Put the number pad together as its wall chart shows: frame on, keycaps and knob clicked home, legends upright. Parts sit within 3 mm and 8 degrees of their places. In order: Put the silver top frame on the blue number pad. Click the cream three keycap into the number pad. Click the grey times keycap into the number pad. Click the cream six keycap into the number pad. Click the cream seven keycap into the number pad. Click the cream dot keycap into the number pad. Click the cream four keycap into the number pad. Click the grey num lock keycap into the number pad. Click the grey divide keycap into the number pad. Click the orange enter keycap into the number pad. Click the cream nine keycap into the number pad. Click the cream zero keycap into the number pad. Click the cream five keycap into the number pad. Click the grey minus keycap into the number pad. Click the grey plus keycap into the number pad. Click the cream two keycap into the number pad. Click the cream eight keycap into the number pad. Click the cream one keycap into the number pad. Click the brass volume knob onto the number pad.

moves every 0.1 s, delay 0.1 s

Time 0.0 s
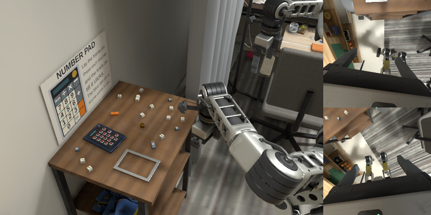C542 R586668493500600500564500577110e650629524 L529691413500600500564500577110e549631343

hold
B504500497
B513500490
B526500480
L499501502 B538499471
R499501502 B549498463
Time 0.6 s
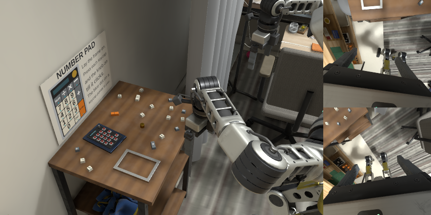C542 R583668503500600500568500573110e648629530 L521691425500600501568500573110e538631355

B556498457
B561497453
B564497451
L500500501 B563497451
B560498454
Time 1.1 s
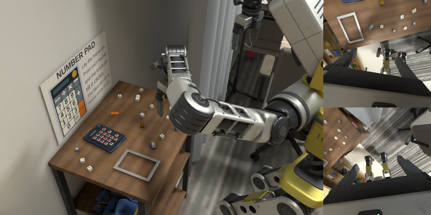C542 R576668536500600500580500560110e645629551 L502691471500600500580500560110e506630399

B553498458
B545498465
B534499473
B522499483
R500499498 L500499497 B510500492
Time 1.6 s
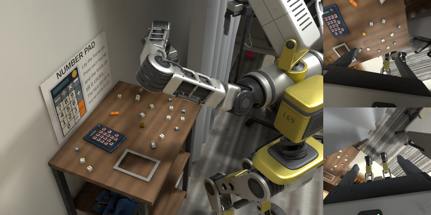C542 R575668559500600499586500550110e646629566 L494691503500600500586500550110e489630431

hold
hold
hold
hold
L498500493500498500500
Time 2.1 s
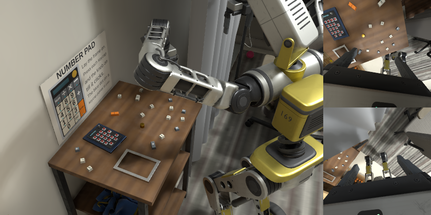C542 R575668559500600500587500550110e646629566 L494691503500600500586500550110e489631431

L494501483500495500500
L488507468500491500500
L484514457500488500500
L486517460500489500500
L491515473499493500500
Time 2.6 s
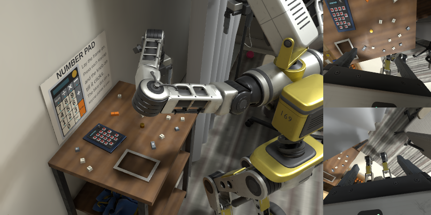C542 R575668559500600500587500550110e646629566 L488696487500600501577499563110e486651415

L494512482499495500500
L495511485499496500500
L495512485499496500500e502547499
L495512484499496500500e507527491
L495512483499495500500e509517487
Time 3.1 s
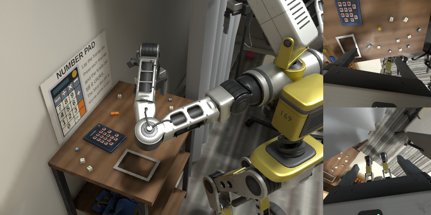C542 R575668559500600500587500550110e646628566 L485702478500600501572499569110e486677412

L494512484499495501500e510513485
L492514480500494501500e514514482
L490520471500492500500e521520477
L488525465499491500500e527524472
L487528462499490500500e531518470
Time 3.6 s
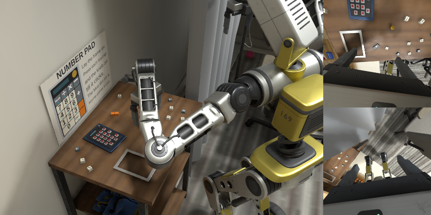C542 R575668559500600500587500550110e646629566 L481710467500600501564499577110e493685404

L484535453500487500500e540518468
L481542445500484500500
L484544452499487500500
L489542467499491500500
L495531484
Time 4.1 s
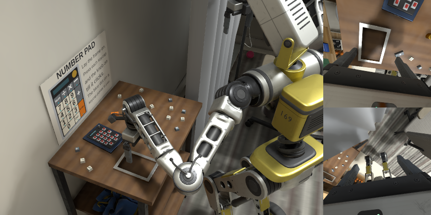C542 R575668559500600500587500550110e646629566 L472733441501600500543500590110e517697388

L499519495
L500508500500500501500
hold
hold
L499503501
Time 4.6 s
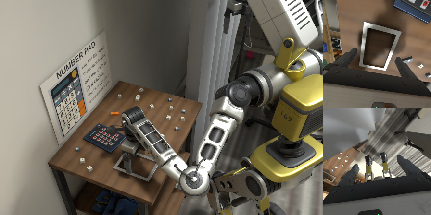C542 R575668559500600500587500550110e646629566 L472738440500600500542500591110e519699387

L499507501
L499514501
L500518501
L500516500
L500510500
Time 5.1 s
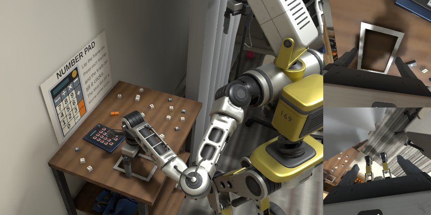C542 R575668559500600500587500550110e645629566 L472745440500600500542500591110e520700387

hold
L500501500
hold
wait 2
L500500500500500500480
hold
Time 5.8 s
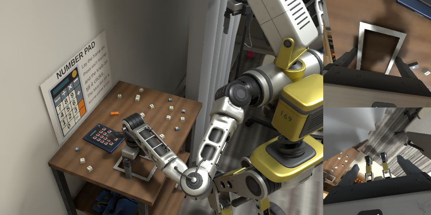C542 R575668559500600500587500550110e645629566 L471746440500600500542500591103e520700387

hold
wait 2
L500495500
L499488501
L494480507e487492503
L485476515500501500500
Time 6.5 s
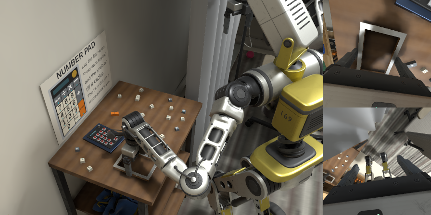C542 R575668559500600500587500550110e645629566 L471742440500600500542500591103e520700388

L473483527500503500500
L463492538500504500500
L457498544500504500500
L456499544500505500500e452455535
L460499541500505500500
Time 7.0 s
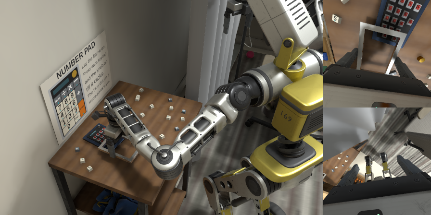C542 R575668559500600500587500550110e645629566 L451737460501600499548500588103e494684403

L463499537501504501500
L468500530
L476501522501502501500e484461538
L486503514
L495503506
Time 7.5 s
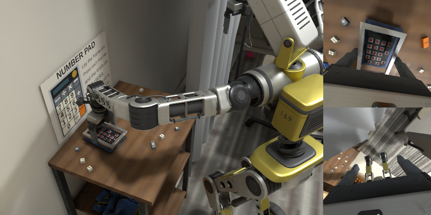C542 R575668559500600500587500550110e645629566 L437737474500600500552500585103e482661421

L499501501
hold
hold
L500500500
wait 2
L501500499
hold
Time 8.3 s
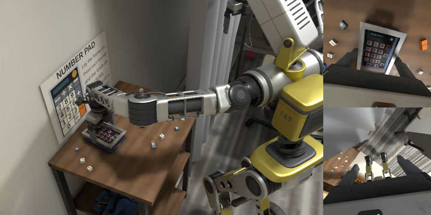C542 R575668559500600500587500550110e645629566 L437738475500600500553500585103e481660423

L500500500
hold
hold
L500500500
L499501501
L498504501
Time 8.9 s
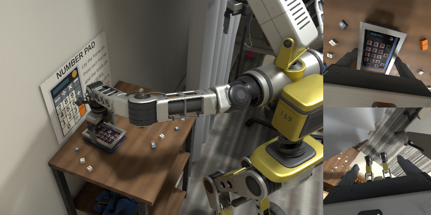C542 R575668559500600500587500550110e645629566 L437738475500600500553500585103e481660423

L499507501
L500509500
L500509500
L500507500
L500505500
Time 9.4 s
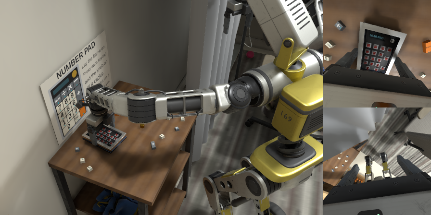C542 R575668559500600500587500550110e645629566 L436742475500600500552500585103e481659426

hold
L500501500
L500501500500500500500
hold
L500500500
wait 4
L500500500500500500510
hold
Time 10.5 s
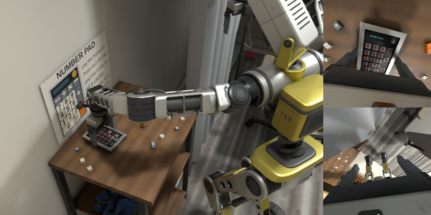C542 R575668559500600500587500550110e645629566 L436743475500600500552500585103e481659426

hold
hold
L500497500
L500492500
L501486499
L502481499500499500500
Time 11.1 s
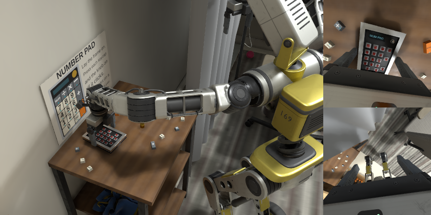C542 R575668559500600500587500550110e645629566 L436740475500600500553500585110e481659424

L512483499501492501497
L530491500501481503500
L547498501501470506476
L557500502502463508500e520552466
L560499501502460509476e519542476
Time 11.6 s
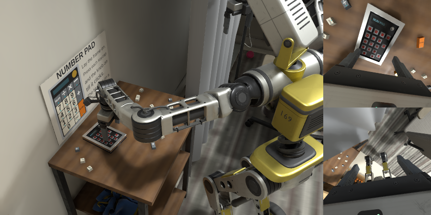C542 R575668559500600500587500550110e645629566 L448735475495600500529501596083e486670412

L560499499500460508500e512525488
L559499500499462507476e502507500
L552501500498467505500e493491509
L544501500497472504500e485472517
L540501500497475504500e480448526
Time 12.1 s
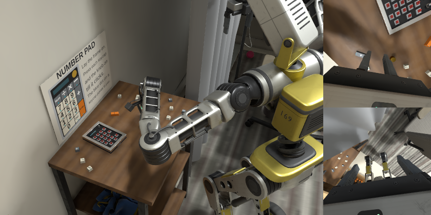C542 R575668559500600500587500550110e645629566 L479734476481598493461499592034e490680407

L532508499498479503500e482438533
L523517499498485501500e487450538
L513521499499492499497e492471529
L505519500e496489520
L501513500e498496511
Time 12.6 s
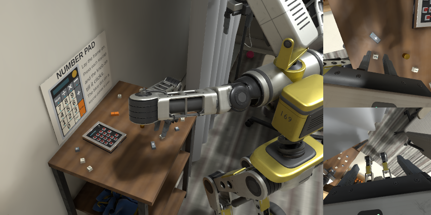C542 R575668559500600500587500550110e645629566 L494741475480597483434500575031e481655425

L500509500e499500506
L500505500e500501504
Le500502501
hold
hold
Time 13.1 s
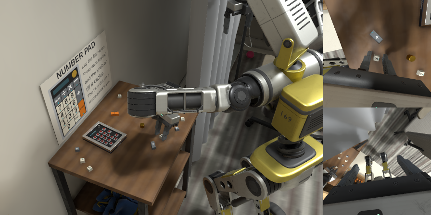C542 R575668559500600500587500550110e645629566 L494744475481597483434500575031e481655426

hold
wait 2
L499500500
hold
hold
L500499501499500500481
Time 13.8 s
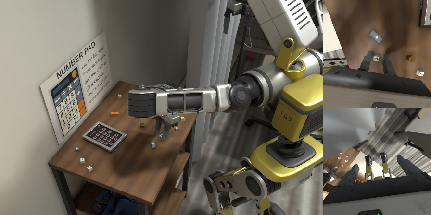C542 R575668559500600500587500550110e645629566 L493744475481597483434500575031e481656426

hold
L500500500
hold
hold
L500495500
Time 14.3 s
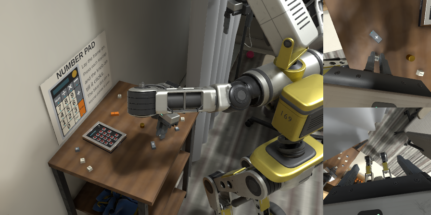C542 R575668559500600500587500550110e645629566 L493744476481597482434500575014e481655427

L500489500
L495479500501507500500
L489472500500516500500
L483478501500526500500e513554462
L478490501500535500500e519566465
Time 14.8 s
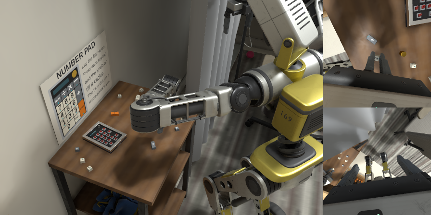C542 R575668559500600500587500550110e645629566 L489734476478597488452500588014e485667414

L474498500500540500500
L471499499499544501500
L470499501500546501500
L470500501500548501500
L471501501500549501500e514508488
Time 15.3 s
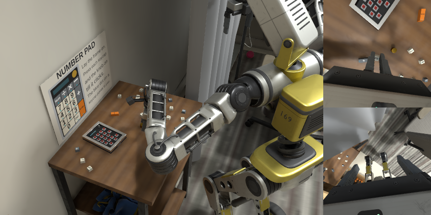C542 R575668559500600500587500550110e645629566 L474733476476597508530499595014e497690401

L472500501500550501500
L473500501500550501500
L473500501500550501500
L473500500500550501500
L474499499500549501500
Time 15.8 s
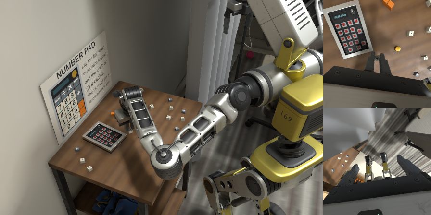C542 R575668559500600500587500550110e645629566 L460733477492597524594499534014e498688400

L474500498500549501500
L475500497500549501500
L477500497500544500500
L482501498500534500500
L488503498500522501500
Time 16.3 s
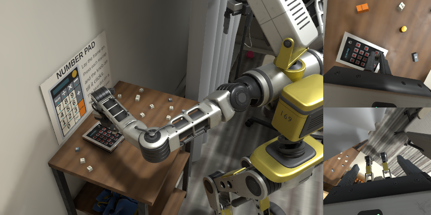C542 R575668559500600500587500550110e646629566 L447733475512597523589499455014e488676409

L495504499501510501500
hold
L500502500
hold
hold
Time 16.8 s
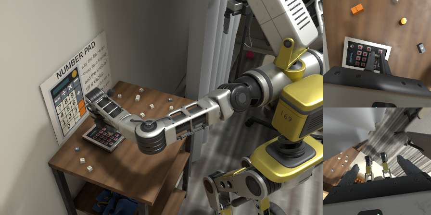C542 R575668559500600500587500550110e645629566 L446734475514596523585500447014e487674410

hold
L500502499
L500504499
L500507499
L500508499
L500509500
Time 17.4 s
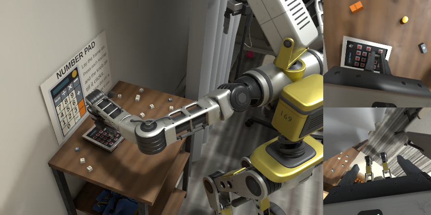C542 R575668559500600500587500550110e645629566 L446737475514596523585500448014e487674410

L500509500
L500508500
L500509500
hold
hold
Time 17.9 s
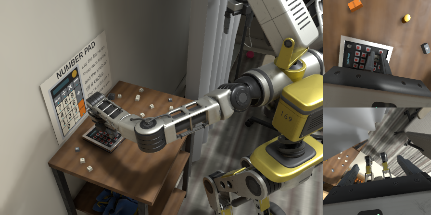C542 R575668559500600500587500550110e645629566 L446739475514596523585500447015e487672411

L500502499
L500499499
L500498500
L500497500500500500511
L500493500
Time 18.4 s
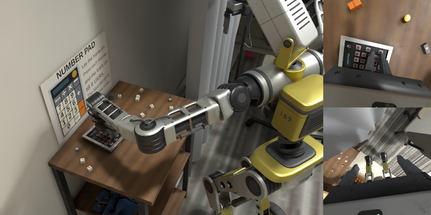C542 R575668559500600500587500550110e645629566 L446739475514596523585500448015e487673410

L502488500500500500512e500498498
L513487503500503500500e505505493
L528491506500508500516
L546495510500513500500
L560499512499516500500
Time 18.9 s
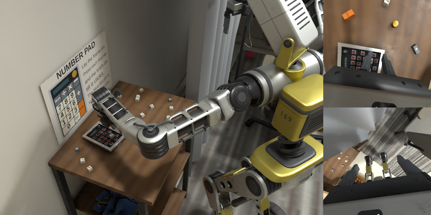C542 R575668559500600500587500550110e645629566 L454734477515596522581500441028e489676408

L567500514500517500500
L568500514500518500503e504504496
L568500514500518499500e498495502
L568500514500518499500e493488507
L566501513500518499500
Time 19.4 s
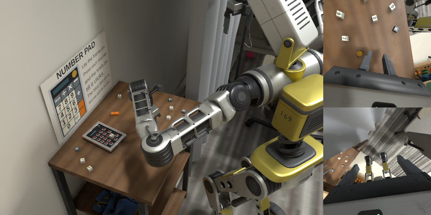C542 R575668559500600500587500550110e645629566 L493734485521597514555500417031e491680405

L561502512500517499500
L544510509500512499500
L526518505500507499500
L512520502500503499500
L504518500
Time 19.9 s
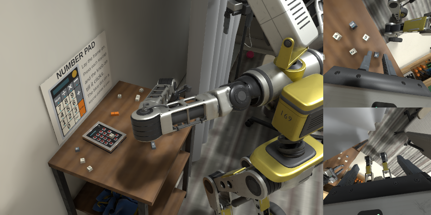C542 R575668559500600500587500550110e645629566 L514740489524597510538500407031e483664417

L500513500e497499506
L499509500e499500503
Le500500502
hold
hold
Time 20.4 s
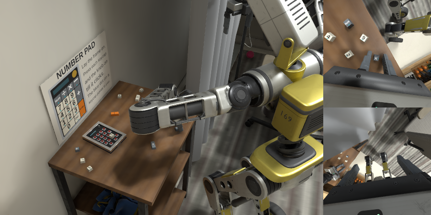C542 R575668559500600500587500550110e645629566 L513744489524597510538500408031e483664419

hold
L501501500
L501501501500499500481
hold
hold
hold
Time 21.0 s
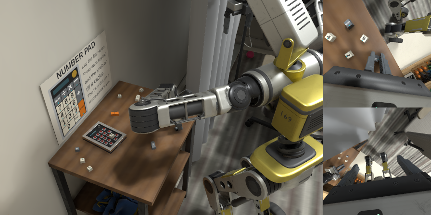C542 R575668559500600500587500550110e645629566 L514744489524597510539500408015e482663419

hold
L500494500
L498487500500499500500
L490478499500497500500
L478472498500495500500
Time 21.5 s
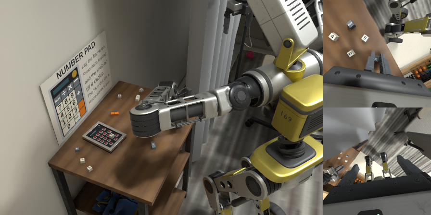C542 R575668559500600500587500550110e645629566 L512739489524597511541500409015e484667415

L460479497500491500500e512526479
L444491496500488500500e510519486
L436498494499486500500
L435500494499486500500
L435500495500486501500
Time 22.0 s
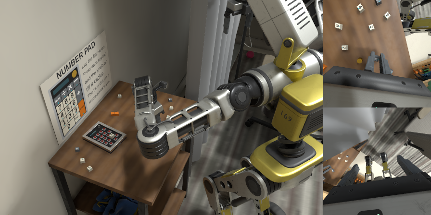C542 R575668559500600500587500550110e646629566 L487733487522596515557500418015e489676408

L434500495500486501500
L433500495500486501500
L434501495500485501500
L435500495500485501500e487465527
L437500494499486501500e487469535
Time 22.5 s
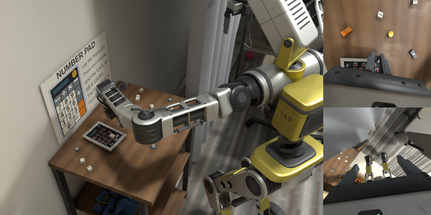C542 R575668559500600500587500550110e646629566 L449733484517596521578499438015e483664417

L450502496499490501500e490479534
L467503498500493501500
L483503500
L494503500
hold
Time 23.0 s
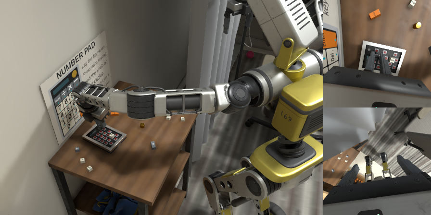C542 R575668559500600500587500550110e646629566 L434734482514596522585499447015e480658428

L500501500
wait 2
L500503500
L500505500
L500507500
L500508500
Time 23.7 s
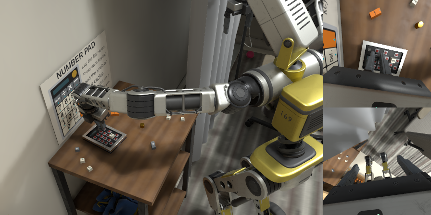C542 R575668559500600500587500550110e645629566 L434736482514597522585500447015e480658429

L500509500
L500509501
L500508500e499497506
L499508499e499497506
L499507499e500499503
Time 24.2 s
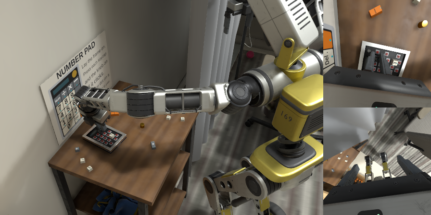C542 R575668559500600500587500550110e645629566 L434739483514597522585500447015e479658431

hold
hold
hold
L499502499
L499499499
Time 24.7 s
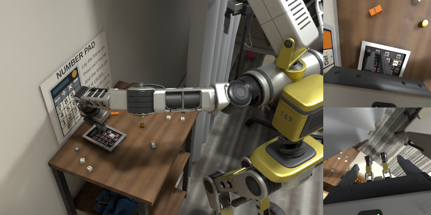C542 R576668559500600500587500550110e646629566 L434739483514597522585500447015e479658431

L499498499
L499497499500500501511
L499493500
L501489501500499500512
L510490508500494500500
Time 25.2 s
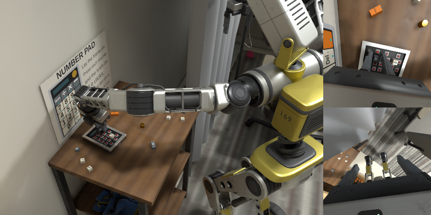C542 R575668559500600500587500550110e645629566 L434737483514597522585500447027e480657430

L520492518500487500500
L533494531500479500500
L544498540500472500503
L548500544500469500500
L549500544500468500500
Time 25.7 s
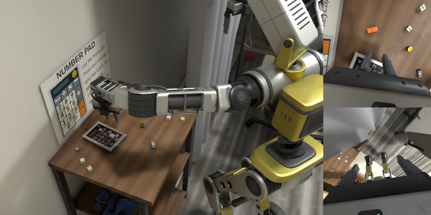C542 R575668559500600500587500550110e645629566 L450734497505597525598501479030e481651427

L548499543500468500500e503461541
L547499541500469499500e508458554
L546500540501469499500
L545502538501470499503
L534510528500478499500e517484555
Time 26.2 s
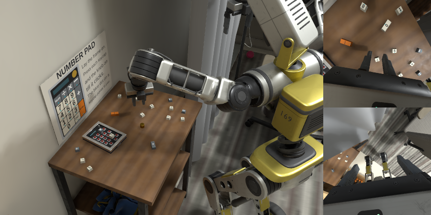C542 R575668559500600500587500550110e645629566 L475734520490597524593501536030e488631457

L520518517500487499500e506503534
L508520507e496514515
L502518502501498500500e492517503
L500513500e492515498
L500508500e494511497
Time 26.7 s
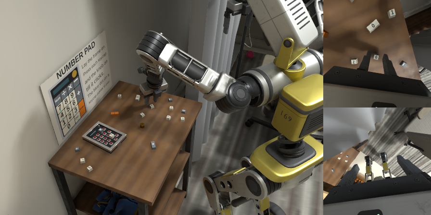C542 R575668559500600500587500550110e645629566 L483742526487597522586500551033e488634466

L499504500
hold
hold
hold
L500500500500500500479
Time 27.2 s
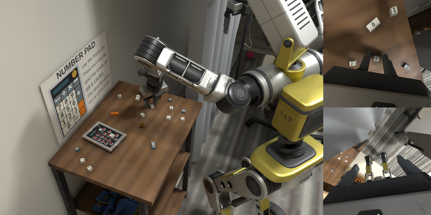C542 R575668559500600500587500550110e645629566 L483744526486597522586500551033e486637466

hold
hold
hold
L500497500
L500491500e498499492
L497483497500499500500e495500480
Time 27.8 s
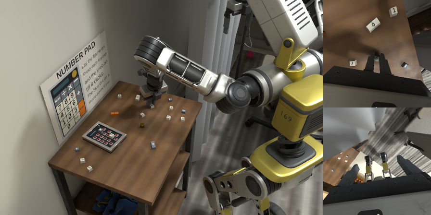C542 R575668559500600500587500550110e645629566 L483743526486597522586500551015e486637466

L490475489500497500500e495497468
L480474478500494500500
L468484464500490500500
L460494455500488499500
L457499452499487500500
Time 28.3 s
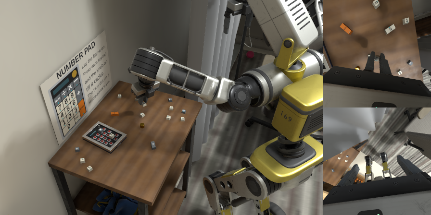C542 R575668559500600500587500550110e645629566 L470733512484597521578500562015e484638442

L456500452499486500500
L456501452500486500500e503516458
L456501451500486500500e506512463
L457501452499486501500e507507472
L462501457499488501500e506503482
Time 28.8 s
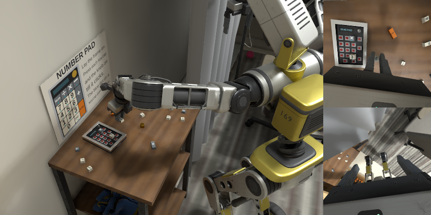C542 R575668559500600500587500550110e646629566 L449733489481597517562499578015e485645423

L471502468499491501500
L482503480499495501500
L492503491
L497502498500499500500
hold
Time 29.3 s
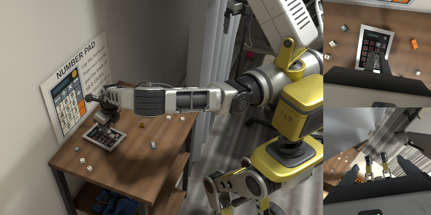C542 R575668559500600500587500550110e646629566 L439734477478597514553500585015e486646417

hold
hold
L500502499
L501505499
L501508499
L500509500
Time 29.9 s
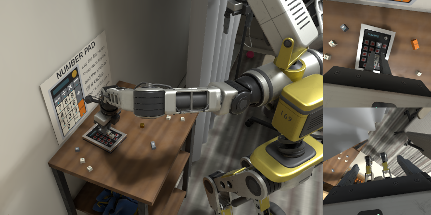C542 R575668559500600500587500550110e646629566 L439736476478597514553500585015e486647417

L500509500
L500509500
L500507500
L500509499
hold
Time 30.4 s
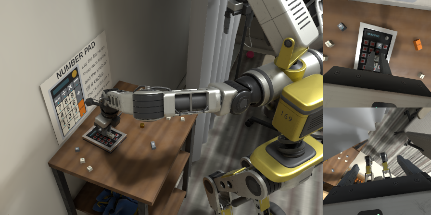C542 R575668559500600500587500550110e645629566 L438739477478597514553500585015e485650417

hold
L501503499
L501500499
L501499499
L501497500499500500511
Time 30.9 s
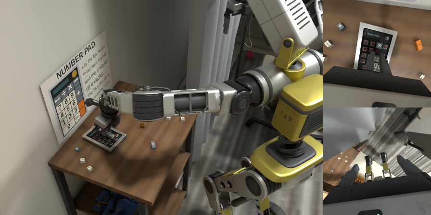C542 R575668559500600500587500550110e646629566 L438739477478597514553500585015e485650417

L501494500
L501490501500499500500
L507489508500491500500e501488506
L515490516500481500503e499486514
L524494523500472500500e496485524
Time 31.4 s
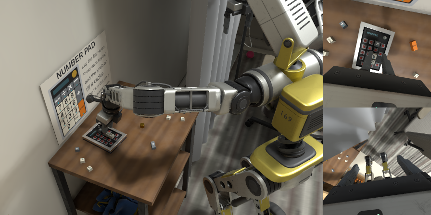C542 R575668559500600500587500550110e645629566 L442735480476597510540500591029e486645420

L529498528500465500500e494484535
L533500532500461500500e495481547
L536500535501457500500e498481556
L539500537501455500503e502484561
L541501537501454500500e506489562
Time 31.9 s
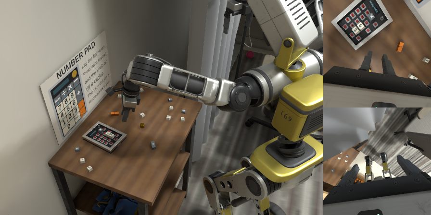C542 R575668559500600500587500550110e645629566 L460734497475597491469500595032e484636447

L538504534501458500500e505500551
L526512523501471500500e500512532
L513519511501484499500
L504519504
L501516502
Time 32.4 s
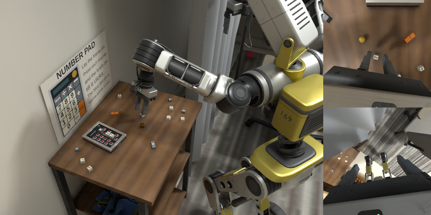C542 R575668559500600500587500550110e645629566 L472741508482597482430500571032e485639464

L500511500500500500500
L499507499
hold
hold
hold
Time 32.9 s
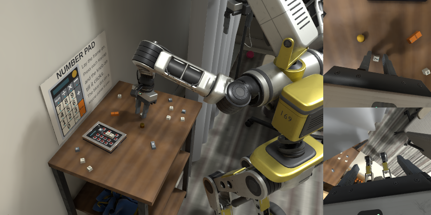C542 R575668559500600500587500550110e645629566 L472744508482597482430500571032e485641466

L500500500500500500480
hold
hold
hold
L500498500
L500492500
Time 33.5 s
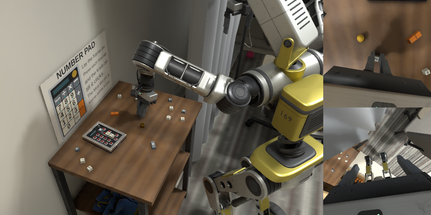C542 R575668559500600500587500550110e645629566 L472744508482597482430500571015e485641466

L499484499500503500500
L494476496500511500500
L488473491500521500500
L481482485500534500500
L476493482500544500500
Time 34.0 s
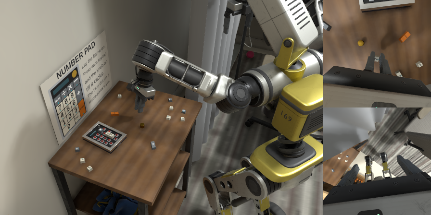C542 R575668559500600500587500550110e646629566 L468734505478597487448500585015e484636453

L474499481500549500500
L475500481500549500500
L477501481500548500500
L478500482500546501500e502524456
L479500483499544501500e504524462
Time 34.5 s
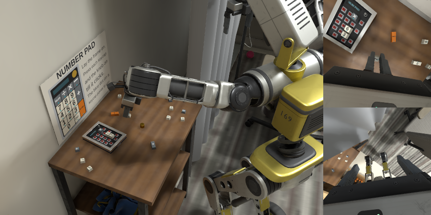C542 R575668559500600500587500550110e646629566 L455733495476597509533499594015e483646426

L481500483499542501500e505525468
L482501483499542500500e506519474
L482500483500542500500e505512483
L482500482500542500500
L482500481500543501500e501518492
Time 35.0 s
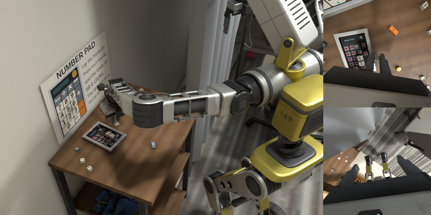C542 R575668559500600500587500550110e646629566 L446733487488597523586499551015e485655415

L482500480499544501500
L481500479499546501500
L480500477500547501500
L484502480500539500500
L489504486499527500500
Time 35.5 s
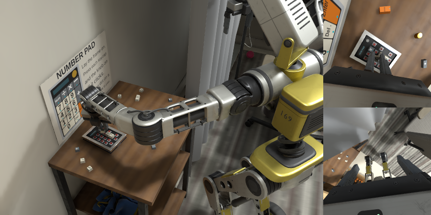C542 R575668559500600500587500550110e646629566 L435733475509596525593500464015e485676415

L494504493499515501500
L498503497
hold
hold
hold
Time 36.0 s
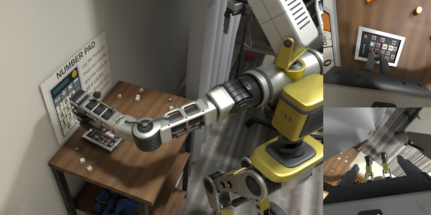C542 R575668559500600500587500550110e646629566 L433735472514597522585500447015e484680418

L500502500500499500500
L500505500
L499507500500499500500
L499509500
L500509500
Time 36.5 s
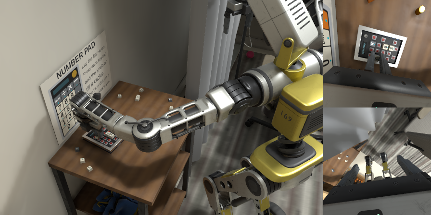C542 R575668559500600500587500550110e646629566 L433737472513597522586500448015e484681418

L500509500
L500508499
L500509499
hold
hold
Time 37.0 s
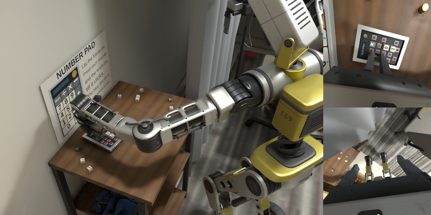C542 R576668559500600500587500550110e646629566 L433739472513597523586501448015e484682418

L500503499
L500500499
L500499499
L500497499500500500511
L500493499
L498488497500498500509
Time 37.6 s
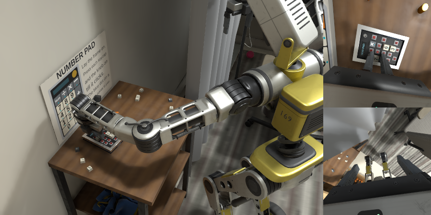C542 R575668559500600500587500550110e645629566 L433738472513597522586500448026e484681417

L492489487500487500500
L485492474500475500503
Re499500500 L478495464500466500500e502445489
L473497458500459500500
L474503459500462500500
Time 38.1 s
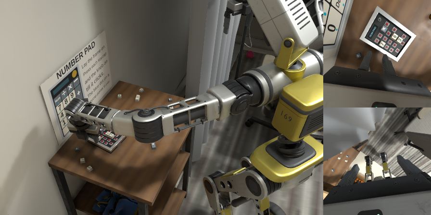C542 R575668559500600500587500550110e645629566 L424734457501597526600500495032e486661413

L481513468500471500500
L489519482500483500500
L496520493
L500517499
L500512500
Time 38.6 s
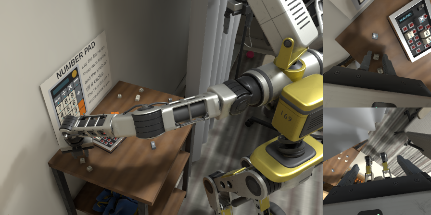C542 R575668559500600500587500550110e645629566 L419742448494597525597500523032e486662413

L500506500500500500500
hold
hold
L501501501
L501502501500500500481
hold
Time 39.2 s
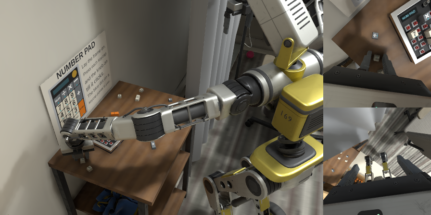C542 R575668559500600500587500550110e645629566 L419744448494597525597500523032e485664413

hold
hold
L501499500
L501493500500500500497
L501485501500502500500
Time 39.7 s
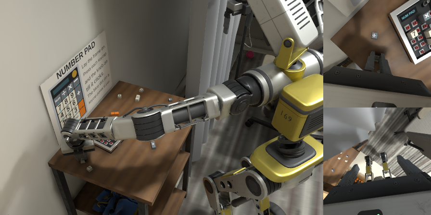C542 R575668559500600500587500550110e645629566 L419743448494597525597500523015e485663413

L505475504500511500500
L512472508500523500500
L519480513500537500500
L524492517500547500500
L526499518500551500500
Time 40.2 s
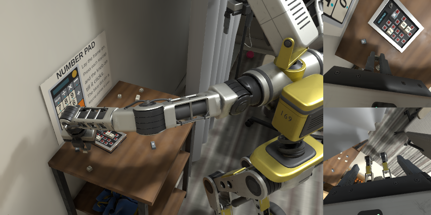C542 R575668559500600500587500550110e645629566 L426733453507597525596500472015e486659412

L527500517500552500500
L527500516500553500500
L525501515500553499500
L524500515500552499500
L524500515500552500500
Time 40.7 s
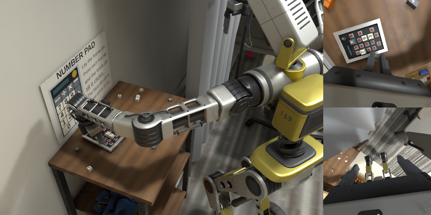C542 R575668559500600500587500550110e645629566 L440733462525597508530500405015e484674415

L523500514500552500500
L521501513500551500500
L517502511500542500500
L512503508500530500500
L507504505500516499500
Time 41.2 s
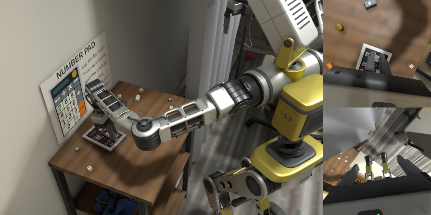C542 R575668559500600500587500550110e645629566 L450733468523597488455500411015e484680419

L502503502
hold
L500501500
hold
hold
L500503500
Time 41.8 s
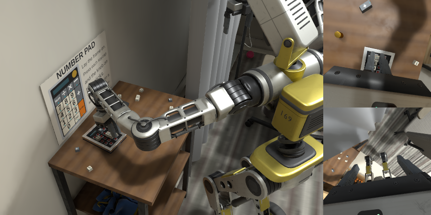C542 R575668559500600500587500550110e645629566 L451735469522597486447500415015e484682420

L500505500500499500500
L500507500
L500508500
L500509500
L500509500
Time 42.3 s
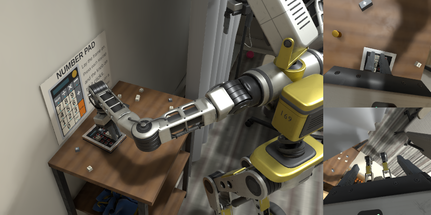C542 R575668559500600500587500550110e645629566 L451738469523596486448500415015e484683420

L500508500
L500509500
hold
hold
hold
L500503501
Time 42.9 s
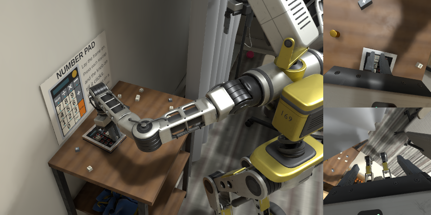C542 R576668559500600500587500550110e645629566 L451739469522597486448500414015e484683420

L500500500
L500499501
L500498501500500500511
L500494501
L501491501
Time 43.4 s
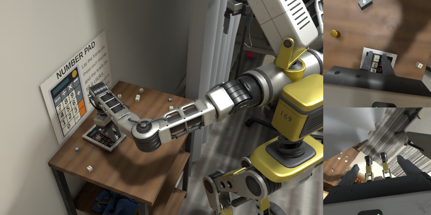C542 R575668559500600500587500550110e646629566 L451738469522596486448500415026e484683420

L508489507500498500500
L518490516500496500500
L532494528501494500500
L543498538501492500503
L548500543500491500500e498515517
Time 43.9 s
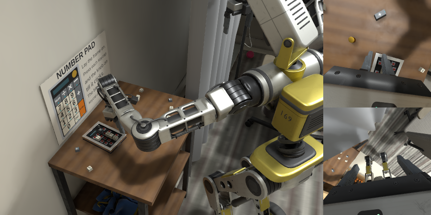C542 R575668559500600500587500550110e645629566 L464734480523597489456500410027e484685422

L549500544500490500503e497514521
L549500544500490500500e497512525
L549500543500490499500e498514529
L549500544500490499500e498512533
L549501543500490500500e500513537
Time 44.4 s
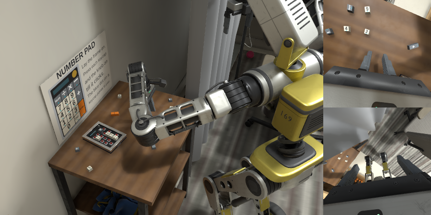C542 R575668559500600500587500550110e645629566 L487734501525597492471500404030e483691433

L547500542501491500500e501510538
L542503537501492500500e504510536
L528511525500494499500
L515518513500496499500
L505520505
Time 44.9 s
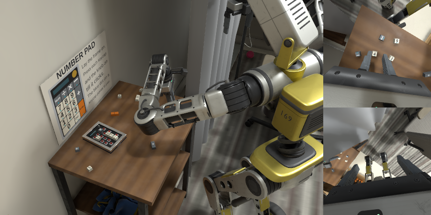C542 R575668559500600500587500550110e645629566 L508738520525597496485500401030e484698452

L501517501
L500512500
L500508500
hold
hold
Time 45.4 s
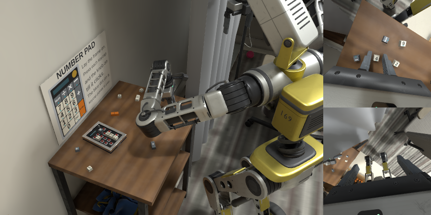C542 R575668559500600500587500550110e645629566 L509744520526597496485500401030e485700452

hold
L500500500500499500500
L500500500500498500482
hold
hold
hold
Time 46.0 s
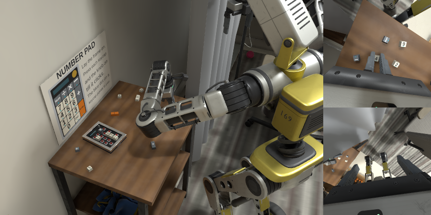C542 R575668559500600500587500550110e645629566 L509744520526597497487500401015e485700451

L500499500
L500493500
L498485499500498500500
L490476493500489500500
L480472486500478500500
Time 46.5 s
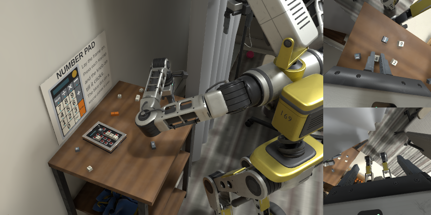C542 R575668560500600500587500550110e646629566 L507738519526597498494500400015e484698450

L467481478500464500500
L458493472500454500500
L452499469500449500500
L451500468500448500500
L450500468500448500500
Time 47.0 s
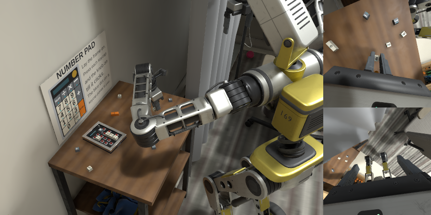C542 R575668559500600500587500550110e645629566 L485733505518597518569500428015e483682423

L449499467500449500500
L449499466500448500500
L449500465500448500500e511457480
L449500465500448500500e510469487
L448500464500448500500
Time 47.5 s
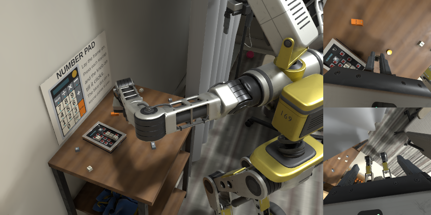C542 R575668559500600500587500550110e646629566 L460733488498597526600500507015e487661411

L449501463499448500500
L451500464500450500500
L461501470500459500500
L472503478500471500500
L486504488499485500500
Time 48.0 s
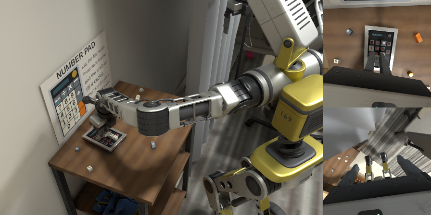C542 R575668559500600500587500550110e645629566 L435734469479597515557499582015e489655409

L495503496499495501500
L500502500500499501500
hold
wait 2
L500502500
L500504500500501500500
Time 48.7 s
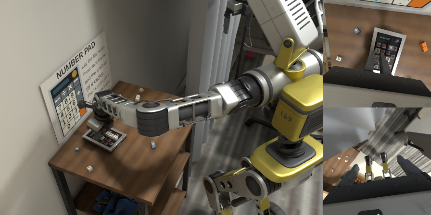C542 R575668559500600500587500550110e645629566 L434735468478597514553500585015e488656409

L500507500
L501508500
L501509500
L500509500
L500508500
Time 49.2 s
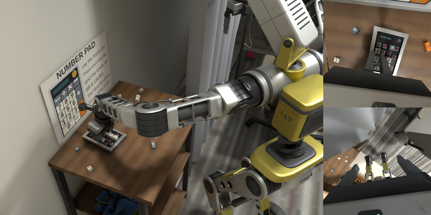C542 R575668559500600500587500550110e645629566 L434738468478596514553500585015e488657409

L501508500
L501508500
hold
hold
L501503499
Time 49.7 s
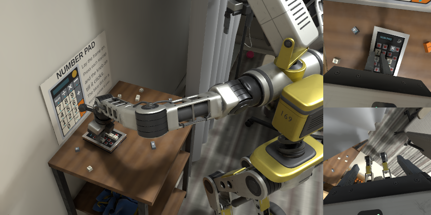C542 R575668559500600500587500550110e645629566 L433739468477596514553500585015e488658409

L501500500
L501499500
L501498500500500499511
L501494500
L503489501500501500500
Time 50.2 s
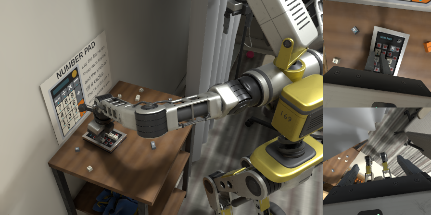C542 R575668559500600500587500550110e645629566 L434739468478597514553500585026e488657409

L512488507500505500500
L524491514500511500500
L540495524500518500500
L553498531500524500503
L560500535500526500500
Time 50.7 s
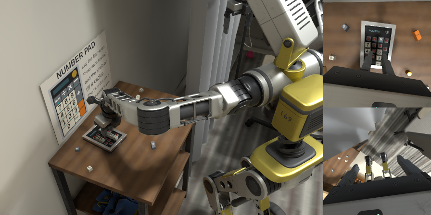C542 R575668559500600500587500550110e645629566 L447734476481597518569500572029e489653408

L561500535500526500500
L561500535500527499500
L561500535500527499500
L561501534500527500500
L561501534500527500503
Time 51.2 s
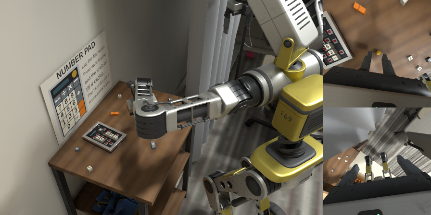C542 R575668559500600500587500550110e645629566 L476734493491597524594500535029e487661411

L560500534500526499500
L560500534500526499500
L559501533500526500500
L555502530500524500500
L540509522500517500500
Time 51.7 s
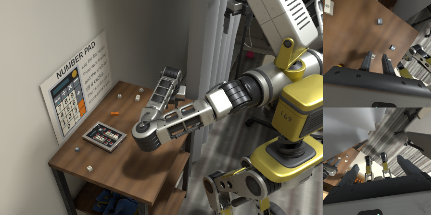C542 R575668559500600500587500550110e645629566 L512734513504597525598500481032e485698436

L523517512500510500500
L510520505
L503519501
L500513500
L499508499
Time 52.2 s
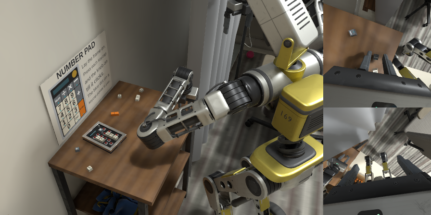C542 R575668559500600500587500550110e645629566 L521743517508597524595500469032e487704440

L499504500
hold
hold
hold
L500500500500501500480
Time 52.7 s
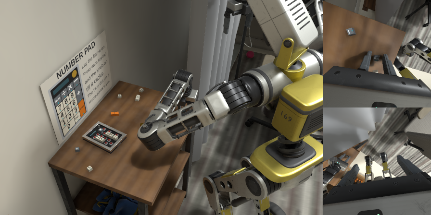C542 R575668559500600500587500550110e645629566 L521744518508597524595500469032e487704440

hold
hold
hold
L500496500
L500489500
L493481497500497500500
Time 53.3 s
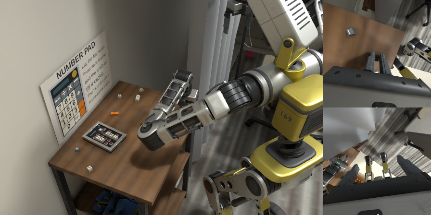C542 R575668559500600500587500550110e645629566 L521743517508597524595500468014e487704440

L481473492500492500500
L465475484500486500500
L449487477500480499500
L440497473500476499500
L436499472500474500500
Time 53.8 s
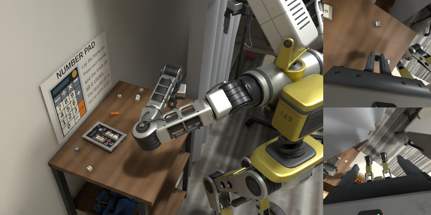C542 R575668559500600500587500550110e645629566 L500733508501597525600499497014e484687424

L436499471500474501500
L436500471500474500500
L436500471500475500500
L436500470500475501500
L437500470500474501500
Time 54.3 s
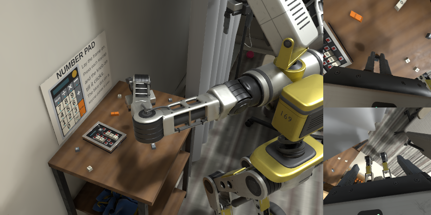C542 R575668559500600500587500550110e645629566 L469733494490597524592500539014e485665412

L437500470500474500500
L436500470500475500500
L437500470500475501500
L445501473500478501500
L458503480500483500500
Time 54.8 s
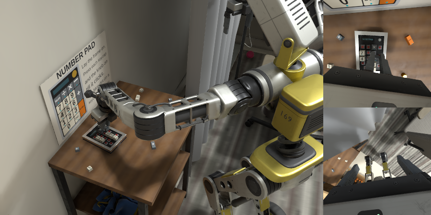C542 R575668559500600500587500550110e645629566 L432733477480597516561499579014e486663412

L475504488499489500500
L490504495
L498502499
L500501501500500501500
hold
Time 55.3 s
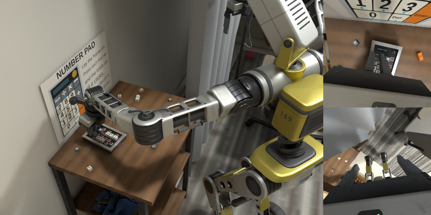C542 R575668559500600500587500550110e645629566 L425734473478597514553500585014e485668413

hold
hold
L500503500
L501505500
L501507500
L500508500
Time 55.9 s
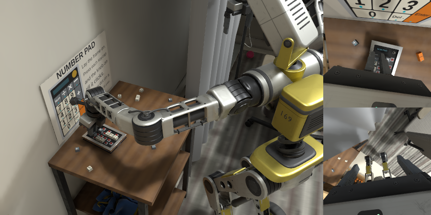C542 R575668559500600500587500550110e645629566 L426736474478597514553500585014e485668413

L500510500
L500510500
L500507500
L501509500
L501509500500501499500
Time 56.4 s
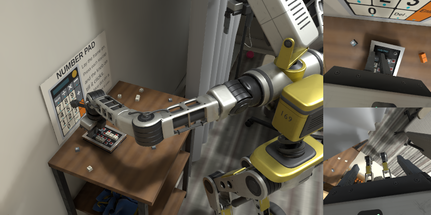C542 R575668559500600500587500550110e645629566 L425739473477596514553500585015e485670414

hold
hold
L501503500
L501500500
L501499500
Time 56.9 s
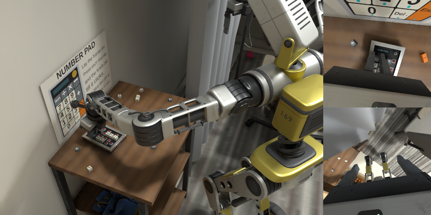C542 R575668559500600500587500550110e645629566 L425739473478596514553500585015e485670414

L501498500500500500511
L501493500
L499489499500502500500
L491489494500511500503
L483492487500521499505
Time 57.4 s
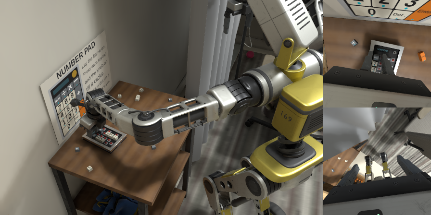C542 R575668559500600500587500550110e645629566 L425736473478596515556500583029e485668413

L476495482500530500500
L472498479500536500500
L474504480500534500500
L482514486500526500500
L490519492499516501500
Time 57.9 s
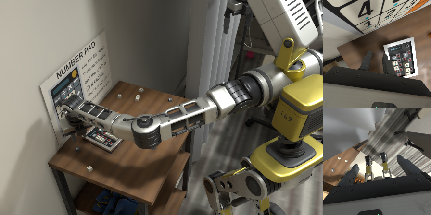C542 R575668559500600500587500550110e645629566 L412735463490596525591499541031e483680421

L496520496499507501500
L498517498
L499512500
L500507500
hold
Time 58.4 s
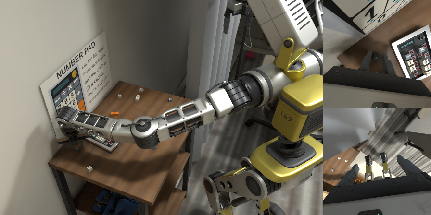C542 R575668559500600500587500550110e645629566 L411744462492597525595500532031e483684424

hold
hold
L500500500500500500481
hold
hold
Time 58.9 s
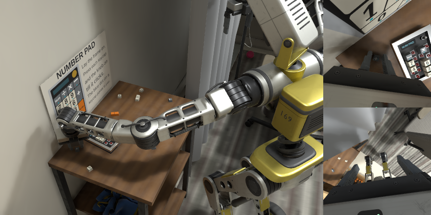C542 R575668559500600500587500550110e645629566 L411744462492597525595500532014e483684424

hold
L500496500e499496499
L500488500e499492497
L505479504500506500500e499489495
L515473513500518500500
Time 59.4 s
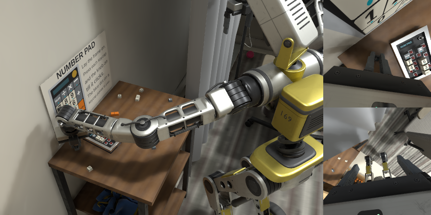C542 R575668559500600500587500550110e645629566 L411741462492597525595500531015e483683423

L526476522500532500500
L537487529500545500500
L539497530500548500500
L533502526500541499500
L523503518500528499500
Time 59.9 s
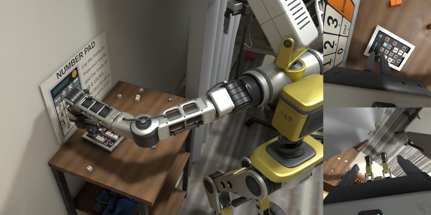C542 R575668559500600500587500550110e645629566 L428733476511597523591500458015e482681423

L511504508500513500500
L503503502
L500502500
hold
hold
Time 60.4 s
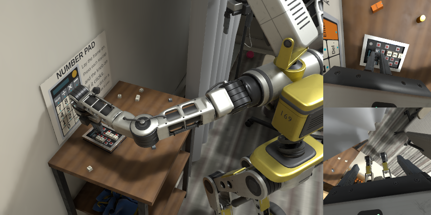C542 R575668559500600500587500550110e645629566 L431735478513597522585500447015e482682424

hold
L500502500
L500505499
L500508499
L500509500
L500509500
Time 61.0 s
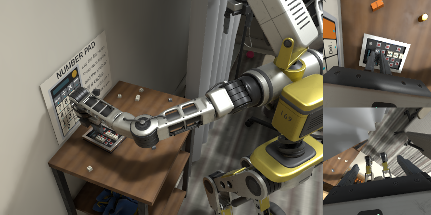C542 R575668559500600500587500550110e645629566 L431737478513597522585500448015e482682424

L500509500
L500507500
L500509500
hold
hold
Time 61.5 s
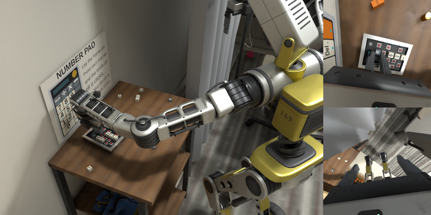C542 R575668559500600500587500550110e646629566 L431739478513597522585501448015e483683424

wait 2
L500503499
L500500499
L500499500
L500497500499501500511
L500493500
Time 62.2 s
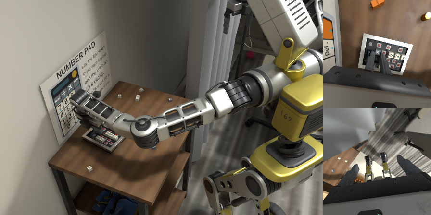C542 R575668559500600500587500550110e645629566 L431739478513597522585500447020e483683424

L501490502500499500508
L504490512500493500500
L508491525500486500508
L514495543500478500500
L518498556500471500509
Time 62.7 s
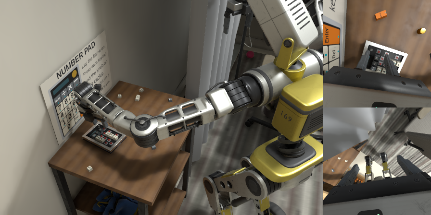C542 R575668559500600500587500550110e645629566 L435734489509597524594500465042e482684426

L520501561500468500500
L519502557501469500500e498514528
L514510541501478500500
L507517522501487500500
L502520508
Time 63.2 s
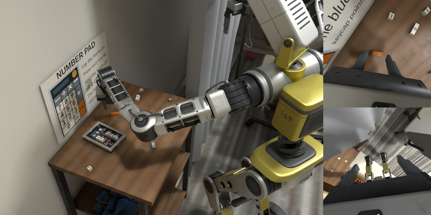C542 R575668559500600500587500550110e645629566 L443738513498597526600500509051e482692438

L501518502
L500513500500500500500
L500508500
hold
hold
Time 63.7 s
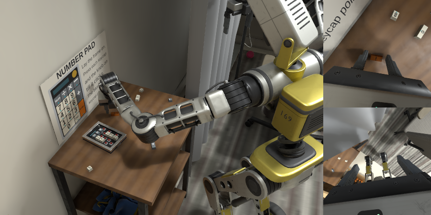C542 R575668559500600500587500550110e645629566 L443744514497597526599500510051e483694438

L500500500
hold
hold
hold
L500501500500499500480
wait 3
L500499501
L500494500
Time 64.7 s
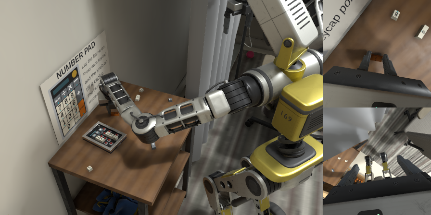C542 R575668559500600500587500550110e645629566 L443744514497597526599500511034e483694438

L500487498500501500500
L502478490500505500500
L505472479500511500500
L508479461500520500500
L511490447500528499500
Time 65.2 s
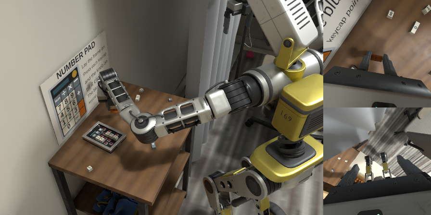C542 R575668559500600500587500550110e645629566 L444734507500597526600500499034e482687429

L512497440500532499500
L512499441500531500500
L510501455500524500500
L506503470500516500500
L503504485500508499500
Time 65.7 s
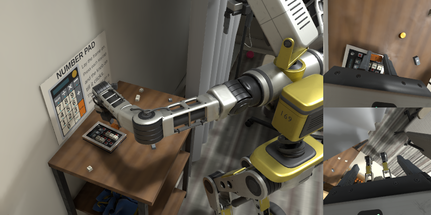C542 R575668559500600500587500550110e645629566 L450733481511597523589501454034e486664412

L501503494
L500502499
L499501500499500500500
hold
L500500500
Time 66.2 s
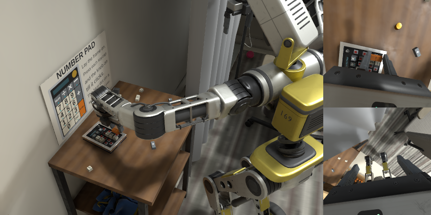C542 R575668559500600500587500550110e645629566 L450735478514597522585500447034e486661412

hold
L500502500500501500500
L499505499500502500500
L499507499
L500508499
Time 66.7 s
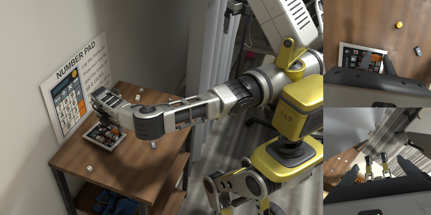C542 R575668559500600500587500550110e645629566 L450736477514597521584499446034e486662412

L500509500
L500509500
L499508500500500501500
L500508499
L500508499
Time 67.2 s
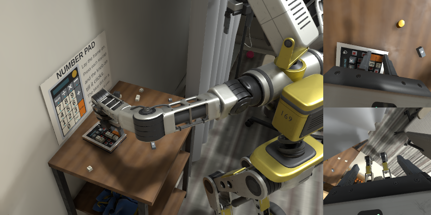C542 R576668559500600500587500550110e646629566 L450739477514597522584500446034e486663412

hold
hold
L499503499
L499500499
L499498499
L499497500500500500511
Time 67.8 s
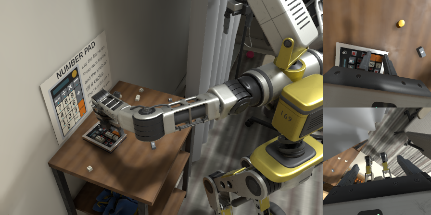C542 R575668559500600500587500550110e646629566 L450739477514597522584500446034e486663412

L499493500
L502488501500501500508
L516489505501506500500
L531492511502513499497
L549495518502520498500
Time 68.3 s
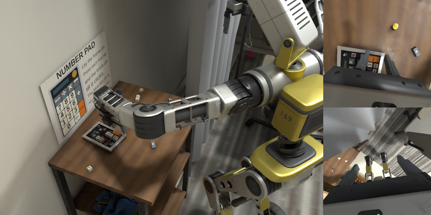C542 R575668559500600500587500550110e645629566 L457735480516596522579500438041e487659411

L561498523502525497496
L567500524503527496500
L568500524503528496497
L567500524502528496500
L567499524502527495500e494556523
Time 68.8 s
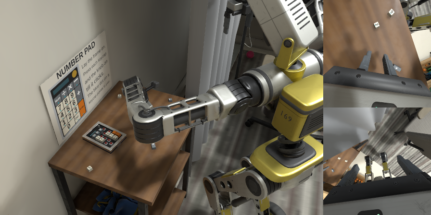C542 R575668559500600500587500550110e645629566 L488734491530594515544500410034e485665413

L566500524501527495500e496559534
L562501523501526496500
L547508518501520497500
L529516511500512497500
L514519505500506498500
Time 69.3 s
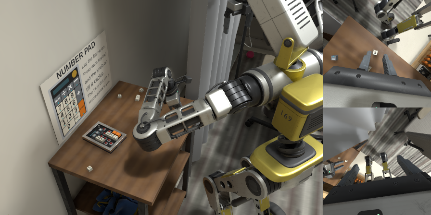C542 R575668559500600500587500550110e645629566 L519737502540592500501500400034e485696432

L504519501
L500515499
L499509500
L500504500
hold
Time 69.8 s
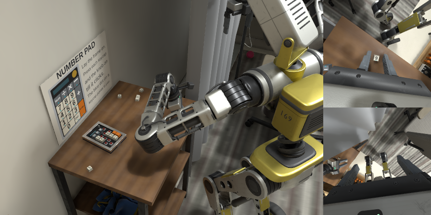C542 R575668559500600500587500550110e646629566 L520744503541591500499500400034e486699432

hold
hold
L500500500500500500479
hold
hold
hold
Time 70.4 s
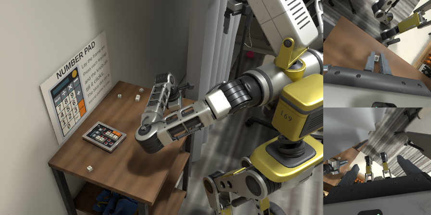C542 R575668559500600500587500550110e646629566 L521744503541591500499500400014e486699432

L500496500
L500490500
L494481499500495500500
L484473496500486500500
L470475493500473500500
L456487490500460500500
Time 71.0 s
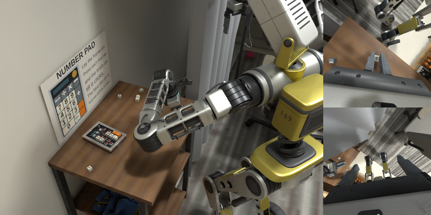C542 R575668559500600500587500550110e646629566 L516735502540591506513500401014e484689425

L447496488500453500500
L444499487500450500500
L442499487500450500500e512424483
L440499486500450500500
L440499485500449500500
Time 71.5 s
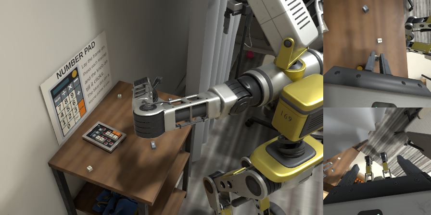C542 R575668559500600500587500550110e645629566 L487733495521591534585499448014e488652410

L440500483500449501500
L441501483500450501500
L441500483500450500500
L442500482500450500500e497484517
L443500481500450500500e494487522
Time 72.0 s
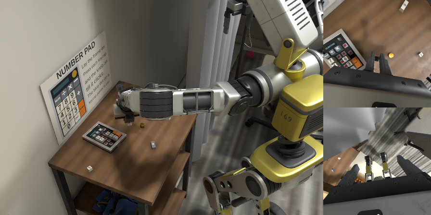C542 R575668559500600500587500550110e645629566 L458733487488591539595500530014e491642412

L450501483500456500500
L462502488500466501500
L477503492500479501500
L490503496500491500500
L498502499
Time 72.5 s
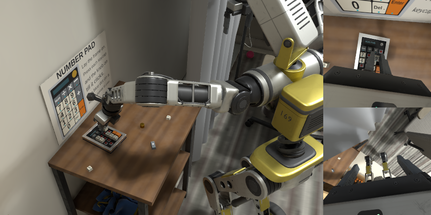C542 R575668559500600500587500550110e645629566 L435734479466591522553500585014e487640420

hold
L501501500
hold
hold
L501502500
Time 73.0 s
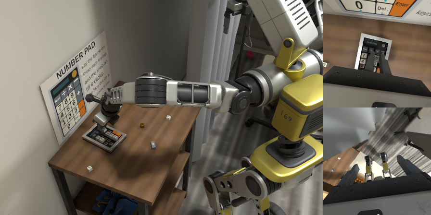C542 R575668559500600500587500550110e645629566 L435734479466591522553500585014e487640420

L501505500500501500500
L500507500
L500508500
L500509500
L500509500
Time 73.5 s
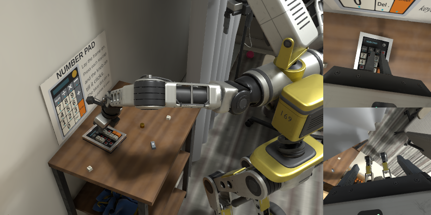C542 R575668559500600500587500550110e645629566 L435738479466591522553500585015e486643420

L500508500
L501509499499500500497
L501508499
hold
hold
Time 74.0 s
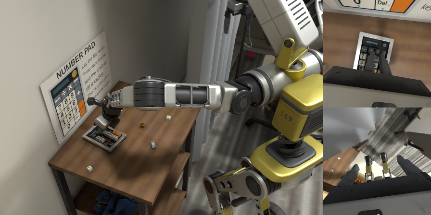C542 R576668559500600500587500550110e645629566 L434739479464591521553501584015e486644421

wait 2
L501503499
L501500499
L501499500
L501498500500500499511
L501494500
L501490501500501500505
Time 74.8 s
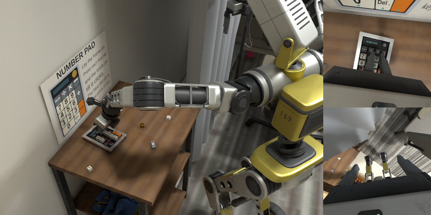C542 R575668559500600500587500550110e645629566 L435738479466591521553500584026e486643420

L506489513500507499500e501495502
L513491526499513498500
L522495543498522498500
L528499555497529498500e488514521
L531500560496532497500e488504538
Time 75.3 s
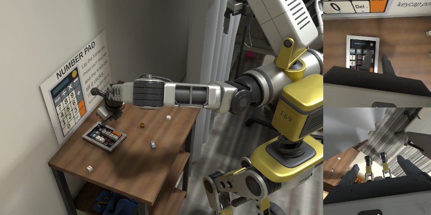C542 R575668559500600500587500550110e645629566 L440734490472592526569500573027e485644422

L532500563496533497504e490498549
L533500564496534498500
L533501563496534499500
L533501561497533499500
L531502556497530499500
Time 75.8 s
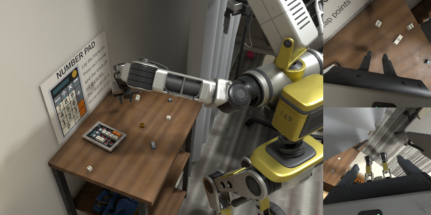C542 R575668559500600500587500550110e645629566 L459734526495596528599501514031e481646453

L523510540498522499500
L513518524499513500500e506507534
L505520510e508498527
L501517503e507496519
L499512500500500500500e505498513
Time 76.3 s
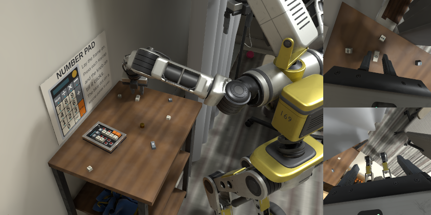C542 R575668559500600500587500550110e645629566 L468740541504597525599500485031e483648469

L499508499e504498509
hold
L500501500
hold
hold
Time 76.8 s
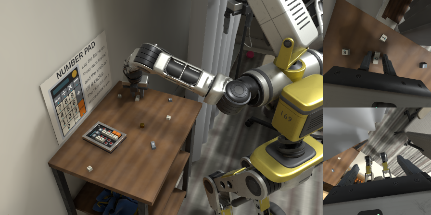C542 R575668559500600500587500550110e645629566 L467744541504597525599500485031e485648473

L500500500500500500481
hold
hold
hold
L500499500
L500492500
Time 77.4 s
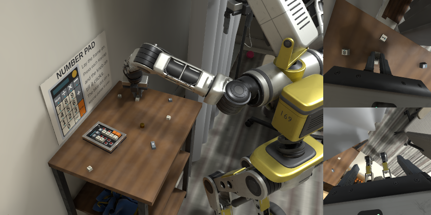C542 R575668559500600500587500550110e645629566 L468744541504597525599500485015e485648473

L499485498500498500500e498494490
L496476489500489500500e499484482
L492472479500478500500e500477475
L487480467500465500500e504472474
L484493457500456500500
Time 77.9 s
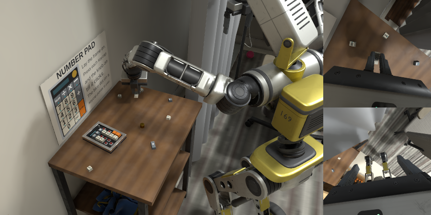C542 R575668559500600500587500550110e645629566 L466735537499597526600500502015e485641466

L482499452500451500500
L482500450500450500500e510477489
L483500449500449500500e504487482
L483500448500447500500e499496475
L484500447499447500500e495504468
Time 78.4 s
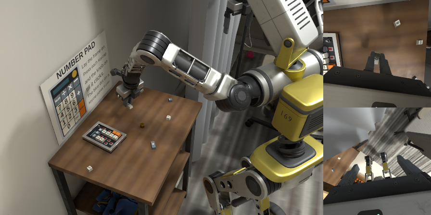C542 R575668559500600500587500550110e645629566 L456733508478596514554500584015e489628454

L485501446499447499500e495506469
L485501446500447500500
L485500447500447500500
L487500447500447500500
L488500448499448500500e501498492
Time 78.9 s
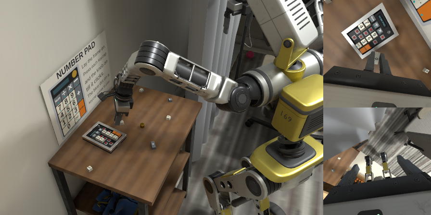C542 R575668559500600500587500550110e645629566 L448733480477597490460500592015e488629442

L490501457499457500500e500500495
L493502468500468500500e499502496
L496504481500482500500e499503498
L498503493499493500500e498503500
L500502499
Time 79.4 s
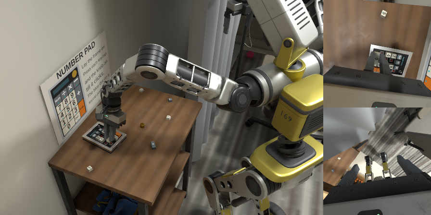C542 R575668559500600500587500550110e645629566 L444734462487597478415500553015e488630440

L500501501
hold
hold
L500502501
L500504501
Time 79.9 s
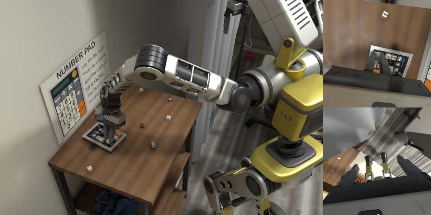C542 R575668559500600500587500550110e645629566 L444735462487597478415501553015e487630440

L500507501
L500509500
L500509500501500501500
L500509500
L500507501
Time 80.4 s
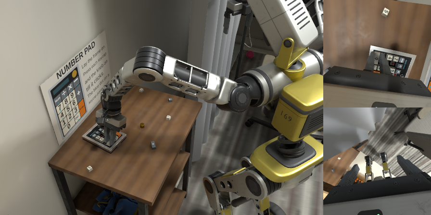C542 R575668559500600500587500550110e645629566 L444739462486597478415500553015e486632441

L500508500500500500497
hold
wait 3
L500502501
L500499501
L500498501
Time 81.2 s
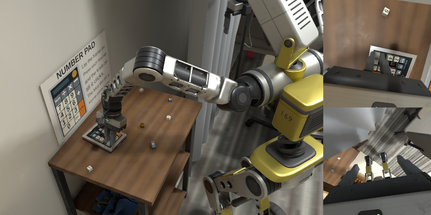C542 R575668559500600500587500550110e646629566 L444739462486596478415500553015e486632442

L500497501500500500511
L500493501
L499490499500501500508
L495490490499502500500
L488491480498504501500
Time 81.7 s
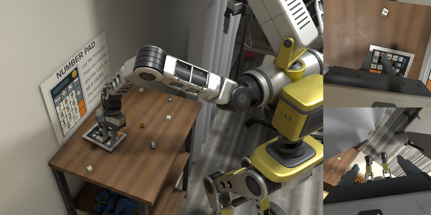C542 R575668559500600500587500550110e646629566 L443736462486596478416500554028e487630439

L478494466496508503500e503498488
L470498454494511505505
L468500450493511505500
L471503455494510505500
L481511469496507504500
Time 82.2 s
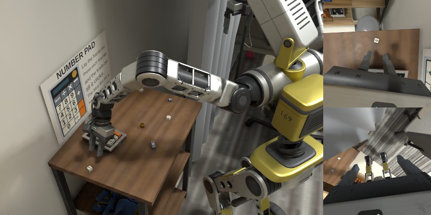C542 R575668559500600500587500550110e645629566 L431734443477593473424500565033e488631433

L490518484498504502500
L496519494e493512504
L499516499
L500511501
L501507500
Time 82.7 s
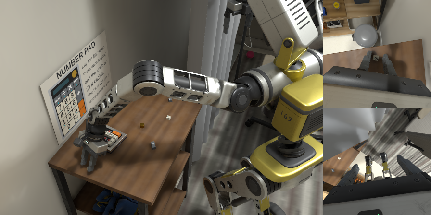C542 R575668559500600500587500550110e646629566 L426742434472591471429500571033e485638431

L500504500
L500501500
hold
hold
L500500501500500500480
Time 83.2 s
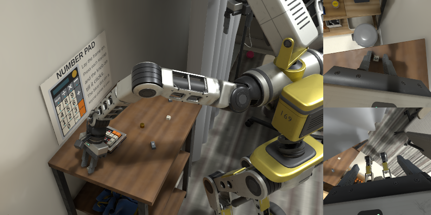C542 R575668559500600500587500550110e645629566 L426744434471591471429500570033e485639431

hold
L500500500
hold
L500499500
L500494500
L501487501
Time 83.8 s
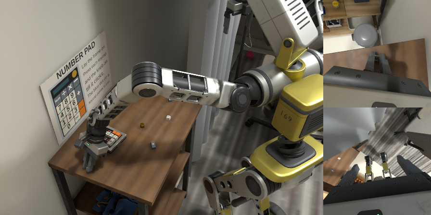C542 R575668559500600500587500550110e645629566 L426743434471591471429500570015e485638431

L503478509500498500500
L506473521500496500500
L511479538500493500500e504485522
L516490551499491500500e500492534
L518498557499489500500e497498540
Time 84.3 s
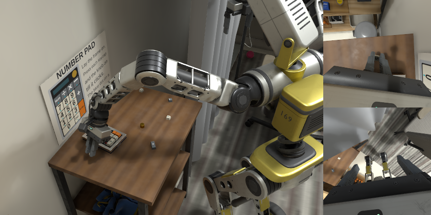C542 R575668559500600500587500550110e645629566 L430733449474591469423500563015e487631440

L518500556500489500500
L515502543501492500500e497506526
L510504528500495500500e496509511
L504504513e497507503
L500503504e498504501
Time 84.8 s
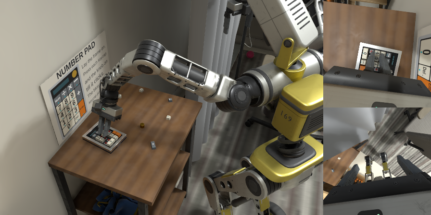C542 R575668559500600500587500550110e645629566 L437734469478591465415500553015e486633452

Le499502499
L500500500501500500500
L500500500
hold
hold
L500502500500499500500
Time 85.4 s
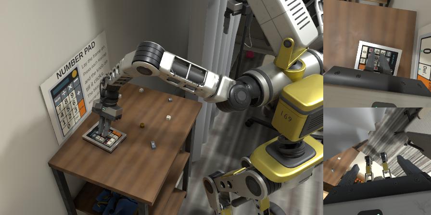C542 R575668559500600500587500550110e645629566 L437734469478591466415500553015e485634451

L501505500
L501507501500499500500
L500508501
L500509500
L500509499
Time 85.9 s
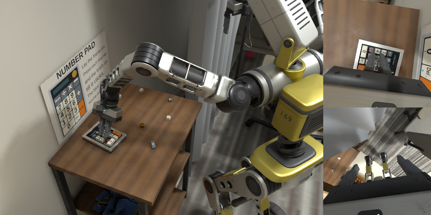C542 R575668559500600500587500550110e645629566 L437738469479591465414500552015e484636453

L500507500500500500497
L500508500
L500507501500500499500
hold
hold
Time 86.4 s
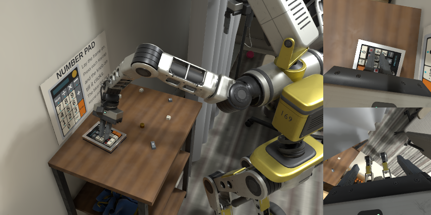C542 R576668559500600500587500550110e645629566 L437739469478591464414500551015e484637454

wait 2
L500502500
L500499500
L500498501
L500497501500500500511
L500493501
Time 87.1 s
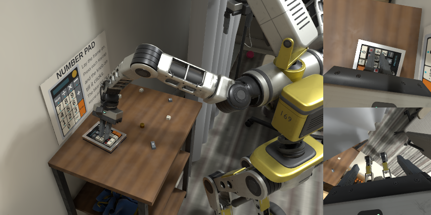C542 R575668559500600500587500550110e645629566 L437739469479591465414500551019e484637453

L501491501500502500500
L509491508501509499500e503492492
L517491518501519499500e505489491
L529495531501532498500e505489490
L539498542502543498503e505491492
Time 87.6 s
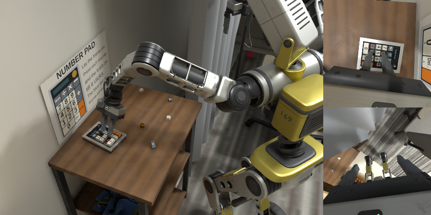C542 R575668559500600500587500550110e645629566 L442734475473592470426500568026e486632449

L545500548502548497500e504493496
L547500549501549497503e500500497
L547500549501549497500
L547501549500549496500e499502509
L549501549499549496500e496508511
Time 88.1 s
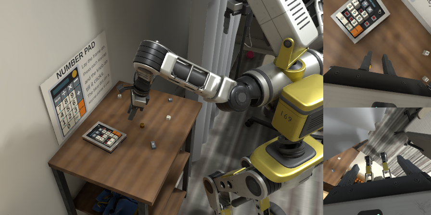C542 R575668559500600500587500550110e645629566 L467734501465594502507500600030e487631450

L549501549499549496500e496510515
L549501548499549496500e497510520
L550501548498549497503e499510526
L549501546498547498500e503508533
L544503541498543498500e503511533
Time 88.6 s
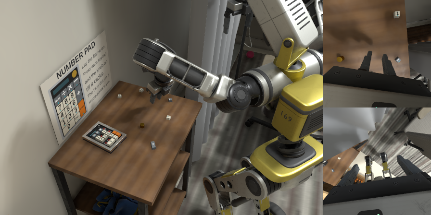C542 R575668559500600500587500550110e645629566 L491734524481596522578501562031e486635459

L531511529498530498500e499518525
L517519515499516499500e498519518
L506521506500506499500
L501517502
L499512500
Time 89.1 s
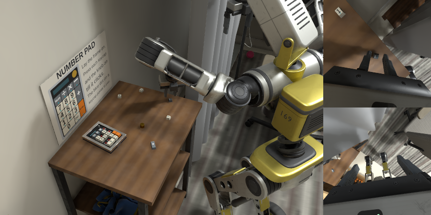C542 R575668559500600500587500550110e645629566 L505740537495597525598500519033e487642472

L499507500500500500500
L500504499
hold
hold
hold
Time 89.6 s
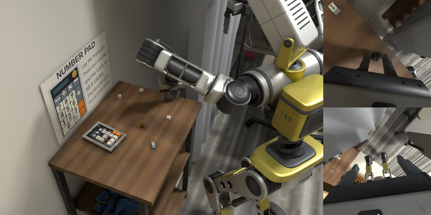C542 R575668559500600500587500550110e645629566 L505744537495597525598500519033e486644473

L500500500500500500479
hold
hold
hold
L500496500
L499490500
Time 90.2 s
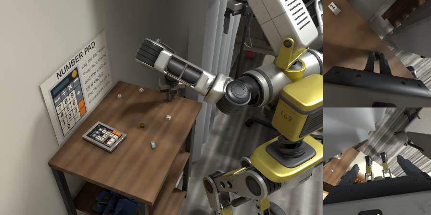C542 R575668559500600500587500550110e645629566 L505744537495597525598500518015e486643473

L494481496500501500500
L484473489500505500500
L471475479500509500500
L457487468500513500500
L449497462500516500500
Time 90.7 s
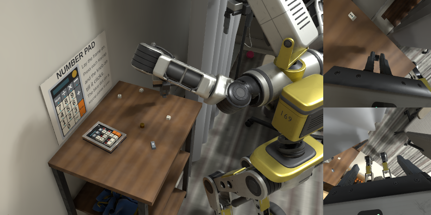C542 R575668559500600500587500550110e646629566 L493733529498596526600500506015e482642454

L446500461500517500500
L446500461499517500500
L446500460499517501500
L446501460500517501500
L446501460500517501500
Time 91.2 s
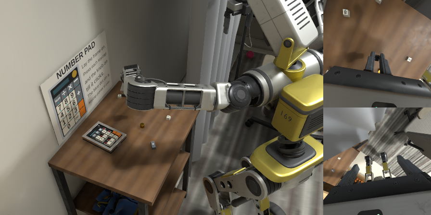C542 R575668559500600500587500550110e646629566 L464733507507596526597500476015e481655428

L446500460499517501500
L446500461499517501500
L452501465499515501500
L463502474500512501500
L477503484500508501500
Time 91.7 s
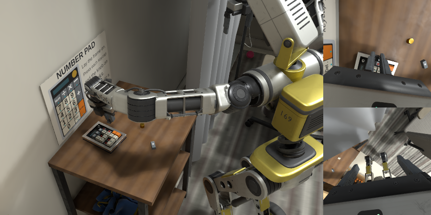C542 R575668559500600500587500550110e646629566 L439734488514596523587500450015e480659427

L489503494e498494510
L497502499e499494506
Le500498501
hold
hold
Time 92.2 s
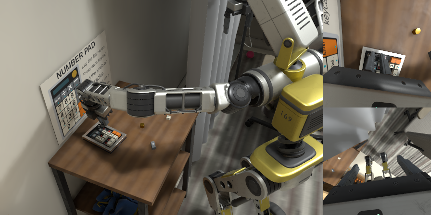C542 R575668559500600500587500550110e645629566 L436734486513597522585500447015e480657429

hold
L500503499500501500500
L500505499500502500500
L500507499
L500508500
L500509500
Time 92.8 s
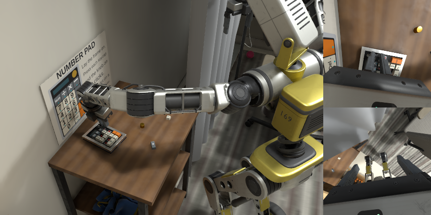C542 R575668559500600500587500550110e645629566 L436737486514597522584500446015e480658430

L500509500
L500508500e498498507
L500509499
hold
hold
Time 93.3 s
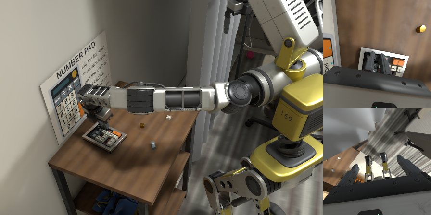C542 R576668559500600500587500550110e646629566 L436739486514596523584501446015e479657432

hold
L500503499
L500500499
L500498499
L500497499499500500511
L500493499
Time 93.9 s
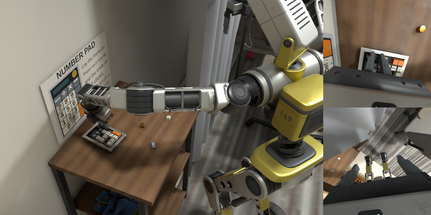C542 R575668559500600500587500550110e646629566 L436739486514596522584500446015e479657431

L502489499500499500504
L513489495500494499500
L525491490500489499500
L534496488500486500500
L537500489500485500500e522567452
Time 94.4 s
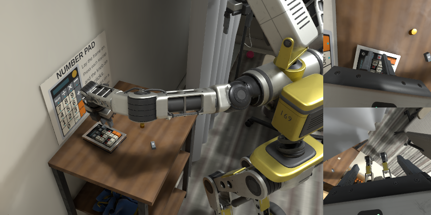C542 R575668559500600500587500550110e645629566 L442734484513597523588499453027e482659421

L537501490500484500504e526564464
L542500482499480500500e533554467
L553499479500476500500e542549467
L559500475500473500500
L560500475499473499500
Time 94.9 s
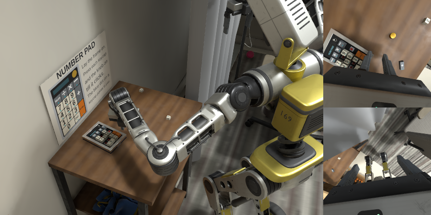C542 R575668559500600500587500550110e645629566 L468734475502596527600501491031e504695396

L549506480499478499500
L532515487499486499500
L516520494500494499500
L506520498500498499500
L501516499
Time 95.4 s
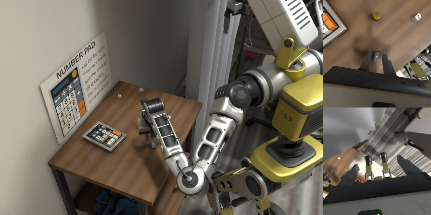C542 R575668559500600500587500550110e645629566 L486740468494596526598501520031e520703389

L500511499
L500506500
L500502500
hold
hold
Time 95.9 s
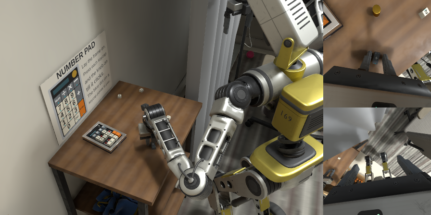C542 R575668559500600500587500550110e645629566 L486744467495597526598500520031e520703389

hold
hold
L500499500500500500481
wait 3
L500499500
L500492500
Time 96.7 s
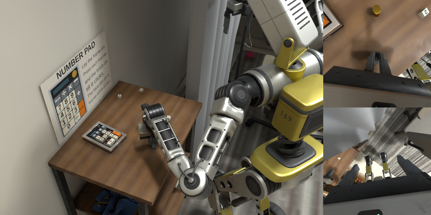C542 R575668559500600500587500550110e646629566 L486744467495597526598500520014e520703389

L497484501500499500500
L483476505500492500500
L467474511500484500500
L449482517500475500500e458483521
L436493520500468500500
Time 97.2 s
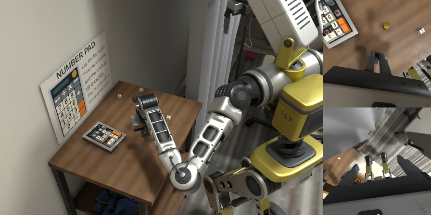C542 R575668559500600500587500550110e646629566 L473733472489597524591500541014e508699395

L430499522500465500500
L432501522500466500500
L443502517500472500500
L457502512500479501500
L476503506500488501500
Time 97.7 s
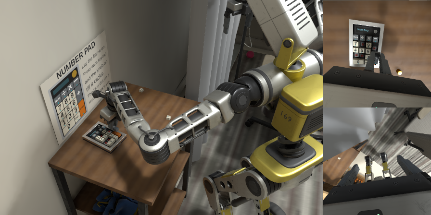C542 R575668559500600500587500550110e645629566 L441734481480597514556500583014e487677410

L491503501500495501500
L499504500
hold
hold
hold
L500502500
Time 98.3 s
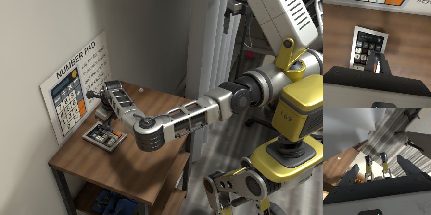C542 R575668559500600500587500550110e645629566 L439734482478597513553500585014e486673412

L501503500500501500500
L500506500
L500508500
L500506500
L500504500
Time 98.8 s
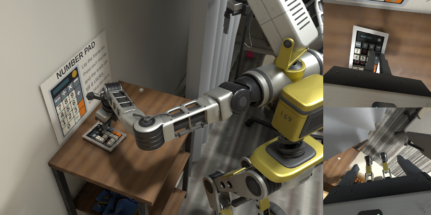C542 R575668559500600500587500550110e645629566 L439737482478597513553500585014e486672412

L500502500
L500501500500500499505
hold
L500500500500500500500
hold
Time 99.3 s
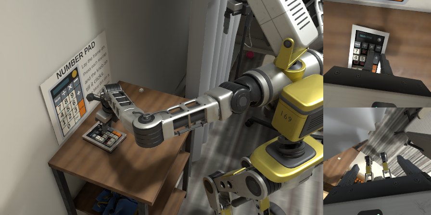C542 R575668559500600500587500550110e645629566 L439738482479597513553500585019e485670413

hold
L500498500
L500495500
hold
hold
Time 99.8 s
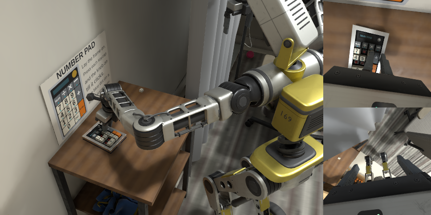C542 R575668559500600500587500550110e645629566 L439737482479597514553500585019e486672412

hold
L500500500500500500489
hold
hold
hold
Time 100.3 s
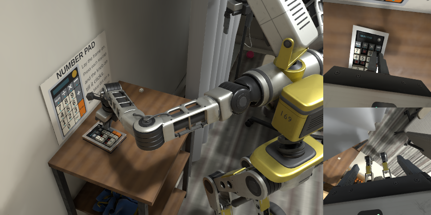C542 R575668559500600500587500550110e645629566 L439737482479597514553500585006e486672412

L500501500
L500504500
L500507500
L500508500
L500508499
hold
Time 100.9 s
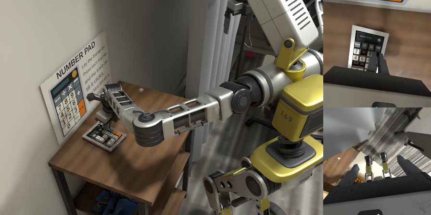C542 R576668559500600500587500550110e645629566 L439738482478597514553500584006e485669413

hold
hold
hold
hold
L500502500e501505498
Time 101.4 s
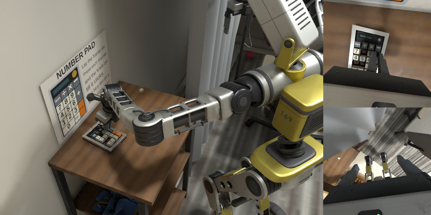C542 R576668559500600500587500550110e645629566 L439738482478597513553500584006e485669413

L502497500500502500500e502511496
L508491504501511500500
L517489507501521500504
L527493512500535500500
L536498516500546500507
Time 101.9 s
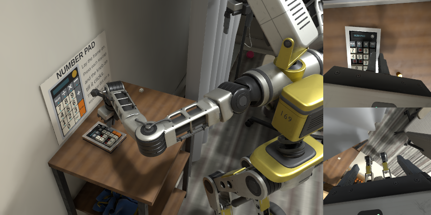C542 R575668559500600500587500550110e645629566 L446734485484597520577500564010e488679410

L540500517500551500500
L541500516500552500505
L541500515500552500500e494484506
L542500515500552500505e491469509
L541500513500551500500e487447519
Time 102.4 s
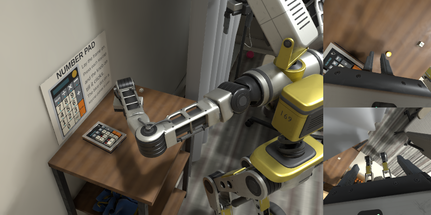C542 R575668559500600500587500550110e645629566 L468734493507597524597500474025e486673412

L538499512500549500505e488439528
L539500511500550499500
L540500512500551499500
L539500512501552499500
L538500511501552499500
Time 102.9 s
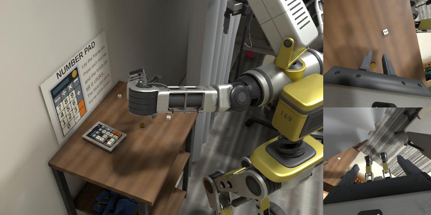C542 R575668559500600500587500550110e645629566 L489734500524597509536500407030e481650430

L536500511500551500500
L534501510500548500503
L526508507500536499500
L515516504501522499500
L506520502501510500500e501502519
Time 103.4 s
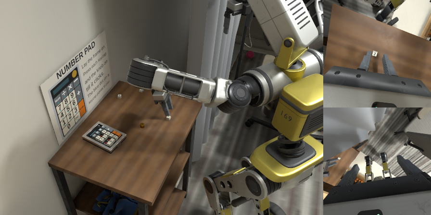C542 R575668559500600500587500550110e645629566 L505738504524597490463500407033e481645450

L501518501e502498516
L500513501e502498512
L500508500
L500505499
hold
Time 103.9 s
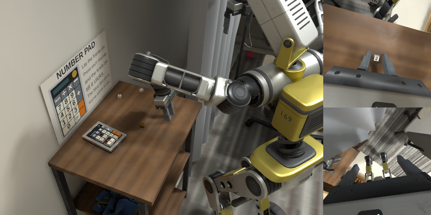C542 R575668559500600500587500550110e645629566 L505744504524597490461500408033e481645455

L499500500
hold
L500500500500500500479
hold
L500500500
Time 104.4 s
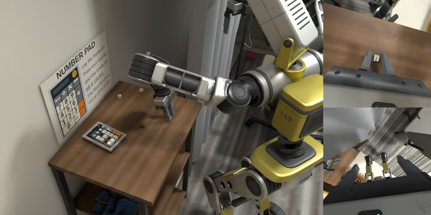C542 R575668559500600500587500550110e645629566 L505744504524597490461500408015e481645455

hold
L500499500
L500494500
L499487500500499500500
L494478497500491500500
L488472493500481500500
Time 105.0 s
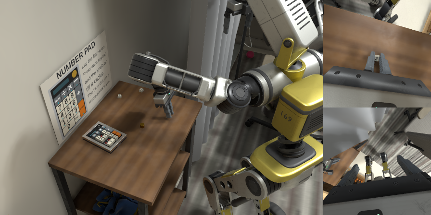C542 R575668559500600500587500550110e645629566 L504740504524597490463500407014e481644454

L478479489500468500500
L469490485500457500500
L464498483500451500500
L464500482500450499500e506518453
L466501483499453500500
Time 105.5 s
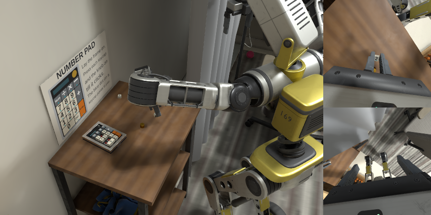C542 R575668559500600500587500550110e645629566 L488733496524596511542500409014e483649425

L468501485499457500500e509509469
L468501485499457500500e510492481
L464500483499454500500e511476490
L461500480499451501500e511471496
L459500479500450501500e510473500
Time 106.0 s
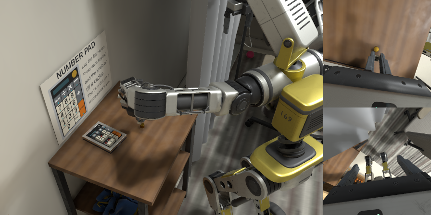C542 R575668559500600500587500550110e646629566 L469733487508597525596500471014e488643416

L460500478500449500500e508476505
L460499478500449500500e506478510
L461500477499450500500e503480516
L461500477499450500500e501482521
L465501479500455500500e499486522
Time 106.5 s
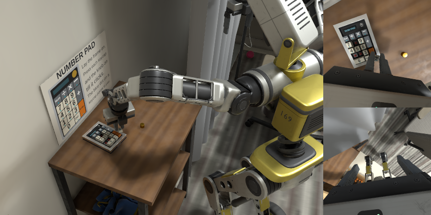C542 R575668559500600500587500550110e645629566 L448733475485597520579500561014e491632422

L474502484500466501500
L484503490500478501500
L493503495500490500500
L498502499
L500501500500500500500
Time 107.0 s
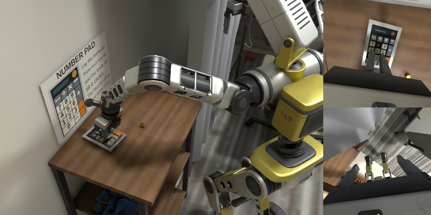C542 R575668559500600500587500550110e645629566 L440734470478597514553500585014e490630427

hold
hold
L501502500500502500500
L501503500500503500500
L500506500
L499507500
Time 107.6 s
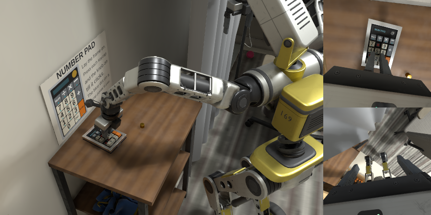C542 R575668559500600500587500550110e645629566 L440735470478597515555500584014e490631427

L500507500
L500504500
hold
L500501500500500500505
hold
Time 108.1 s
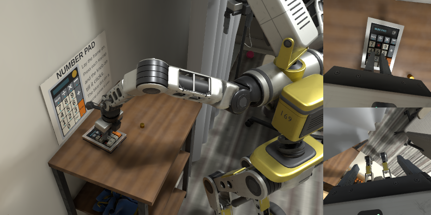C542 R575668559500600500587500550110e645629566 L440738470478597515555500584014e488633427

L501500501
L501497501
L501495501
hold
hold
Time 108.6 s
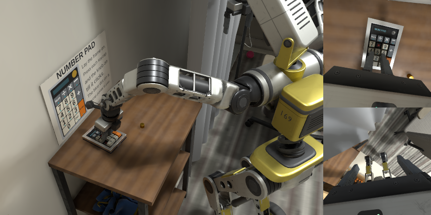C542 R575668559500600500587500550110e646629566 L440736470478597514555500584019e489632427

hold
L500500500500500500489
hold
hold
hold
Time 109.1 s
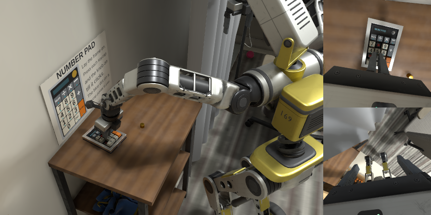C542 R575668559500600500587500550110e645629566 L440736470478597514555500584007e489632427

L500501500
L500504500
L500507500
L500508500
L500508500
hold
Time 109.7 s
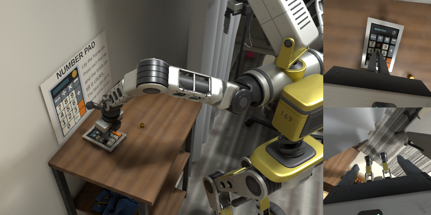C542 R576668559500600500587500550110e645629566 L440738470478596514555500584007e488633428

hold
L500504500500500500507
L500500500500500500515
L500493500
L501485501501500499509
L500485500500500500500
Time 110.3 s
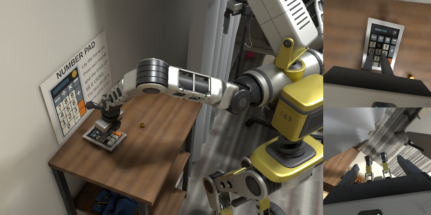C542 R575668559500600500587500550110e645629566 L440736470478597514555500584030e490631426

L500491500
hold
L500498500
hold
hold
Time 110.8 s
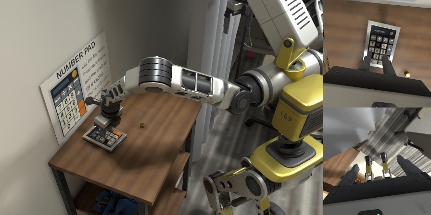C542 R575668559500600500587500550110e645629566 L440732470478597514555500584030e491630426

B500500499
B500500491
B500500475
L500500501 B500500458
R501500501 B500500444
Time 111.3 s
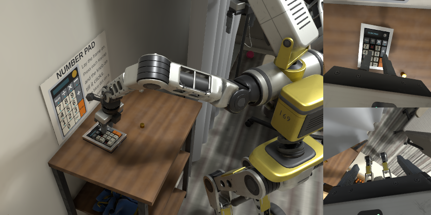C542 R582668561500600500590500544110e652629563 L441732481479597516560500580030e488630434

L500500501 B500500436
R501500500 L500500501 B500500433
B500500436
B500500443
B500500456
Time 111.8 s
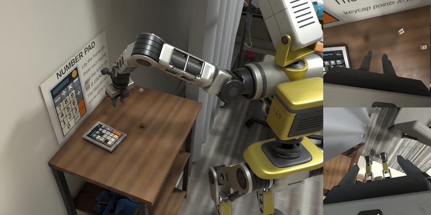C542 R606668564500600500598500522110e675629549 L450732520483597520577500563030e485630462

L500500499 B500500472
B500500489
R498500500 L499500498
hold
R500500500
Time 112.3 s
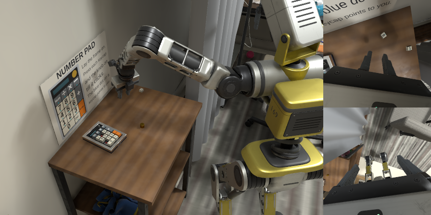C542 R610668564500600500599500517110e679629546 L453732527484597521580500559030e485630468

hold
hold
hold
L498500504500494500500
L495500509500486500500
L488500517500473500500
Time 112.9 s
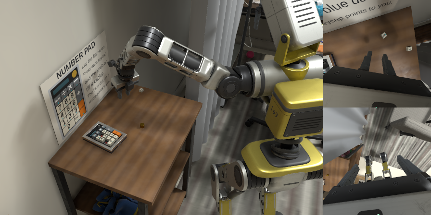C542 R610668564500600500599500517110e679629546 L452732528484597521578500562030e485630469

L483500524500460500500e510498549
L482501528500455500500e513503556
L485504528500457500500e507514545
L490514519500469500500e498523526
L494523509501482500500e494524516
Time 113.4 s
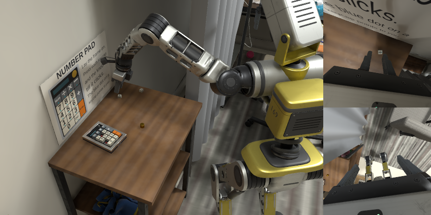C542 R611668564500600500599500517110e679629546 L444733541474597504516500599030e488635494

L497524503
L499519502
L500513500500500500500
L500507500
L500503500
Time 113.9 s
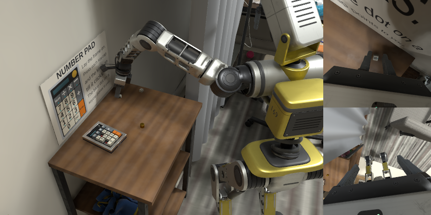C542 R610668564500600500599500517110e679629546 L443744543474597501506500600030e487642498

L500501500
hold
hold
L501500499
L500500498500501500482
L500500499
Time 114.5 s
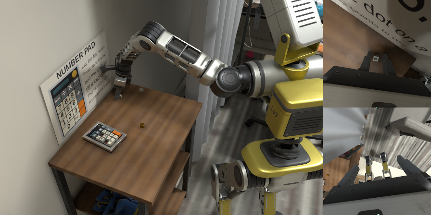C542 R610668564500600500599500517110e679629546 L443744542474597502506500600030e487642498

hold
hold
L500499500
L500494500
L499487499500501500500
L498477491500508500500
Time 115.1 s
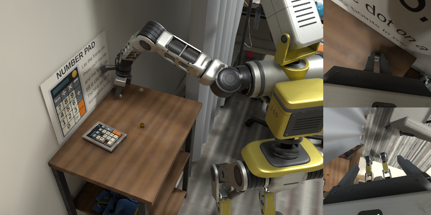C542 R610668564500600500599500517110e679629546 L443742542474597502507500600015e487640496

L497472482500516500500
L495479471500526500500e493484454
L494491462500534500500e491493447
L494498458500538500500e490502442
L495500459500538500500e493507443
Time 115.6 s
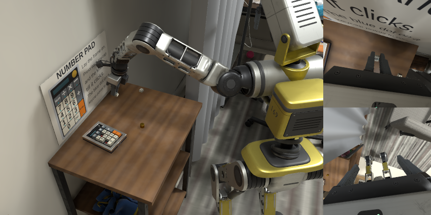C542 R610668564500600500599500517110e679629546 L441733528477597513549499587015e483634471

L495500460499538500500
L495500459499538500500
L496501457500539500500
L496501455500540500500
L495500455500541501500
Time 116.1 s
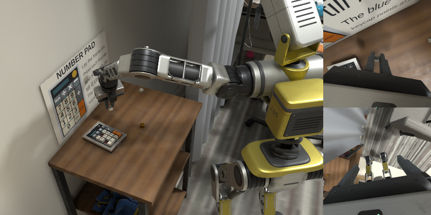C542 R610668564500600500599500517110e679629546 L439733508490597524591499541015e482639449

L495500453499542501500
L495500449499544500500
L495500450500542500500e502511486
L496502462500533500500
L497503476500522501500
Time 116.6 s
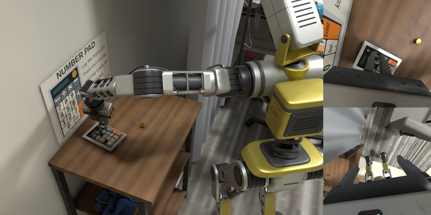C542 R610668564500600500599500517110e679629546 L436733480511596524592500460015e485646435

L499504489500511500500
L500503496
L500502500499500500500
hold
L499500500
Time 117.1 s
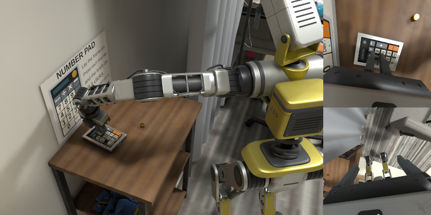C542 R610668564500600500599500517110e679629546 L436735476514596522585500447015e485648435

hold
hold
L500501500500499500500
L500503500
L500506501500499500500
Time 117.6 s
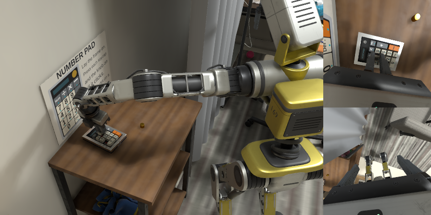C542 R610668564500600500599500517110e679629546 L435735476514597522586500448015e484648435

L500507501
L500506500
L500504500
hold
L500500500500500500505
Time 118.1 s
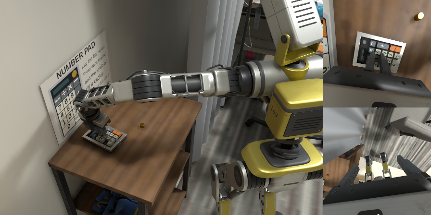C542 R610668564500600500599500517110e679629546 L435738476514596522586500449015e484649436

hold
hold
hold
hold
L500498500
L500496500
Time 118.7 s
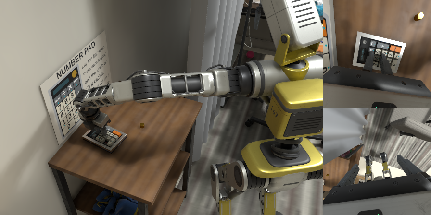C542 R610668564500600500599500517110e679629546 L435738476514596522586500449020e484649435

L500496500
hold
hold
L500500500500500500488
hold
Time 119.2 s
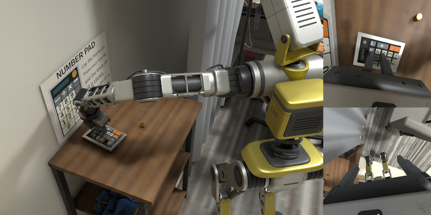C542 R610668564500600500599500517110e679629546 L435736476514597522586500449020e484648435

hold
hold
hold
L500503500
L500506500
L500508500
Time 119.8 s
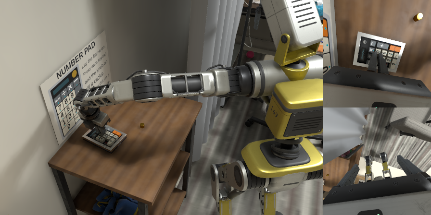C542 R610668564500600500599500517110e679629546 L435737476514596522586500449005e484649435

L500507500
L501508500
hold
hold
L500501500
L501496502500499500504
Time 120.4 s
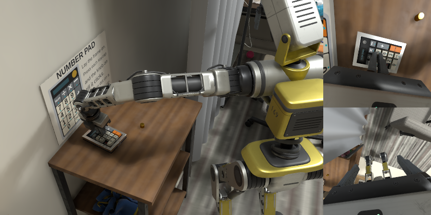C542 R611668564500600500599500517110e679629546 L435738476513596523586500449005e484649435

L506491514500492500500
L512488529500483500507
L519493546500474500500
L523498557500467500506e499481518
L525500559500466500500
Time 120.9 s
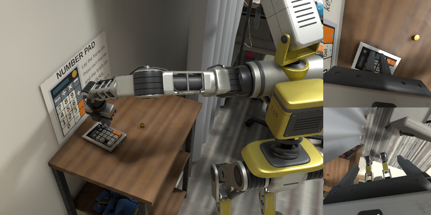C542 R610668564500600500599500517110e679629546 L440734487508597525595500470013e485644436

L523500556500467500506
L522499553500468500500
L522500551500469500500
L521500551501469500506e496491542
L521499551501469500500e498492547
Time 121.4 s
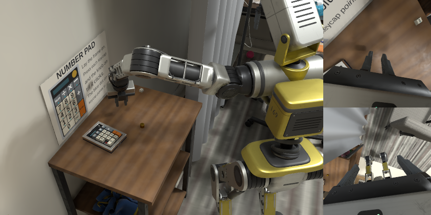C542 R610668564500600500599500517110e679629546 L454734520490597523594501534032e482636458

L522500550501470499500e498500546
L522500550501470500500e501503546
L520499550501469500500e508499554
L520502546501471500500
L517510535501478499500
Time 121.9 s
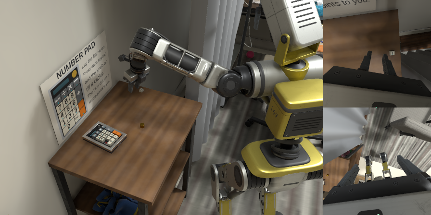C542 R610668564500600500599500517110e679629546 L465734547479597515562501579031e485635486

L511517522501486499500
L504519510
L501517503
L499512500
L499507500
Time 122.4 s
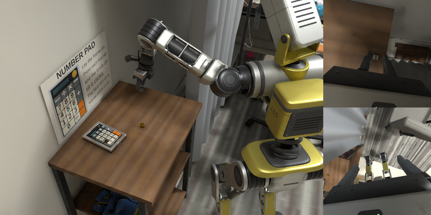C542 R610668564500600500599500517110e679629546 L469743555477597512547500588031e488639497

hold
L500501499
hold
hold
L500500500500499500500
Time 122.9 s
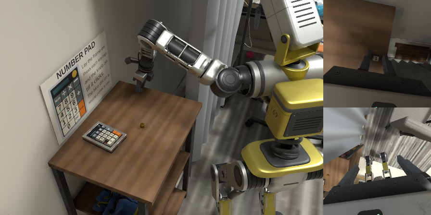C542 R610668564500600500599500517110e679629546 L469744555477597512547500588031e488639498

L499501499500498500481
hold
hold
hold
L500499500
L500494500
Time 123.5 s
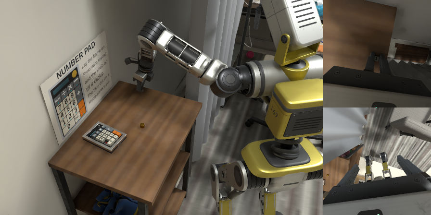C542 R610668564500600500599500517110e679629546 L469744554477597512546500589014e488639498

L499487498
L496477489
L492472478e496482470
L486479461500501500500
L482490448
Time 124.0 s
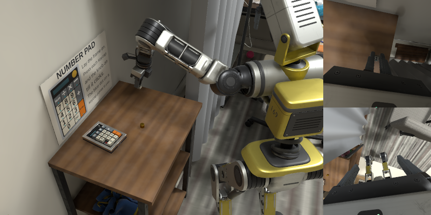C542 R610668564500600500599500517110e679629546 L466734548477596513546499589015e486634489

L480499441499502500500e496492451
L480501440e503488458
L479500439e507487461
L478500438499501500500e509487464
L478500438499502500500
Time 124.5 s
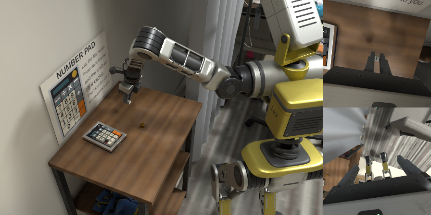C542 R610668564500600500599500517110e679629546 L454733513478597513549500587015e487627460

L478500439
L479500439500501500500
L478500438
L478500439499501501500
L480501442
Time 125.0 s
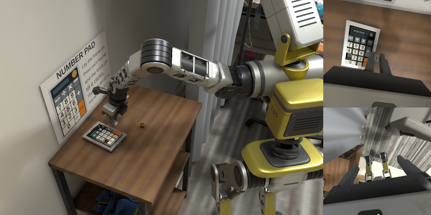C542 R610668564500600500599500517110e679629546 L443733480478596514551499586015e492628439

L484502454499501500500
L490504469
L495504485
L498502495
hold
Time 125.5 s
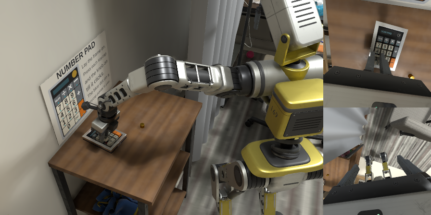C542 R610668564500600500599500517110e679629546 L438734466478597514552500586015e495632430

L500501500
hold
hold
L500501501500501500500
L501503501
L501506500
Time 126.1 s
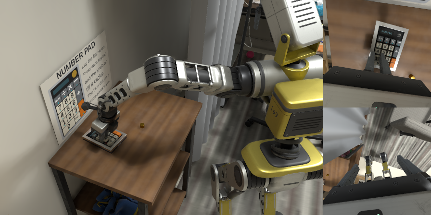C542 R610668564500600500599500517110e679629546 L438735466478597513552500585015e494632431

L501508500
L500507500
L500504500
L500502500
L500501500500500500505
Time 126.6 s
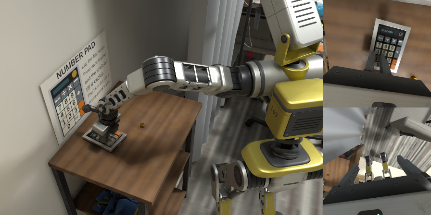C542 R610668564500600500599500517110e679629546 L438738466478597513552500585015e493633431

hold
hold
hold
hold
L500498502
L500496502
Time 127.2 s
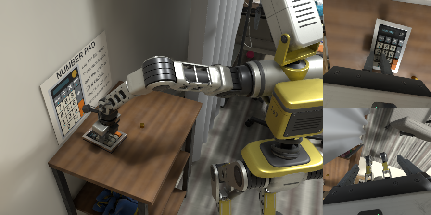C542 R610668564500600500599500517110e679629546 L438737466478597513552500585020e493633431

hold
L500498500
hold
L500500500500500500488
hold
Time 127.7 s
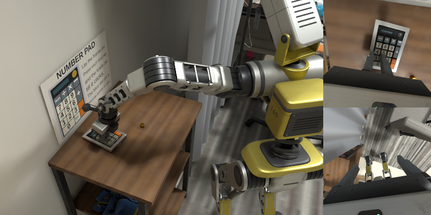C542 R610668564500600500599500517110e679629546 L438737466478597513552500585017e493633431

L500500500
hold
L500501500
L500504500
L500507500
L500508500
L500508500
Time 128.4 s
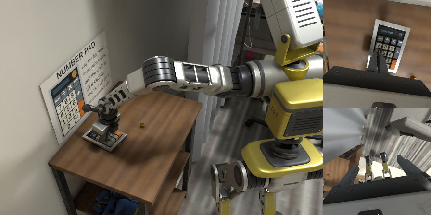C542 R611668564500600500599500517110e679629546 L438737466477596514552500585005e493633431

L500508500
hold
hold
L500502500
L503496502500502499510
L513491510500508500500
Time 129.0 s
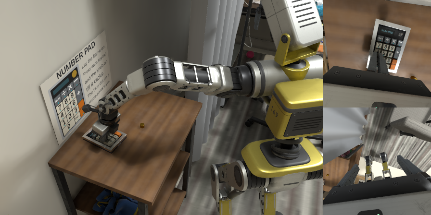C542 R610668564500600500599500517110e679629546 L438737467478597514553500585005e493633431

L527488520500515501521e509485501
L542492532500523500500e507484505
L553498541500529500510e504487508
L557501544500532500500e501490511
L555501541500530500500
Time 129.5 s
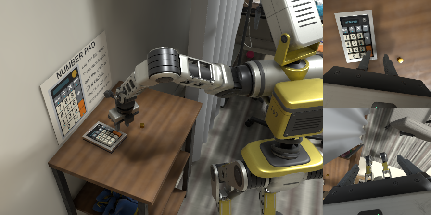C542 R610668564500600500599500517110e679629546 L461734484485597521584501554036e496626434

L543507531500523499500
L528514520501515499500
L513519510501507499500
L504519503
L500515501500500500500
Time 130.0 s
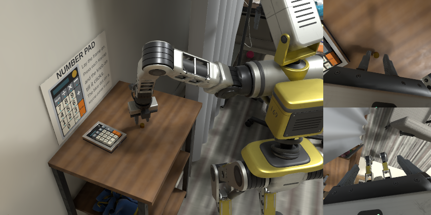C542 R610668564500600500599500517110e679629546 L474741494492597525595500532036e491628442

L500511500
hold
L500502499
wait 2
L499500501
L498500501500500500471
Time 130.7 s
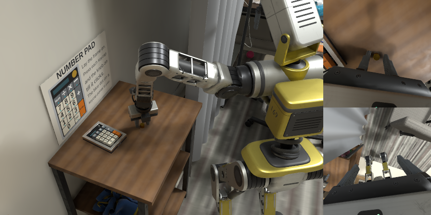C542 R610668564500600500599500517110e679629546 L474744493492597525595500532036e489630444

hold
hold
hold
L500499500
L500493500
L497486500500499500500
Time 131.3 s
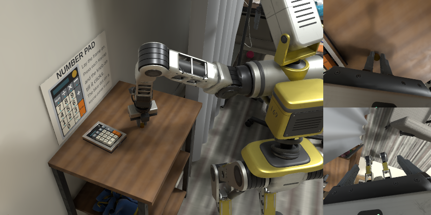C542 R610668564500600500599500517110e679629546 L474743494492597525595500532018e490629443

L485477498500493500500
L470473496500487500500
L451481494500479500500
L437493493500472500500
L430499492500469500500
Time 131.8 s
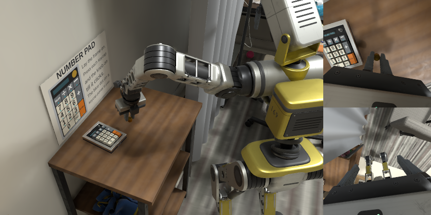C542 R611668564500600500599500517110e679629546 L454733491485597521581500559017e492629438

L432500492500470501500
L445501492500475501500
L460503494499482501500
L478504497499490501500
L492504499
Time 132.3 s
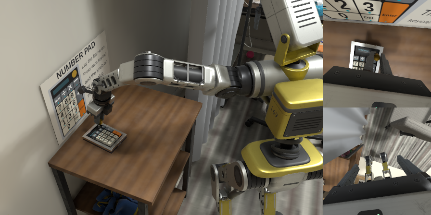C542 R610668564500600500599500517110e679629546 L429734488478597513552500585017e485638443

hold
hold
hold
L500502500
L500505500
L500507500
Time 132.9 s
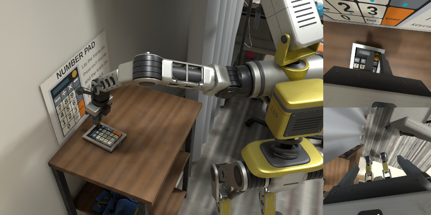C542 R610668564500600500599500517110e679629546 L428735488478597513552500585017e484639444

L500508499
L500506499
L500504500
L500502500
L500502500
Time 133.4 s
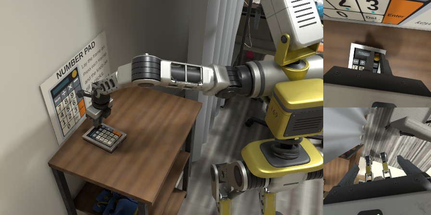C542 R610668564500600500599500517110e679629546 L428738488478597513552500585017e483640444

hold
hold
L500501500500500500510
L500501500500500500507
hold
hold
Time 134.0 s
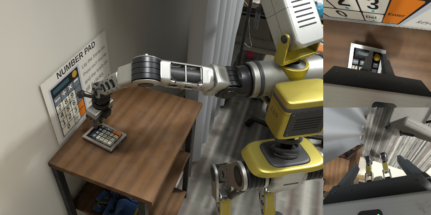C542 R610668564500600500599500517110e679629546 L428739488478597513552500586024e483640444

hold
L499497501
L498494502
L498492502
L498493501
hold
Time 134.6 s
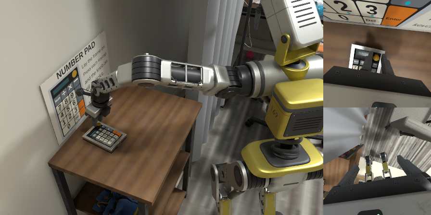C542 R610668564500600500599500517110e679629546 L428736489477597513552501586024e484640444

hold
hold
L500500500500500500484
hold
hold
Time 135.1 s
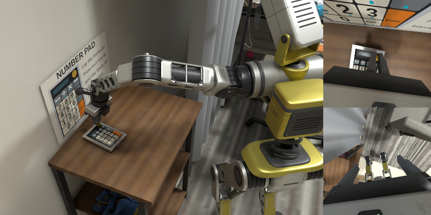C542 R610668564500600500599500517110e679629546 L427736489477597513552501586007e484639444

hold
L500502500
L500506500
L500509500
L501510500
L501512500500500499500
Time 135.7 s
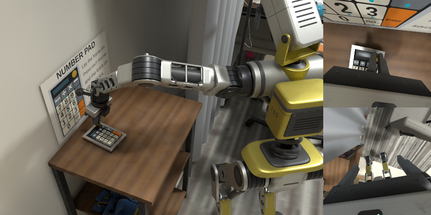C542 R611668564500600500599500517110e679629546 L427737489477596513552501586007e483640444

L501512500
hold
hold
L501505500
L502496499
L507476498e510482495
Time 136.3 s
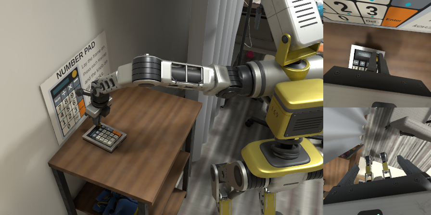C542 R611668564500600500599500517110e679629546 L428737489478597513552500586007e484640444

L515455495499500499528e519469489
L532451489498500497500e527463484
L546461485497500495540e533463482
L554477482497500494531e533469484
L556491481497500493536e530475487
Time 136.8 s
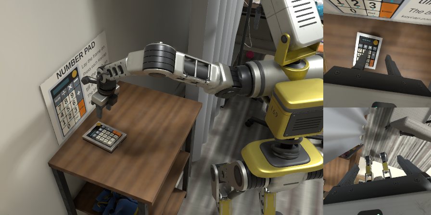C542 R610668564500600500599500517110e679629546 L443717484482598510552501586066e498622436

L555499481497500493500
L552501482496500494515
L539501487497500495500e518492489
L524501492e509502486
L510501497e503504490
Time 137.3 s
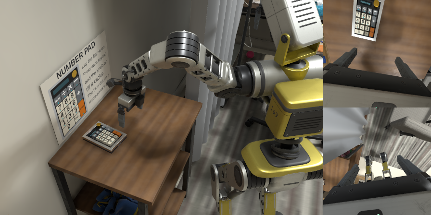C542 R611668564500600500599500517110e679629546 L468716475491600505552500586110e510615430

L503501499e500502497
hold
hold
L500500500
hold
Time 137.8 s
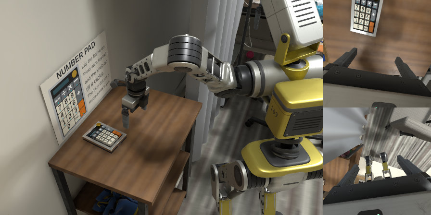C542 R610668564500600500599500517110e679629546 L470716474492600505552500586110e510616429

hold
hold
hold
hold
hold
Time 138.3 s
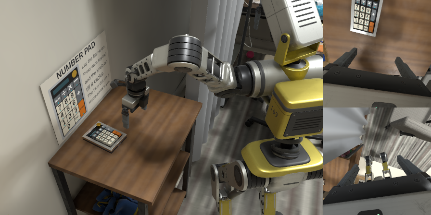C542 R610668564500600500599500517110e679629546 L470716475492600505552500586110e510616429

done
